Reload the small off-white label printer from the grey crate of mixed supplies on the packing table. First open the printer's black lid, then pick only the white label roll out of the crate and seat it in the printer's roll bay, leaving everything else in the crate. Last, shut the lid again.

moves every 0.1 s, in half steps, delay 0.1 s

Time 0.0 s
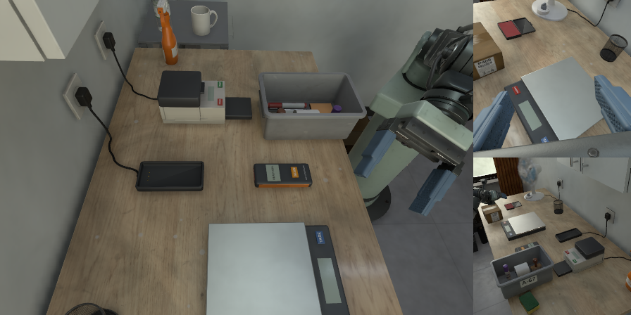C554 R561587296448553433415468541094e605566353

hold
R492500515501500501500
R479502540504498502500
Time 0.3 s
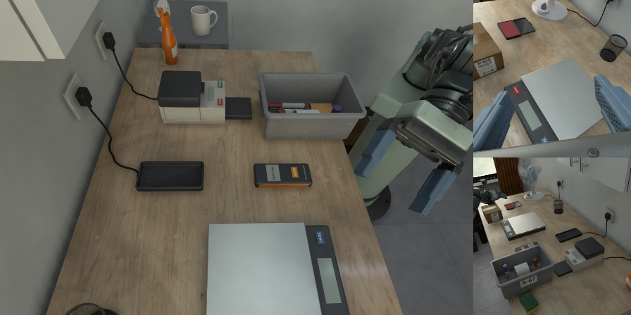C554 R561587296448553433415468541094e605566353

R465504569517492504500
R455506591537486505500
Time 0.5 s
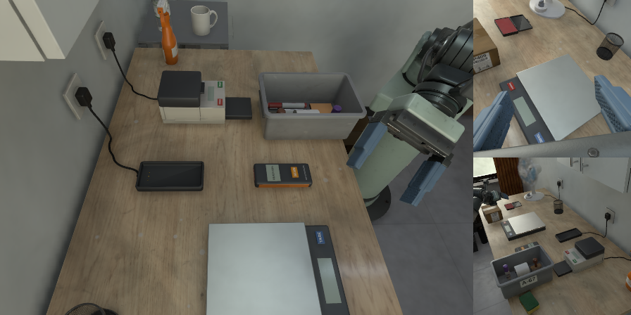C554 R558587302448555434414466539094e603566356

R456508595551480503500
R456512595558474499500
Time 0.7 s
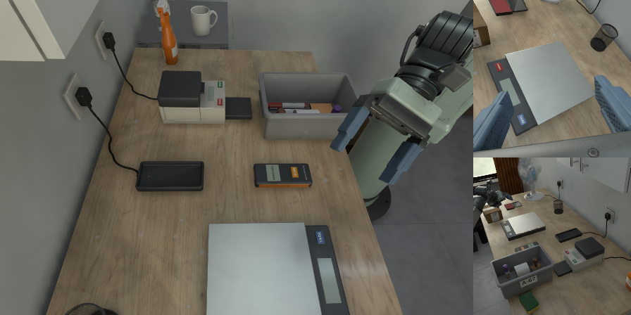C554 R553588312451563440413459528094e598563362

R461514588560472495500
R459512593560470495500
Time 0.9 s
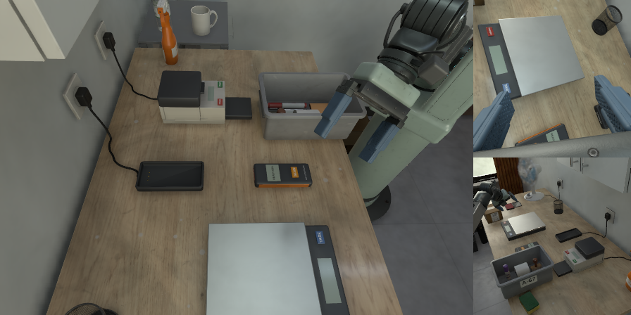C554 R548590322457575450411456509094e591558365

R457512597556466493500
R453514603554460492500
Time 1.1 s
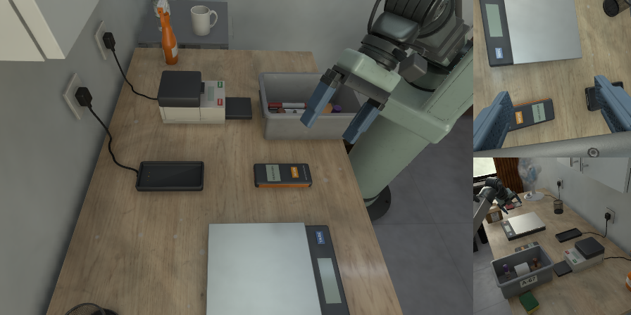C554 R544591331463585463410457490094e584554367

R448514607546454497500
R446516607534452505500
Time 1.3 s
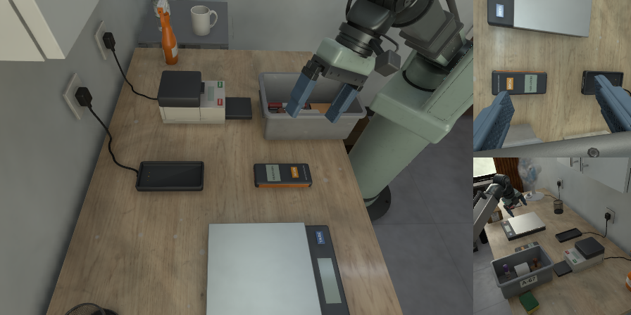C554 R539592343471592475412463468094e575551370

R441518611528450510500
R438520611525448513500
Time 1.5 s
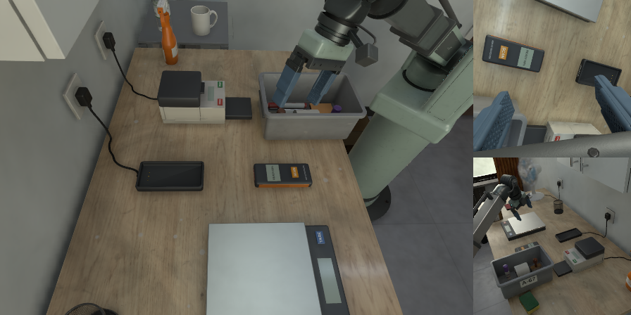C554 R533594354473594479421466449094e568550377

R440520610522448515500
R440522607519450518474
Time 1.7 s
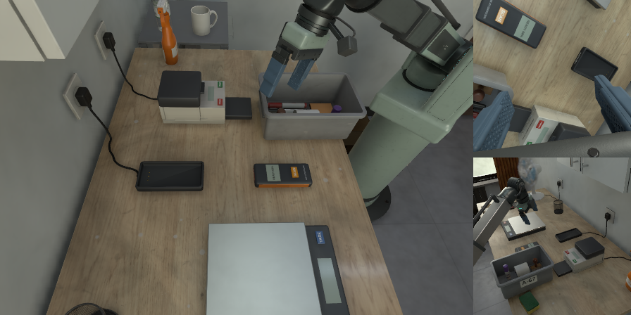C554 R526596366472594482434467433094e563552386

R437528607520450522500
R434532604523450525500
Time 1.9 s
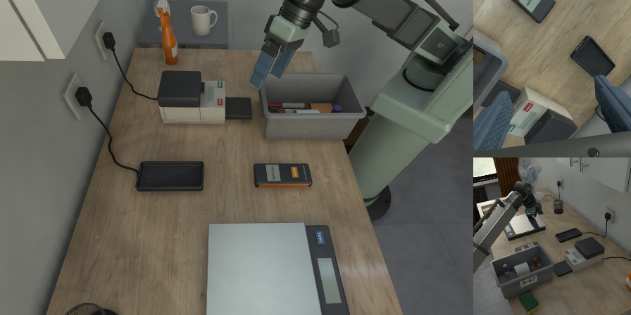C554 R520598377468593482450468420094e559555396

R433538605530450524500
R435544598536452519500
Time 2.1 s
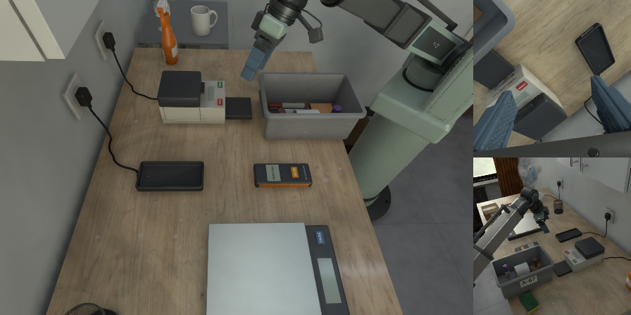C554 R513602388463591484468471410082e556559405

R433552597539456514500
R437562588538462509500
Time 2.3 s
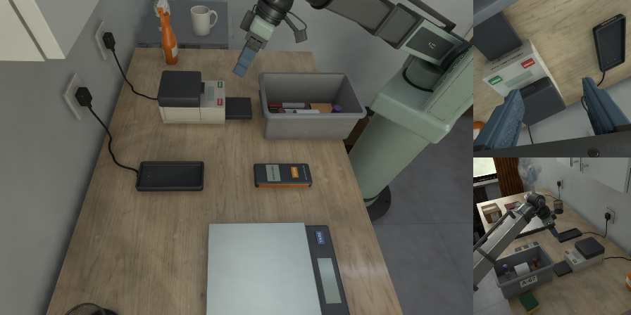C554 R506607399459591489486483402068e552563412

R439568573528472504500
R449570551517486501500
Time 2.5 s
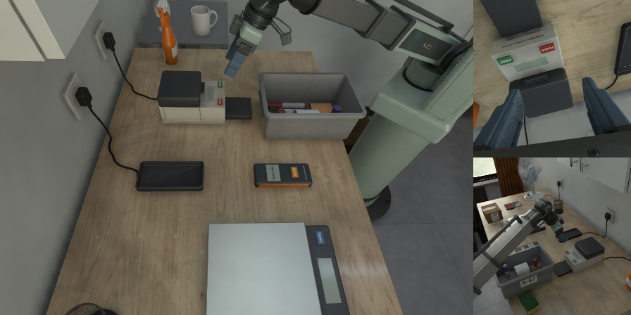C554 R499614408458591496500495400068e547569417

R460560530507494499500
R474546513
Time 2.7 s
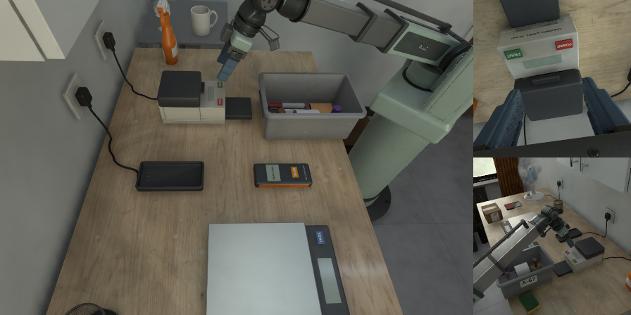C554 R494621413458591498504500400068e542575421

R487528503
R494512500
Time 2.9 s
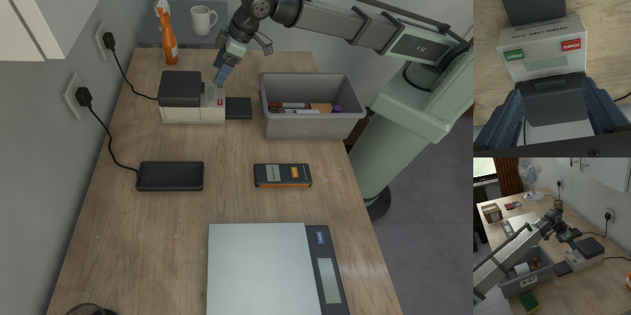C554 R492626414458591498504500400068e539580422

hold
hold
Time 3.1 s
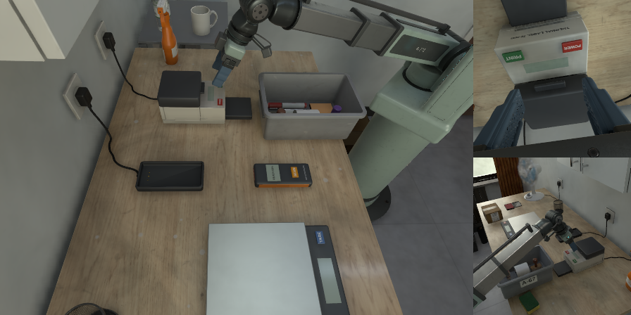C554 R491626414458591498504500400068e538581422

hold
hold
R491516502
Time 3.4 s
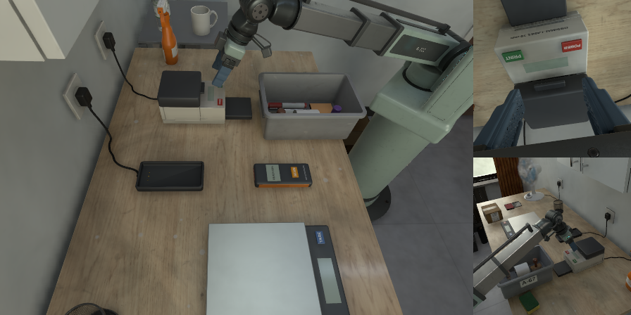C554 R491626414458591498504500400068e538581422

R483532505
R476542506500502500500
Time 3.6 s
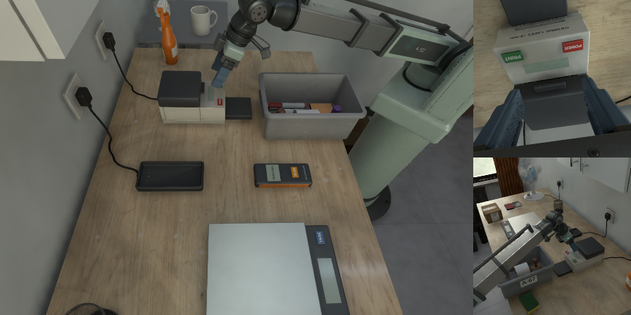C554 R490628414458591498504500400068e537582422

R476542506
R476538506
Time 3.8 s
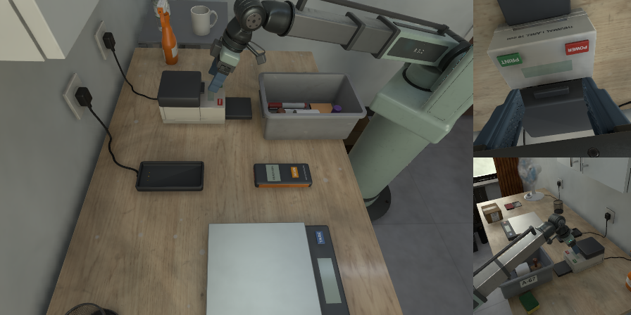C554 R487633414458591499503500400068e535586422

R479534503
R483526502
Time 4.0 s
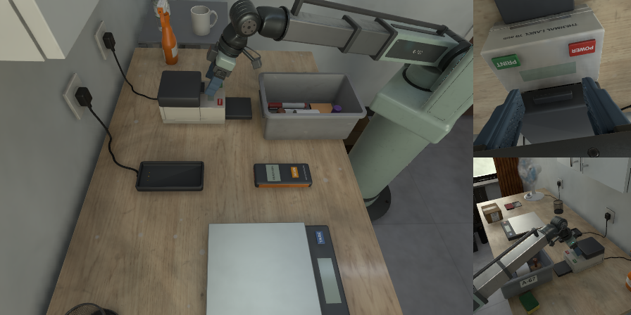C554 R485637415458591499503500400068e533590423

R487516501
R493508501
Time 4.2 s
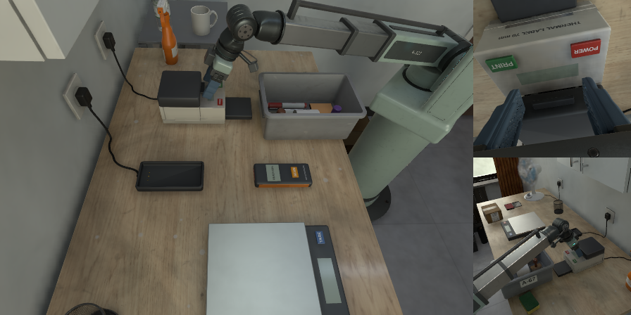C554 R483639415458591499503500400068e531592423

hold
hold
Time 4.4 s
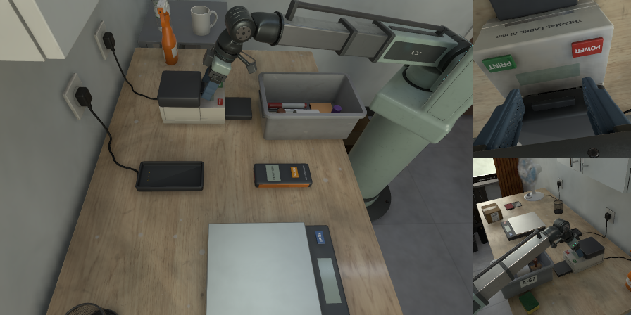C554 R483640415458591499503500400068e530593423

R500500500500500500496
hold
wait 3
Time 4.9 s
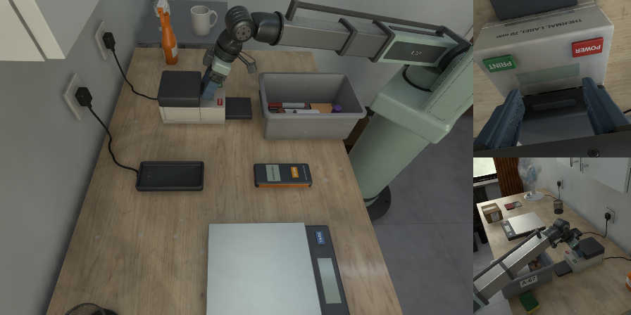C554 R483640415458591499503500400065e530593423

R500500500500500500496
hold
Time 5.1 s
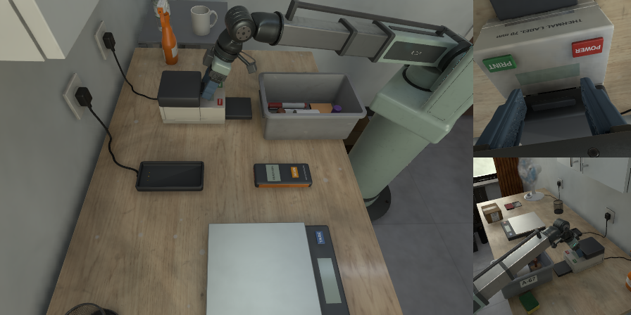C554 R483640415458591499503500400061e530593423

R500500500500500500496
hold
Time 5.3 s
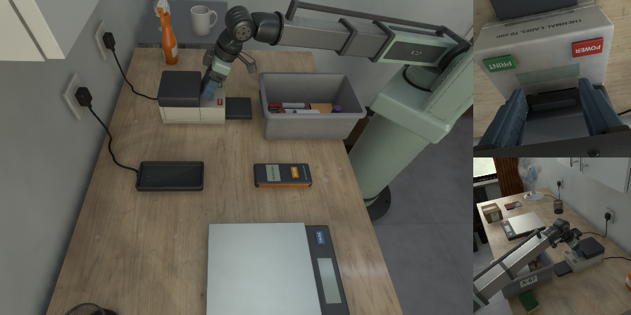C554 R483640415458591499503500400057e530593423

R500500500500500500496
hold
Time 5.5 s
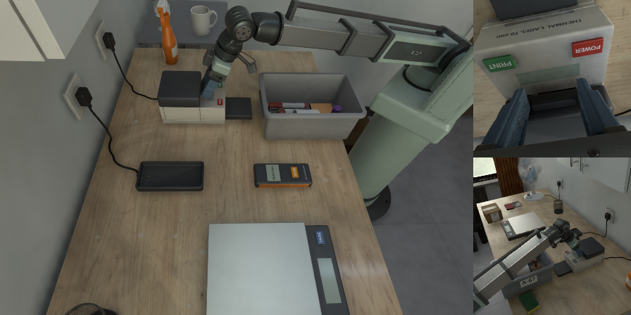C554 R483640415458591499503500400053e530593423

R500500500500500500496
hold
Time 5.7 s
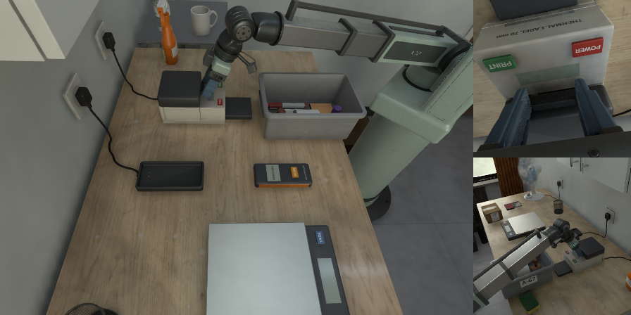C554 R483640415458591499503500400050e530593423

R500500500500500500496
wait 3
R500492500
R496480501
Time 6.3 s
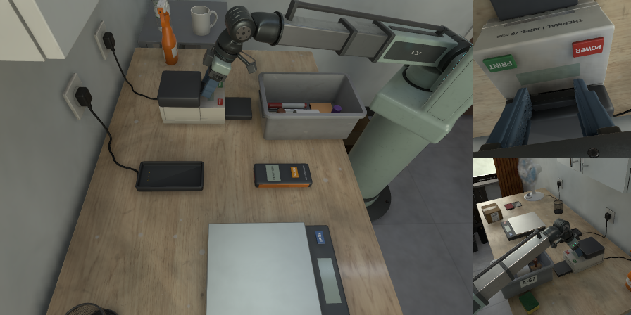C554 R483640415458591499503500400050e530593423

R492464500500500500500
R486456499
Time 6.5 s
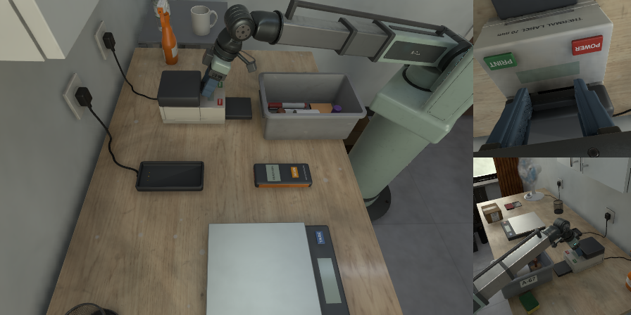C554 R482638415459591499503500400050e529592423

R473440500500500497500
R460432501
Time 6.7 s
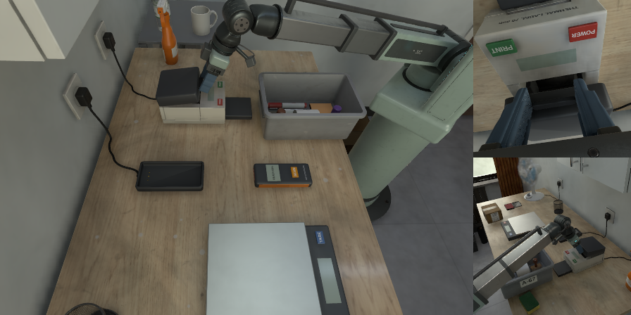C554 R481634415459591499503500400050e528587423

R445428498500500497500
R435434499500500497500
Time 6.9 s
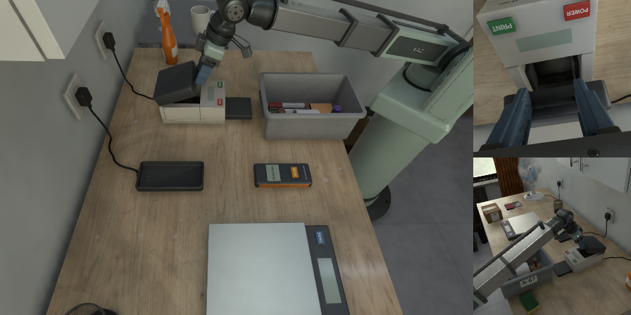C554 R477627415461592499503500400050e523580422

R425444500502500496500
R418454498499500496500
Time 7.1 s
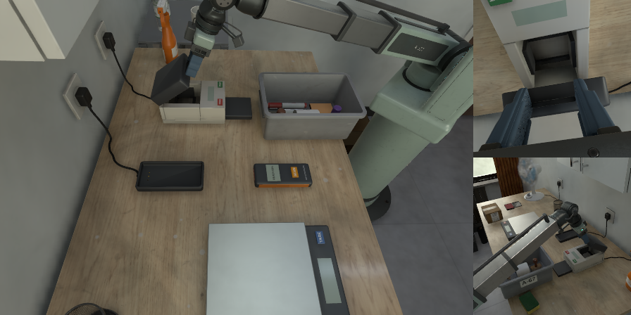C554 R471620415462593499503500400050e516574422

R411468499499500496500
R411480499500500497500
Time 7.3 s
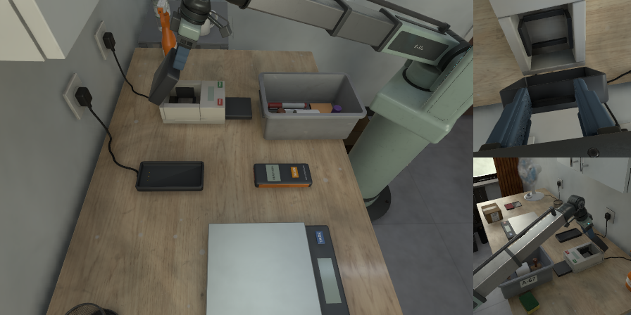C554 R463614415464593499503500400050e506568421

R416490499500500497500
R431496500500500497500
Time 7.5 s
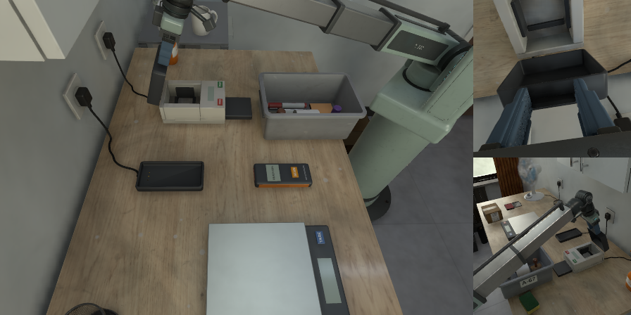C554 R453612414465594499503500400050e496565421

R443500500500500497500
R459502499500500500514
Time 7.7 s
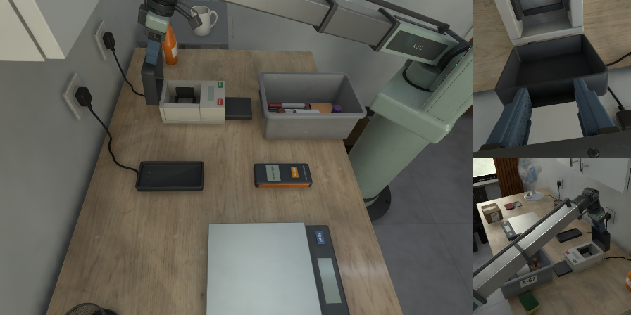C554 R446611414468595499503500400050e488564421

R477502499
hold
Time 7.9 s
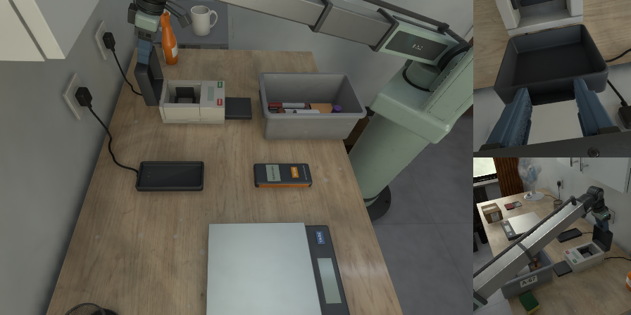C554 R441612414469595499503500400050e482564420

hold
hold
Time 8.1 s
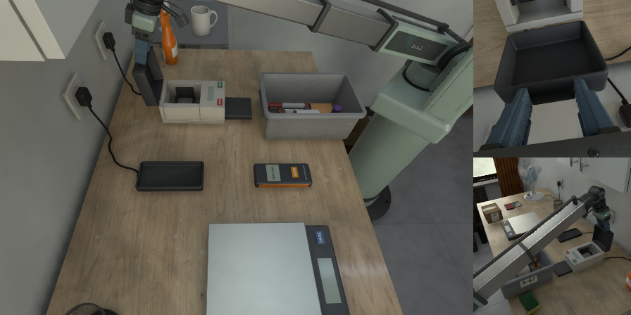C554 R440612414469595499503500400055e481564420

hold
hold
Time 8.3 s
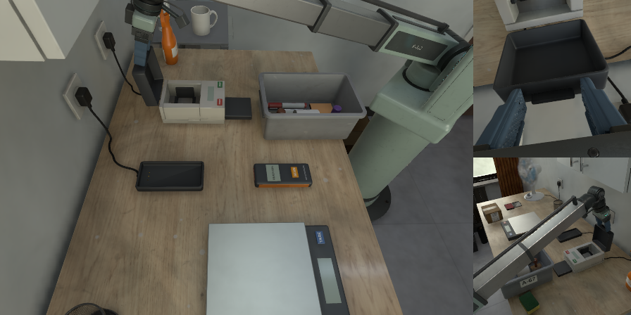C554 R440612414468595499503500400064e482564420

hold
R527490500500500500512
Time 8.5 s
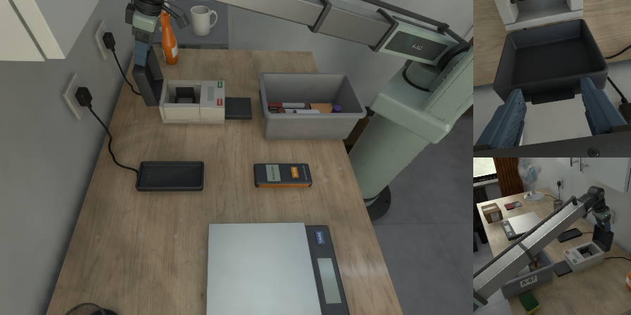C554 R440612414468595499503500400064e482564420

R558482499
R591484497499500499500
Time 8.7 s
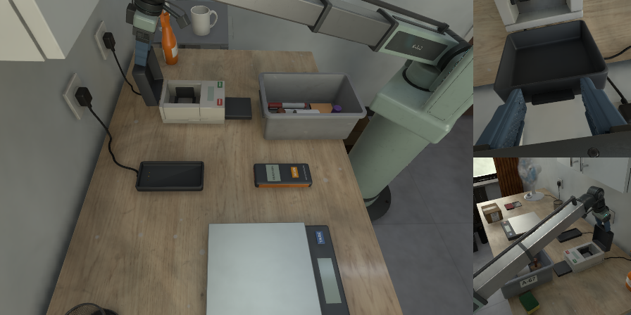C554 R442611414468595499503500400064e484564420

R615496494497500497500
R628502493495498497500
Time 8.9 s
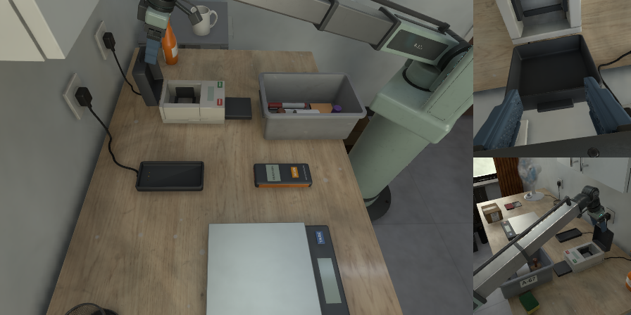C554 R451609414468595499503500400076e492562421

R627506492492498497500
R624506492492498500500
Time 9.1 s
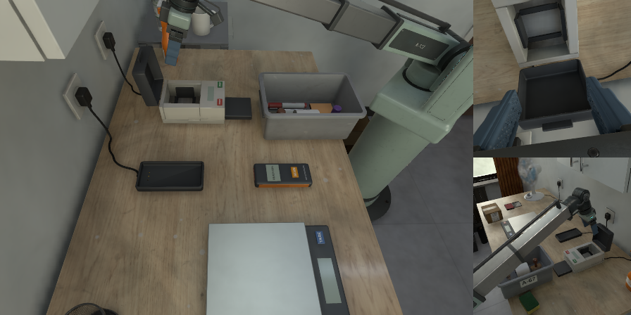C554 R465609413469595497503498400076e506563421

R624508489491498502500
R627508489494498502500
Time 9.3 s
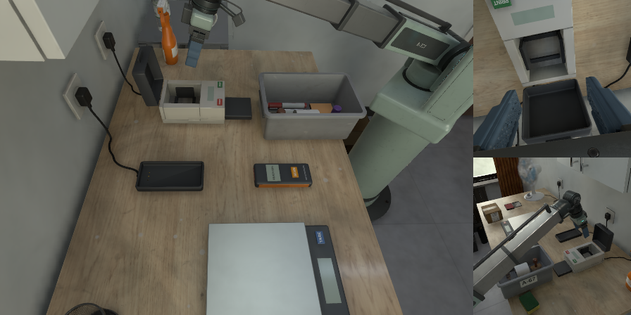C554 R478610412469595494504495400076e518564422

R622510490496498501500
R624510492
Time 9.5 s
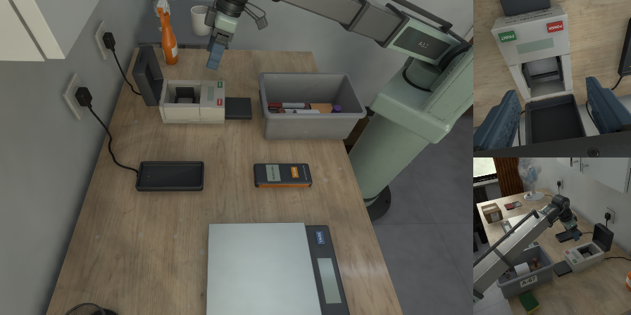C554 R492611411468594491505492400076e532565423

R624512492497498497500
R625514490498498491500
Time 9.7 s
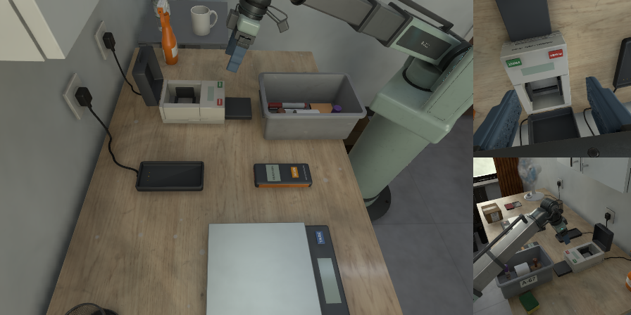C554 R505612410468594490505491401076e545567423

R627518489498498486500
R630522486497498476500
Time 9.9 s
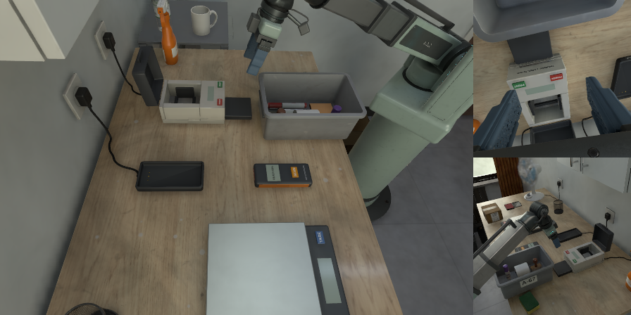C554 R518613410470595489506490401076e557568424

R633524487495496470500
R630528486492496470500
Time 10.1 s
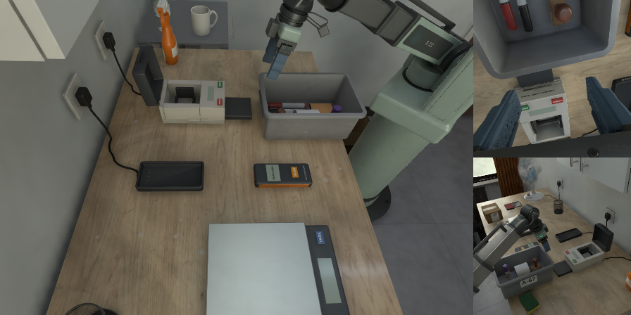C554 R532616408477597488506489401076e566570423

R626534485490496474500
R604540485493498480500
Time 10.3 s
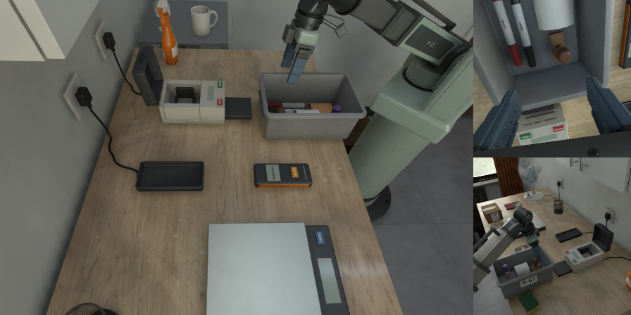C554 R546618407488598485506485401076e574572424

R584544487497498487500
R552542489499500493500
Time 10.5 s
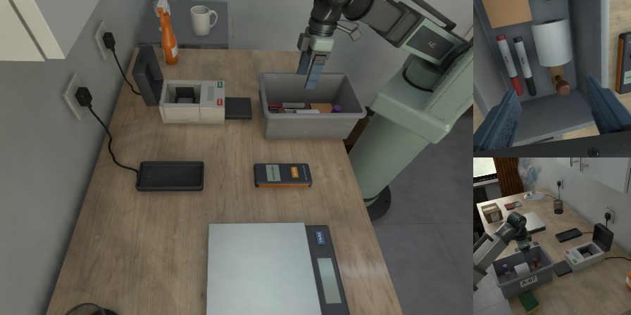C554 R558622405495598482505482402076e581576424

R527534492500500494500
R510522496
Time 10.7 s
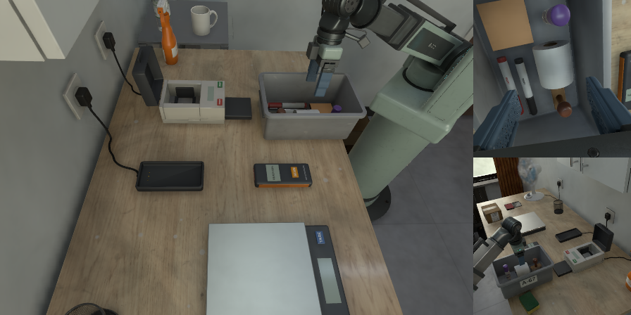C554 R564627404498598482505482402076e586580424

hold
hold
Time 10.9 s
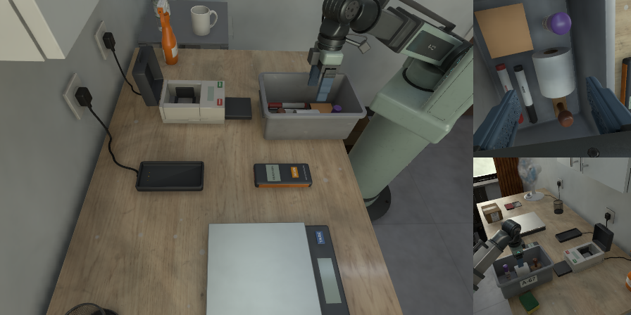C554 R566630403500598482505482402076e587583423

hold
hold
R491524492501500499500
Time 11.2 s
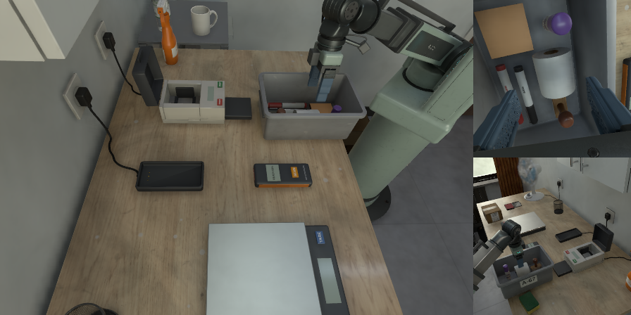C554 R565630404500598482505482402076e587583423

R482548486
R485566484501500499500
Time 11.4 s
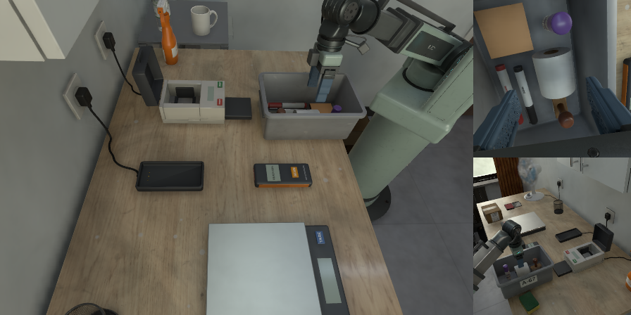C554 R565632403500598482505482402076e586584423

R495570486
R499568487
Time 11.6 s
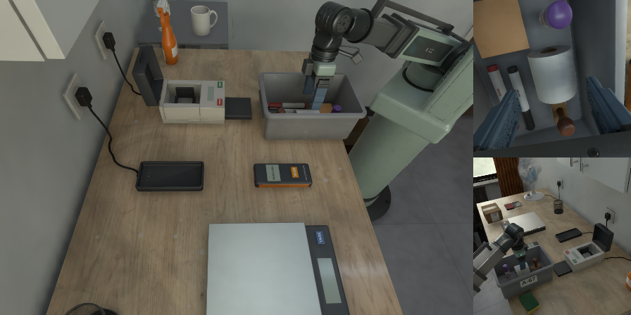C554 R563638401501598483505483402076e584590421

R500554492
R502540493
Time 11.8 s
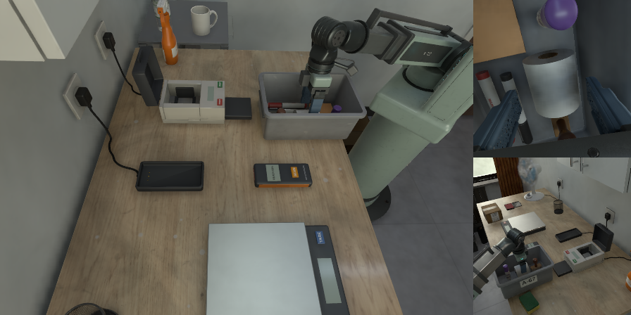C554 R563646400501599483505483402076e584596420

R500534494
R500528494
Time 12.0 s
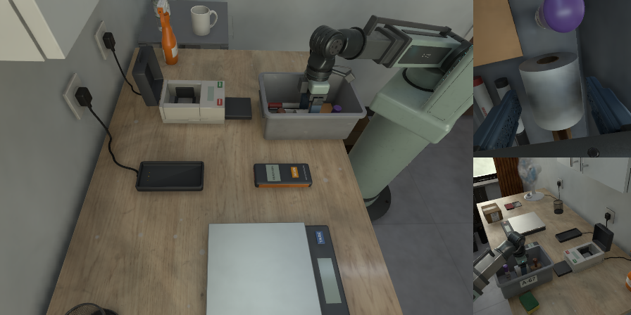C554 R563651399501599483505483402076e585600419

R499522496
R500512497
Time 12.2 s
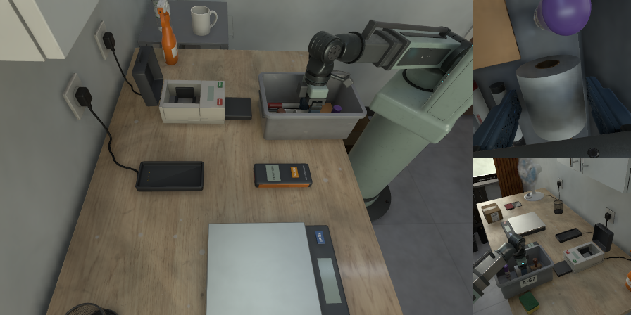C554 R563654399501599483505483402076e585603419

hold
hold
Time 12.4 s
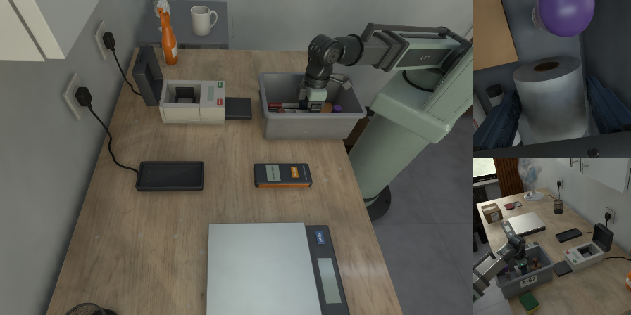C554 R563655398500599483505483402076e585604419

hold
R500500500500500500495
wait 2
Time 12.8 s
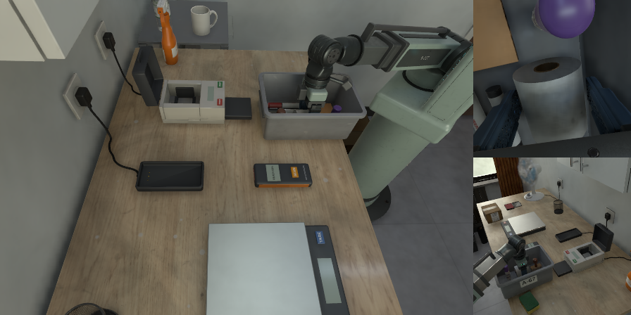C554 R563655398500599483505483402076e585604419

hold
R500500500500500500495
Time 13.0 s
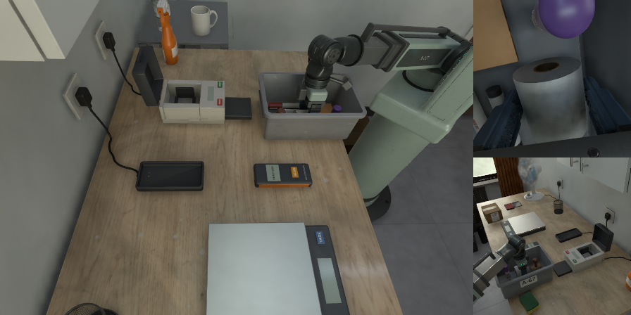C554 R563655398500599483505483402071e585604419

hold
R500500500500500500495
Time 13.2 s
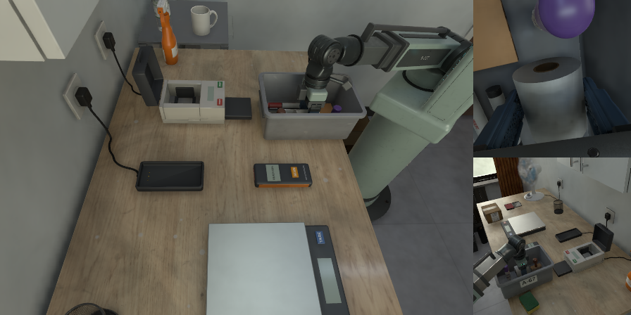C554 R563655398500599483505483402066e585604419

hold
R500500500500500500495
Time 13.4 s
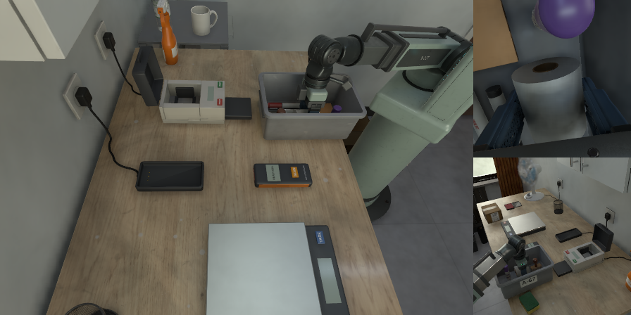C554 R563655398500599483505483402065e585604419

hold
R500488503
R500468506
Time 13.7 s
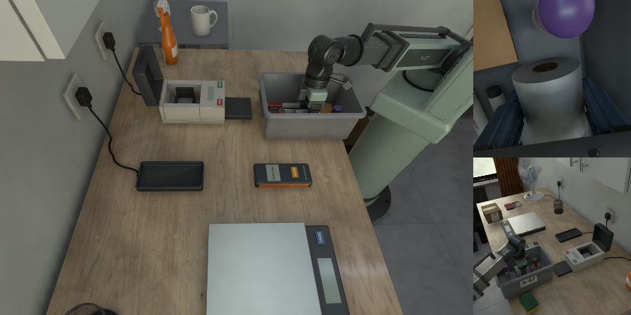C554 R563655398500599483505483402065e585604419

R499436511
R500404516
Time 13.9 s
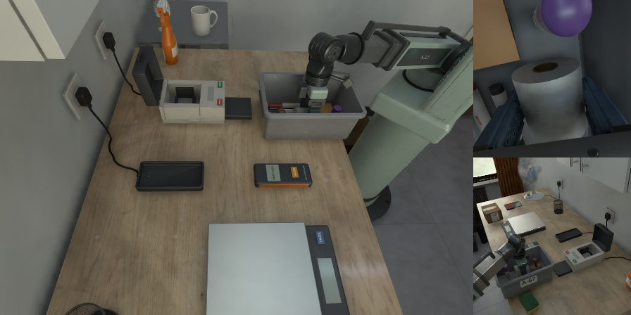C554 R563653399500599483505483402065e585602419

R498388518499502501500
R493380519498502504500
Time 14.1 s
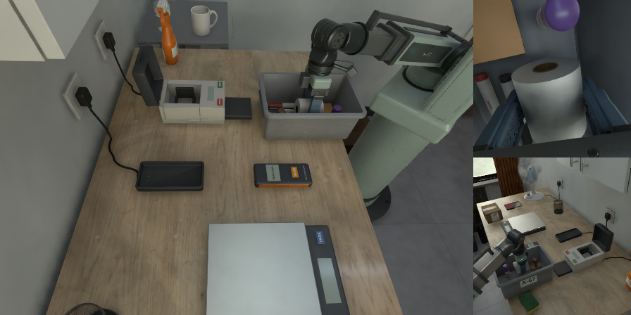C554 R563643401500599483505483402065e585593420

R469396519500514506500
R431428521504532504500
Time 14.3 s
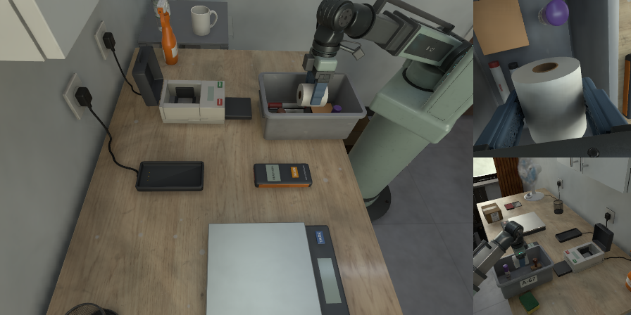C554 R562630403499598482504482402065e584582422

R398456521504546507500
R384478517502554517500
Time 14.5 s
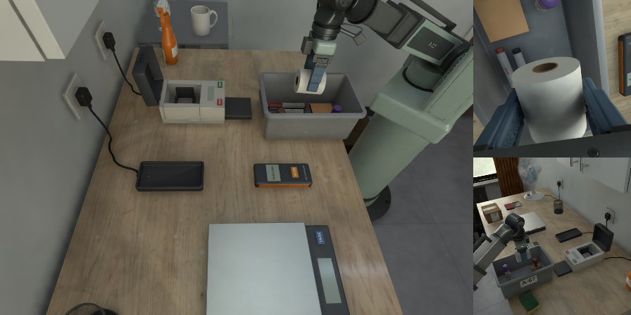C554 R556622405495598483494483402065e580575423

R377490518499558525500
R377498515493558525500
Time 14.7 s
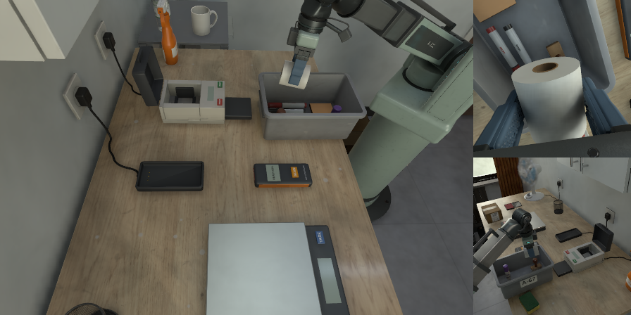C554 R543619407487598486475483405065e572572423

R374504515488560519500
R379506514485560508500
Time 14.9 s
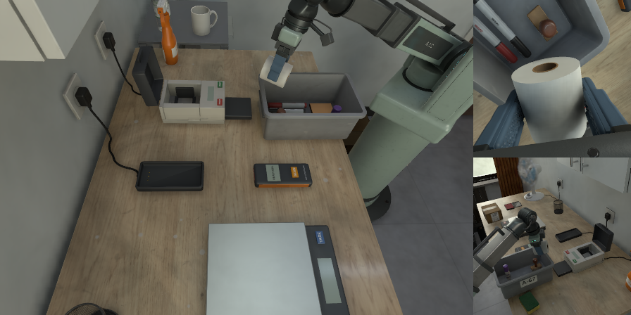C554 R530619409475596488457478412065e566573423

R377510515486560499500
R379516514486558491500
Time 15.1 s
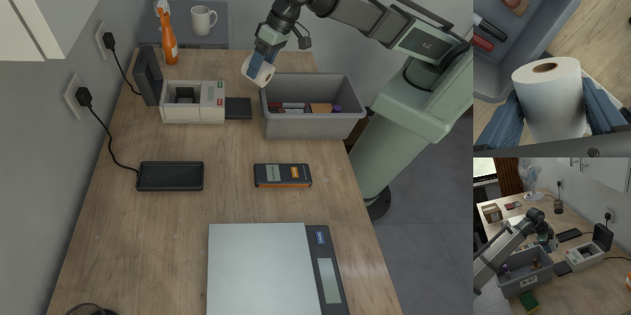C554 R517619410470595489440472425065e557574424

R384518514487558482500
R396522512492556473500
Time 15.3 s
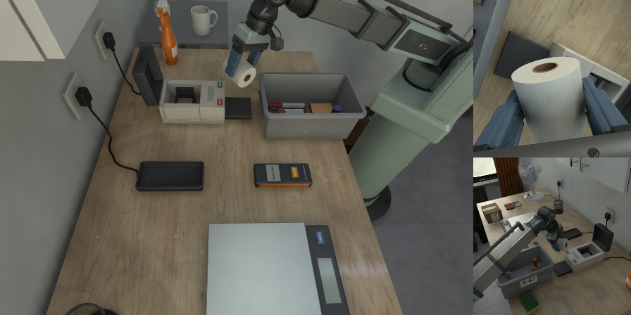C554 R504621412471595491424471442065e543574424

R396526512498556467500
R400532511502556469500
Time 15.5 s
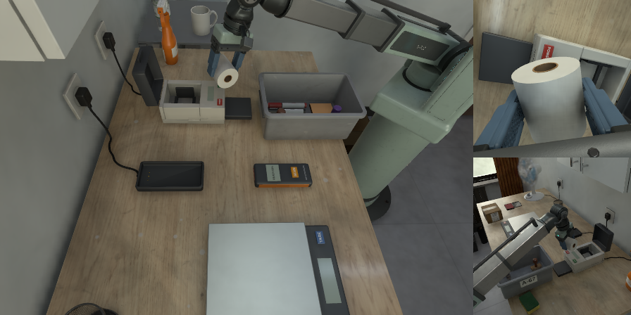C554 R493623413478597493411477460065e528575424

R409536509504548478500
R413540508504536486500
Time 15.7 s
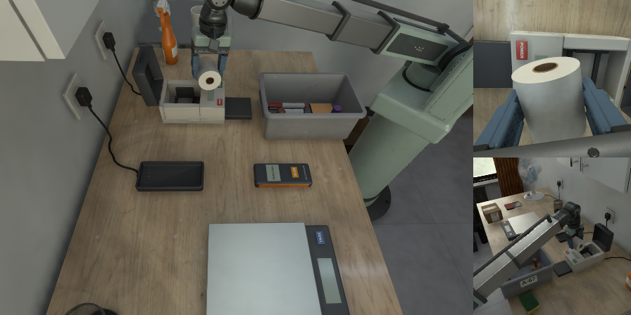C554 R482627414489599496403489479065e512576422

R433534503502522496500
R453528501
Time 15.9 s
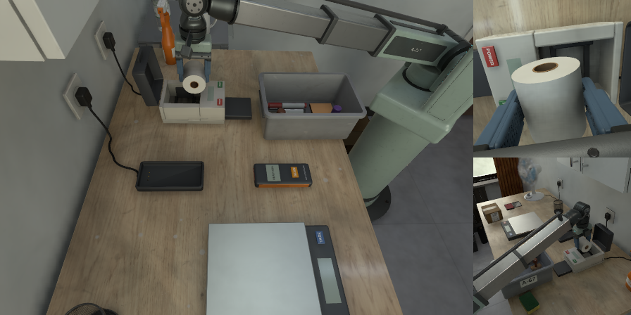C554 R473631415495600499400495493065e499580421

R473518500
R490506501
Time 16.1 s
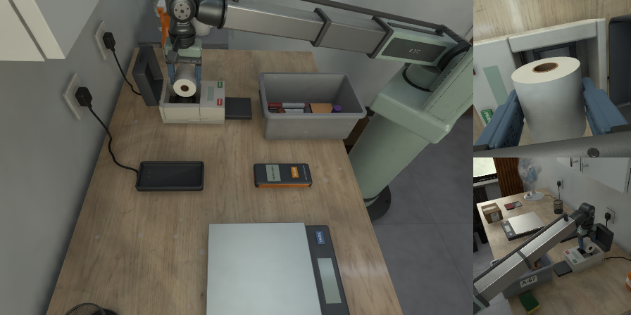C554 R467635415495600500400495497065e493583421

hold
hold
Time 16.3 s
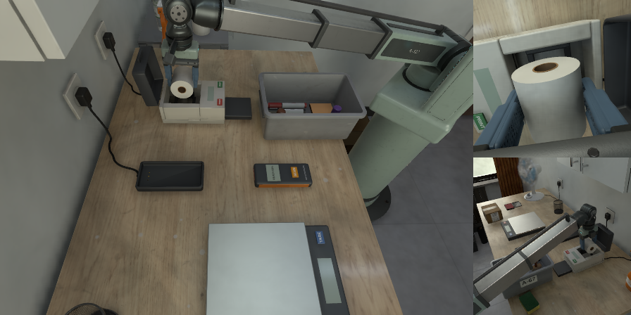C554 R466636415495600500400495497065e492584421

R496514498501500499500
R490530498
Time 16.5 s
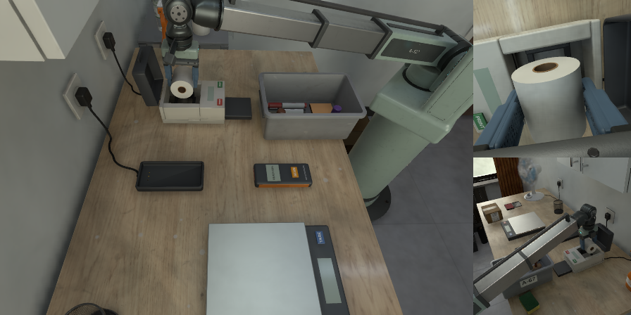C554 R466636415495600500400495497065e492584421

R492540500
R497538500
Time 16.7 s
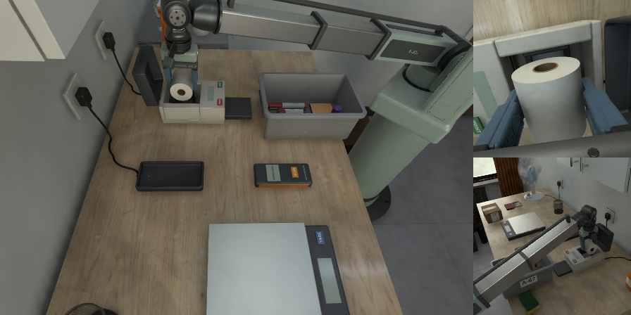C554 R465639415495600500400495497065e491586421

R500534500
R500530500
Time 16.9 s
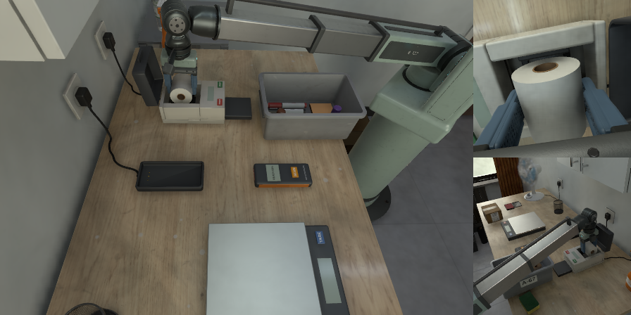C554 R464643415495600500400495497065e491590421

R500528500
R500522500
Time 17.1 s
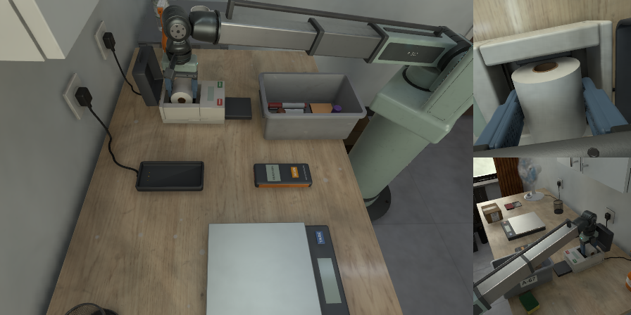C554 R464647415495600500400495497065e491594421

R500518500
R500514500
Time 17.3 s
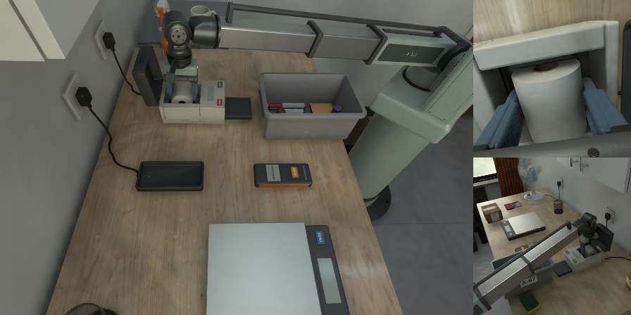C554 R464649415495600500400495497065e491596421

R500510500
hold
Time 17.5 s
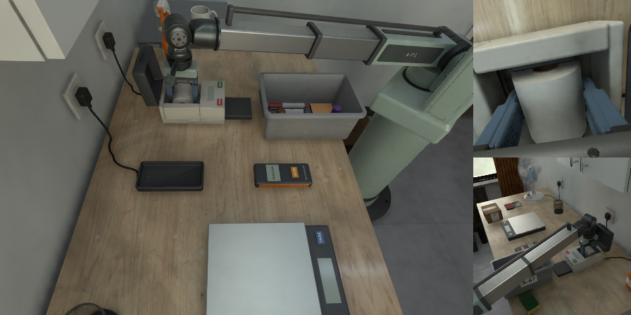C554 R464651415495600500400495497065e491598421

hold
R500502500501500501510
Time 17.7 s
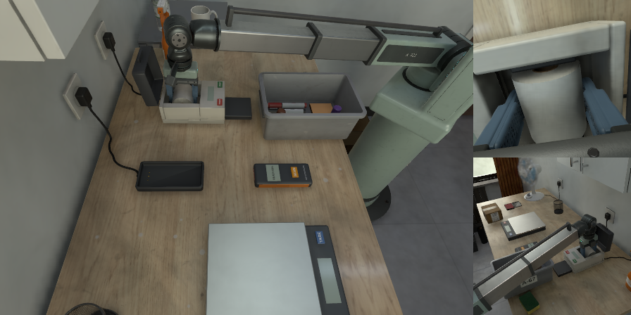C554 R464651415495600500400495497065e491598421

R500502500501500501508
hold
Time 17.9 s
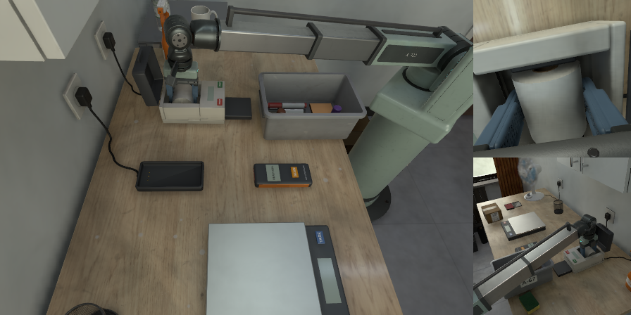C554 R464651415494600501400494497065e491598421

R500502500
hold
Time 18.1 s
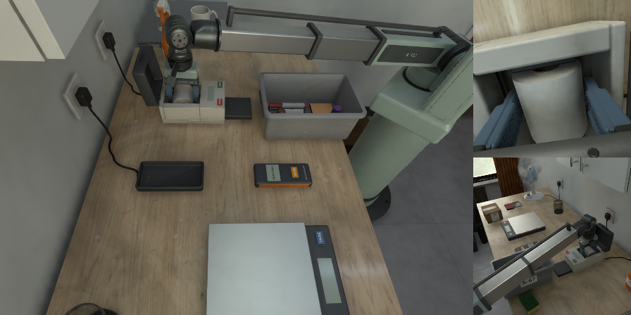C554 R464652415494600501400495497073e491598421

hold
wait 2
R501468499
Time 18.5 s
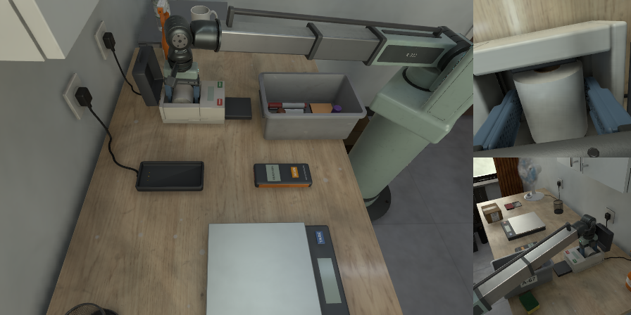C554 R464652415494600501400494497073e491598420

R501436499500498500500
R501412499501482507500
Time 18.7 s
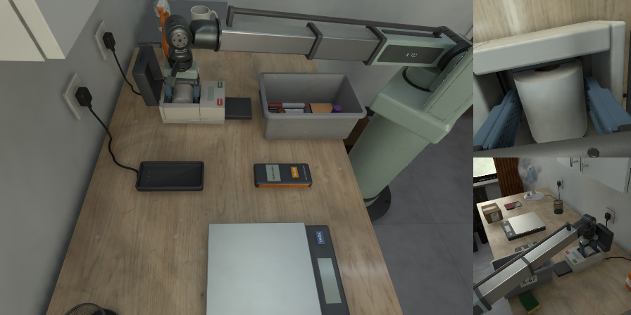C554 R464650415494600501400494497073e491596420

R500412500502464514500
R499422501505450517500
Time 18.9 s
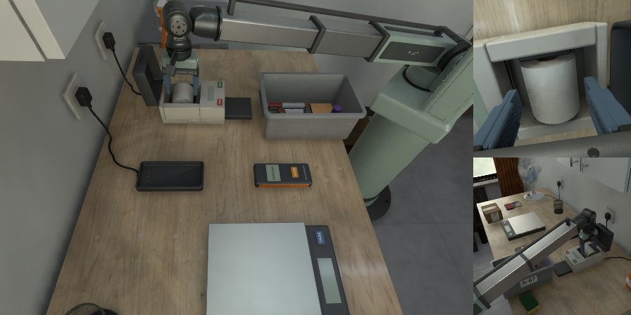C554 R464640415492600501401493492073e492588420

R494438500509440519500
R492446500511434522500
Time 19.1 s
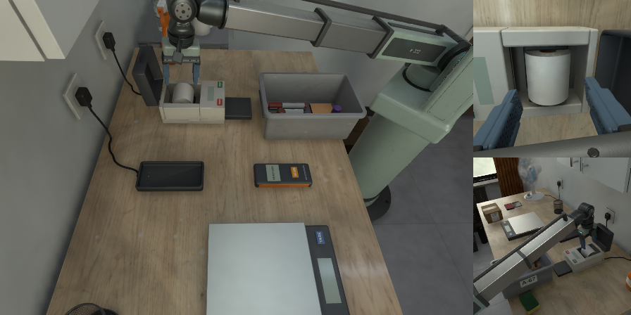C554 R464632415486599500404487474073e496581421

R490448501514434522500
R486448502517438522500
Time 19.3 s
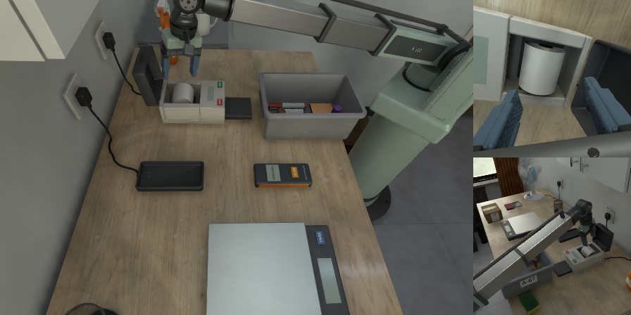C554 R463626415478598500415481451073e499576421

R480450499520438522500
R473454500523436523500
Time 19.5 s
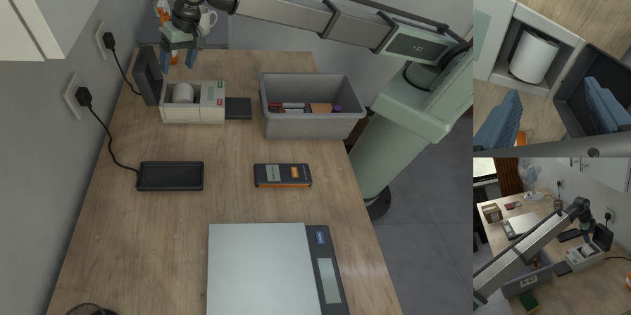C554 R462620415470596500430478432073e502572421

R467458500524438521500
R459464499527438519500
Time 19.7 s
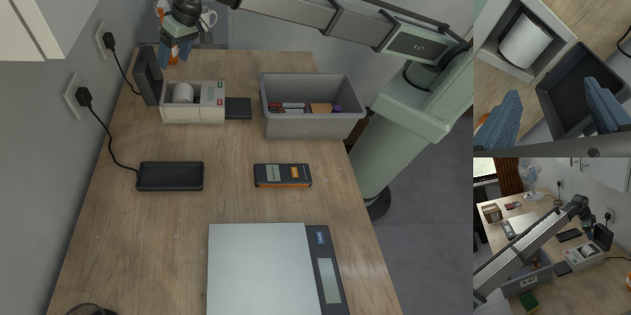C554 R459615415463593499450479416073e504569421

R451470499529440514500
R432480499525448507500
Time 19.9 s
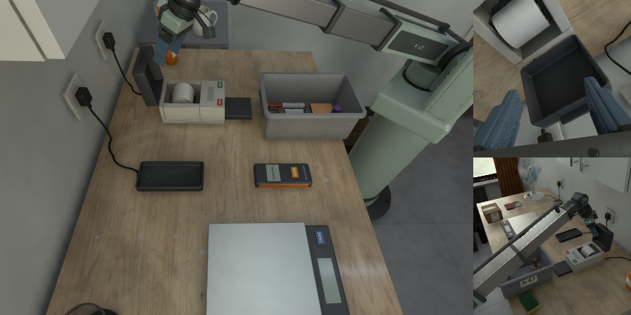C554 R455611414456590499472485405073e503567421

R416486499521458503500
R411498499513476502500
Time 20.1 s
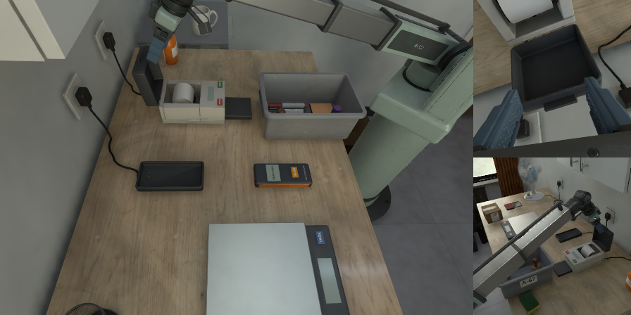C554 R449608414453589499492494400073e498565421

R414508496
R428520497
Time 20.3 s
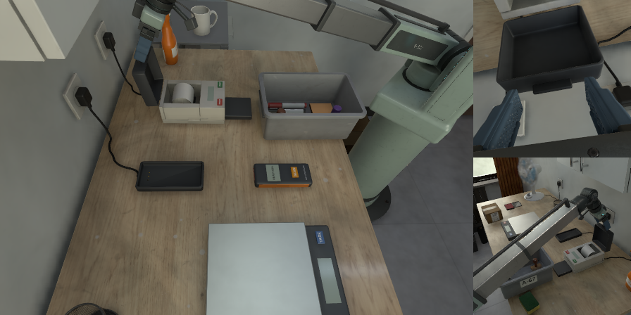C554 R439608414453588499502500400073e489564421

R445530498
R469540501
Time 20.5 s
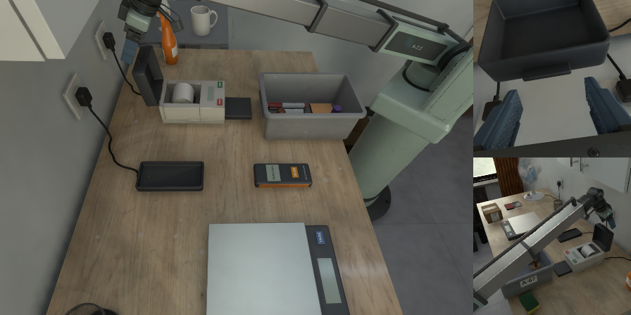C554 R431610414453588499503500400073e481566420

R493546501
R523530501
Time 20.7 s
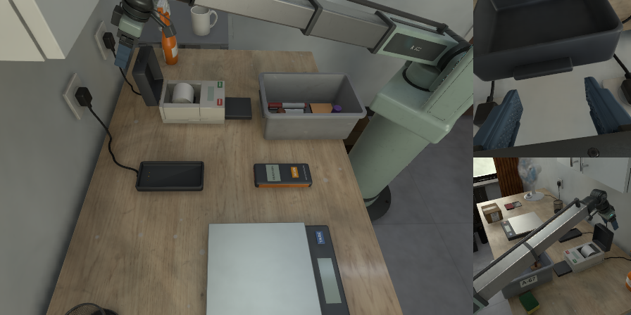C554 R427614414453588499503500400073e477570420

R548508500501500499500
R568488501500500497500
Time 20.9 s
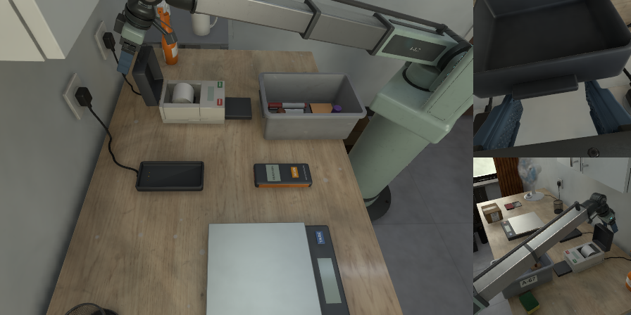C554 R429618414453588499503500400073e479573420

R578484500500500494500
R584488501500500492500
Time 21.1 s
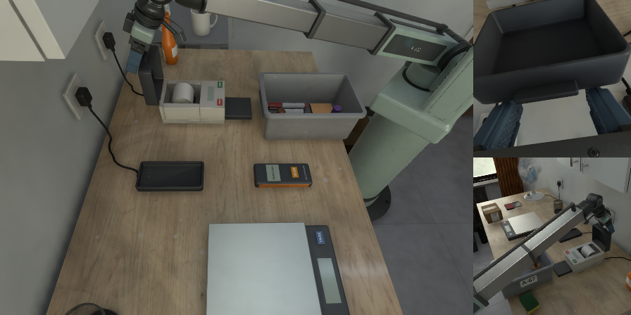C554 R435616414454589499503500400073e485572421

R589498501500500492500
R589516501500500492500
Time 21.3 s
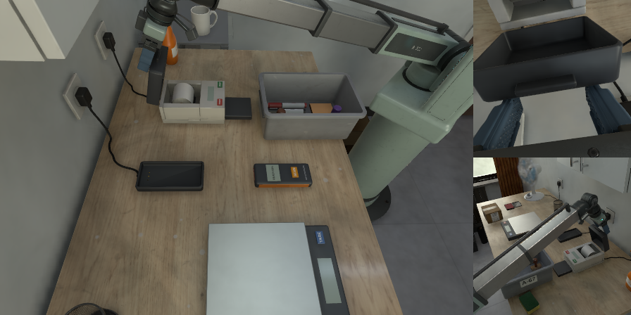C554 R444615414456590499502500400073e493570421

R588528502499500490500
R578544503499500490500
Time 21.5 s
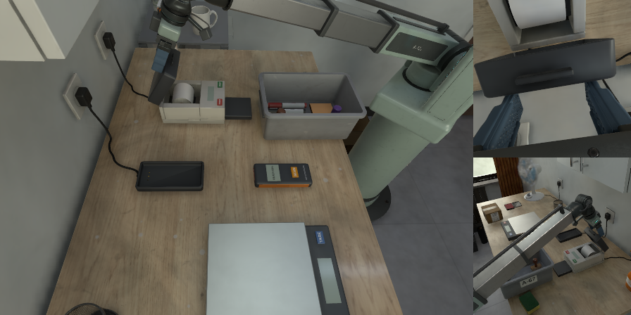C554 R454616414458591499502500400073e501571421

R566554502500500492500
R551556500
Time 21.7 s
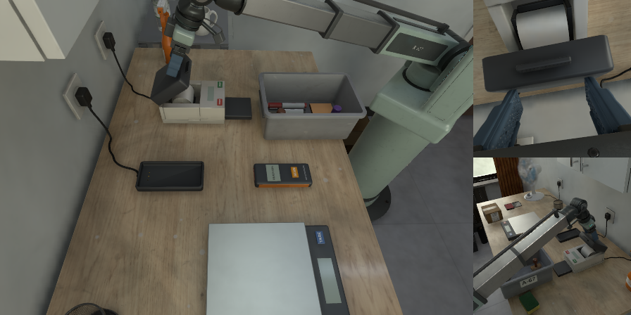C554 R462620415462592499502499400073e507574422

R537552499500500497500
R520538501
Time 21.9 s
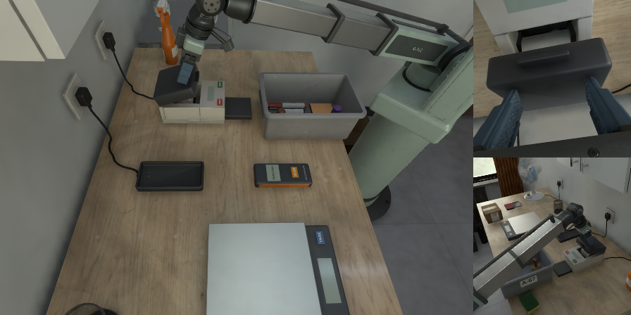C554 R468627415463593499502500400073e512580422

R508528500
R504524499
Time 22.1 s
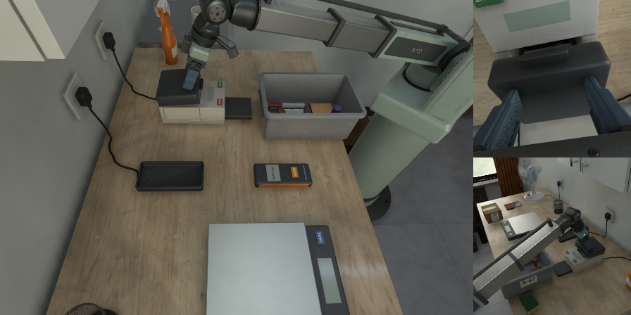C554 R470631415464593499502500400073e515583422

R501522499
R500520500
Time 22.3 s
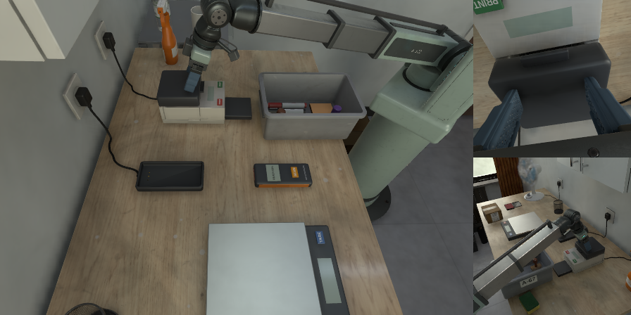C554 R471633415464593499502500400073e515585422

hold
hold
R513482499500500497521
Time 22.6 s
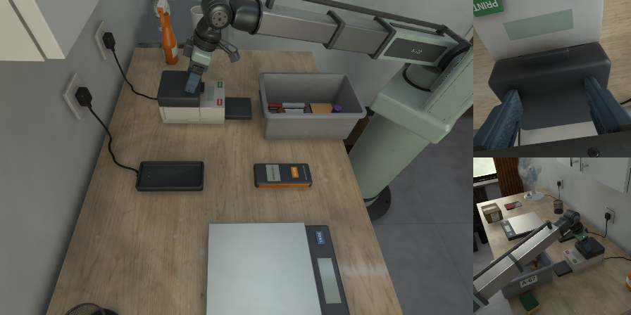C554 R471633415464593499502500400073e515586422

R530446500
R554412500500500500500
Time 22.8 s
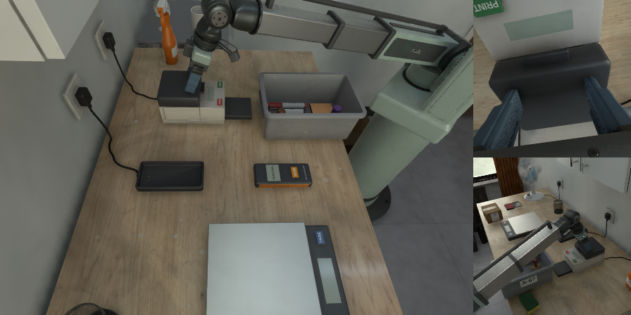C554 R472632415465593499502500400073e516584422

R568404501
R574410501
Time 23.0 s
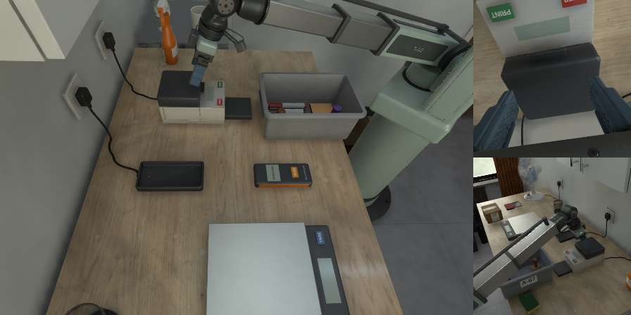C554 R477623415465594499502500400087e521576422

R565428501
R551450500
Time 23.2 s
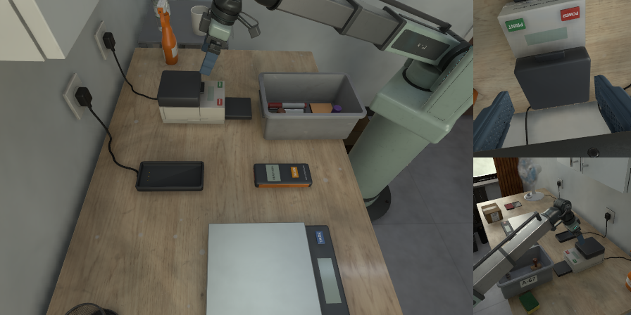C554 R485613415464593499502500400094e528568422

R537464502
R517484501
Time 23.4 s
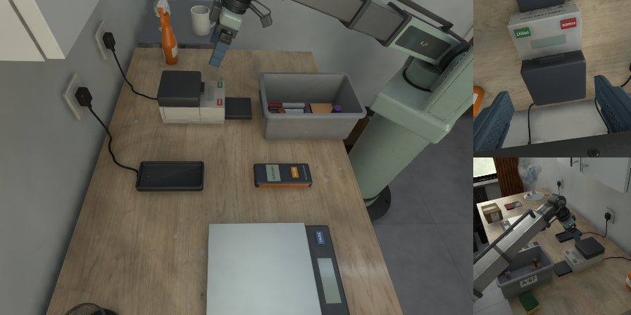C554 R491607415464593499502500400094e534563422

R506494500
hold
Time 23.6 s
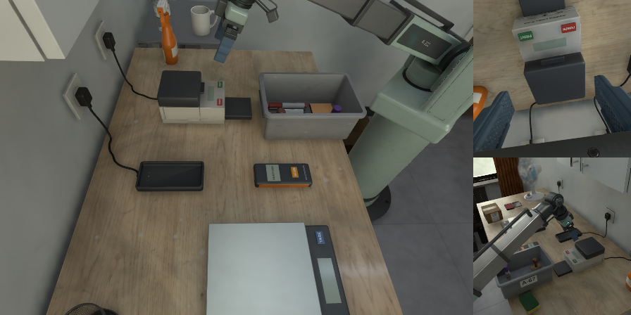C554 R494605415464593499502500400094e536561423

R500500500
hold
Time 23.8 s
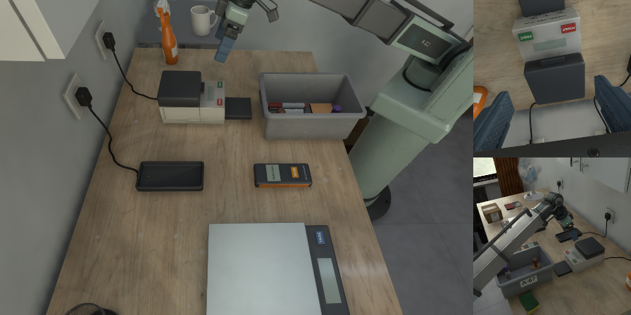C554 R494605415464593499502500400094e536561423

hold
hold
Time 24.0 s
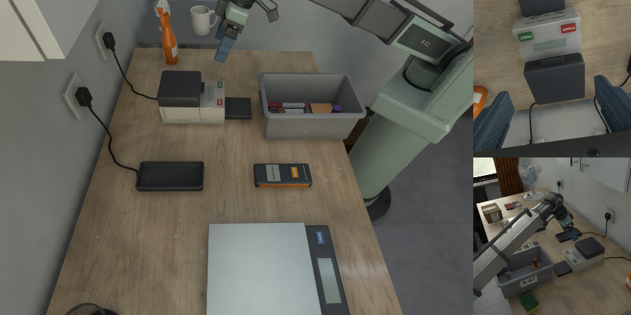C554 R494605415465593499502500400094e536561423

hold
hold
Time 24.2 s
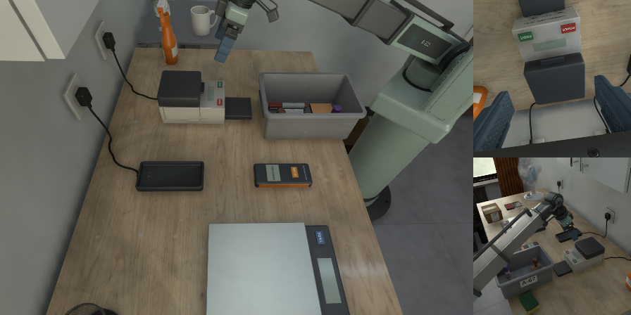C554 R494605415465593499502500400094e536561423

hold
hold
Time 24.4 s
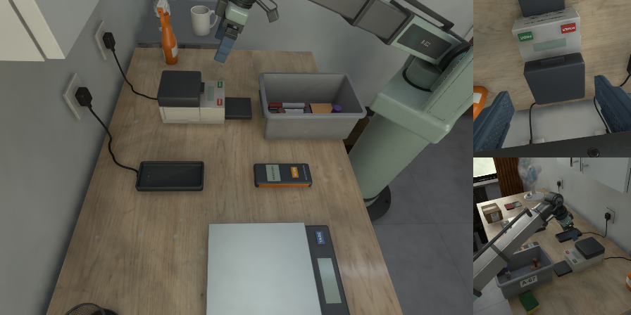C554 R494605415465593499502500400094e536561423

done
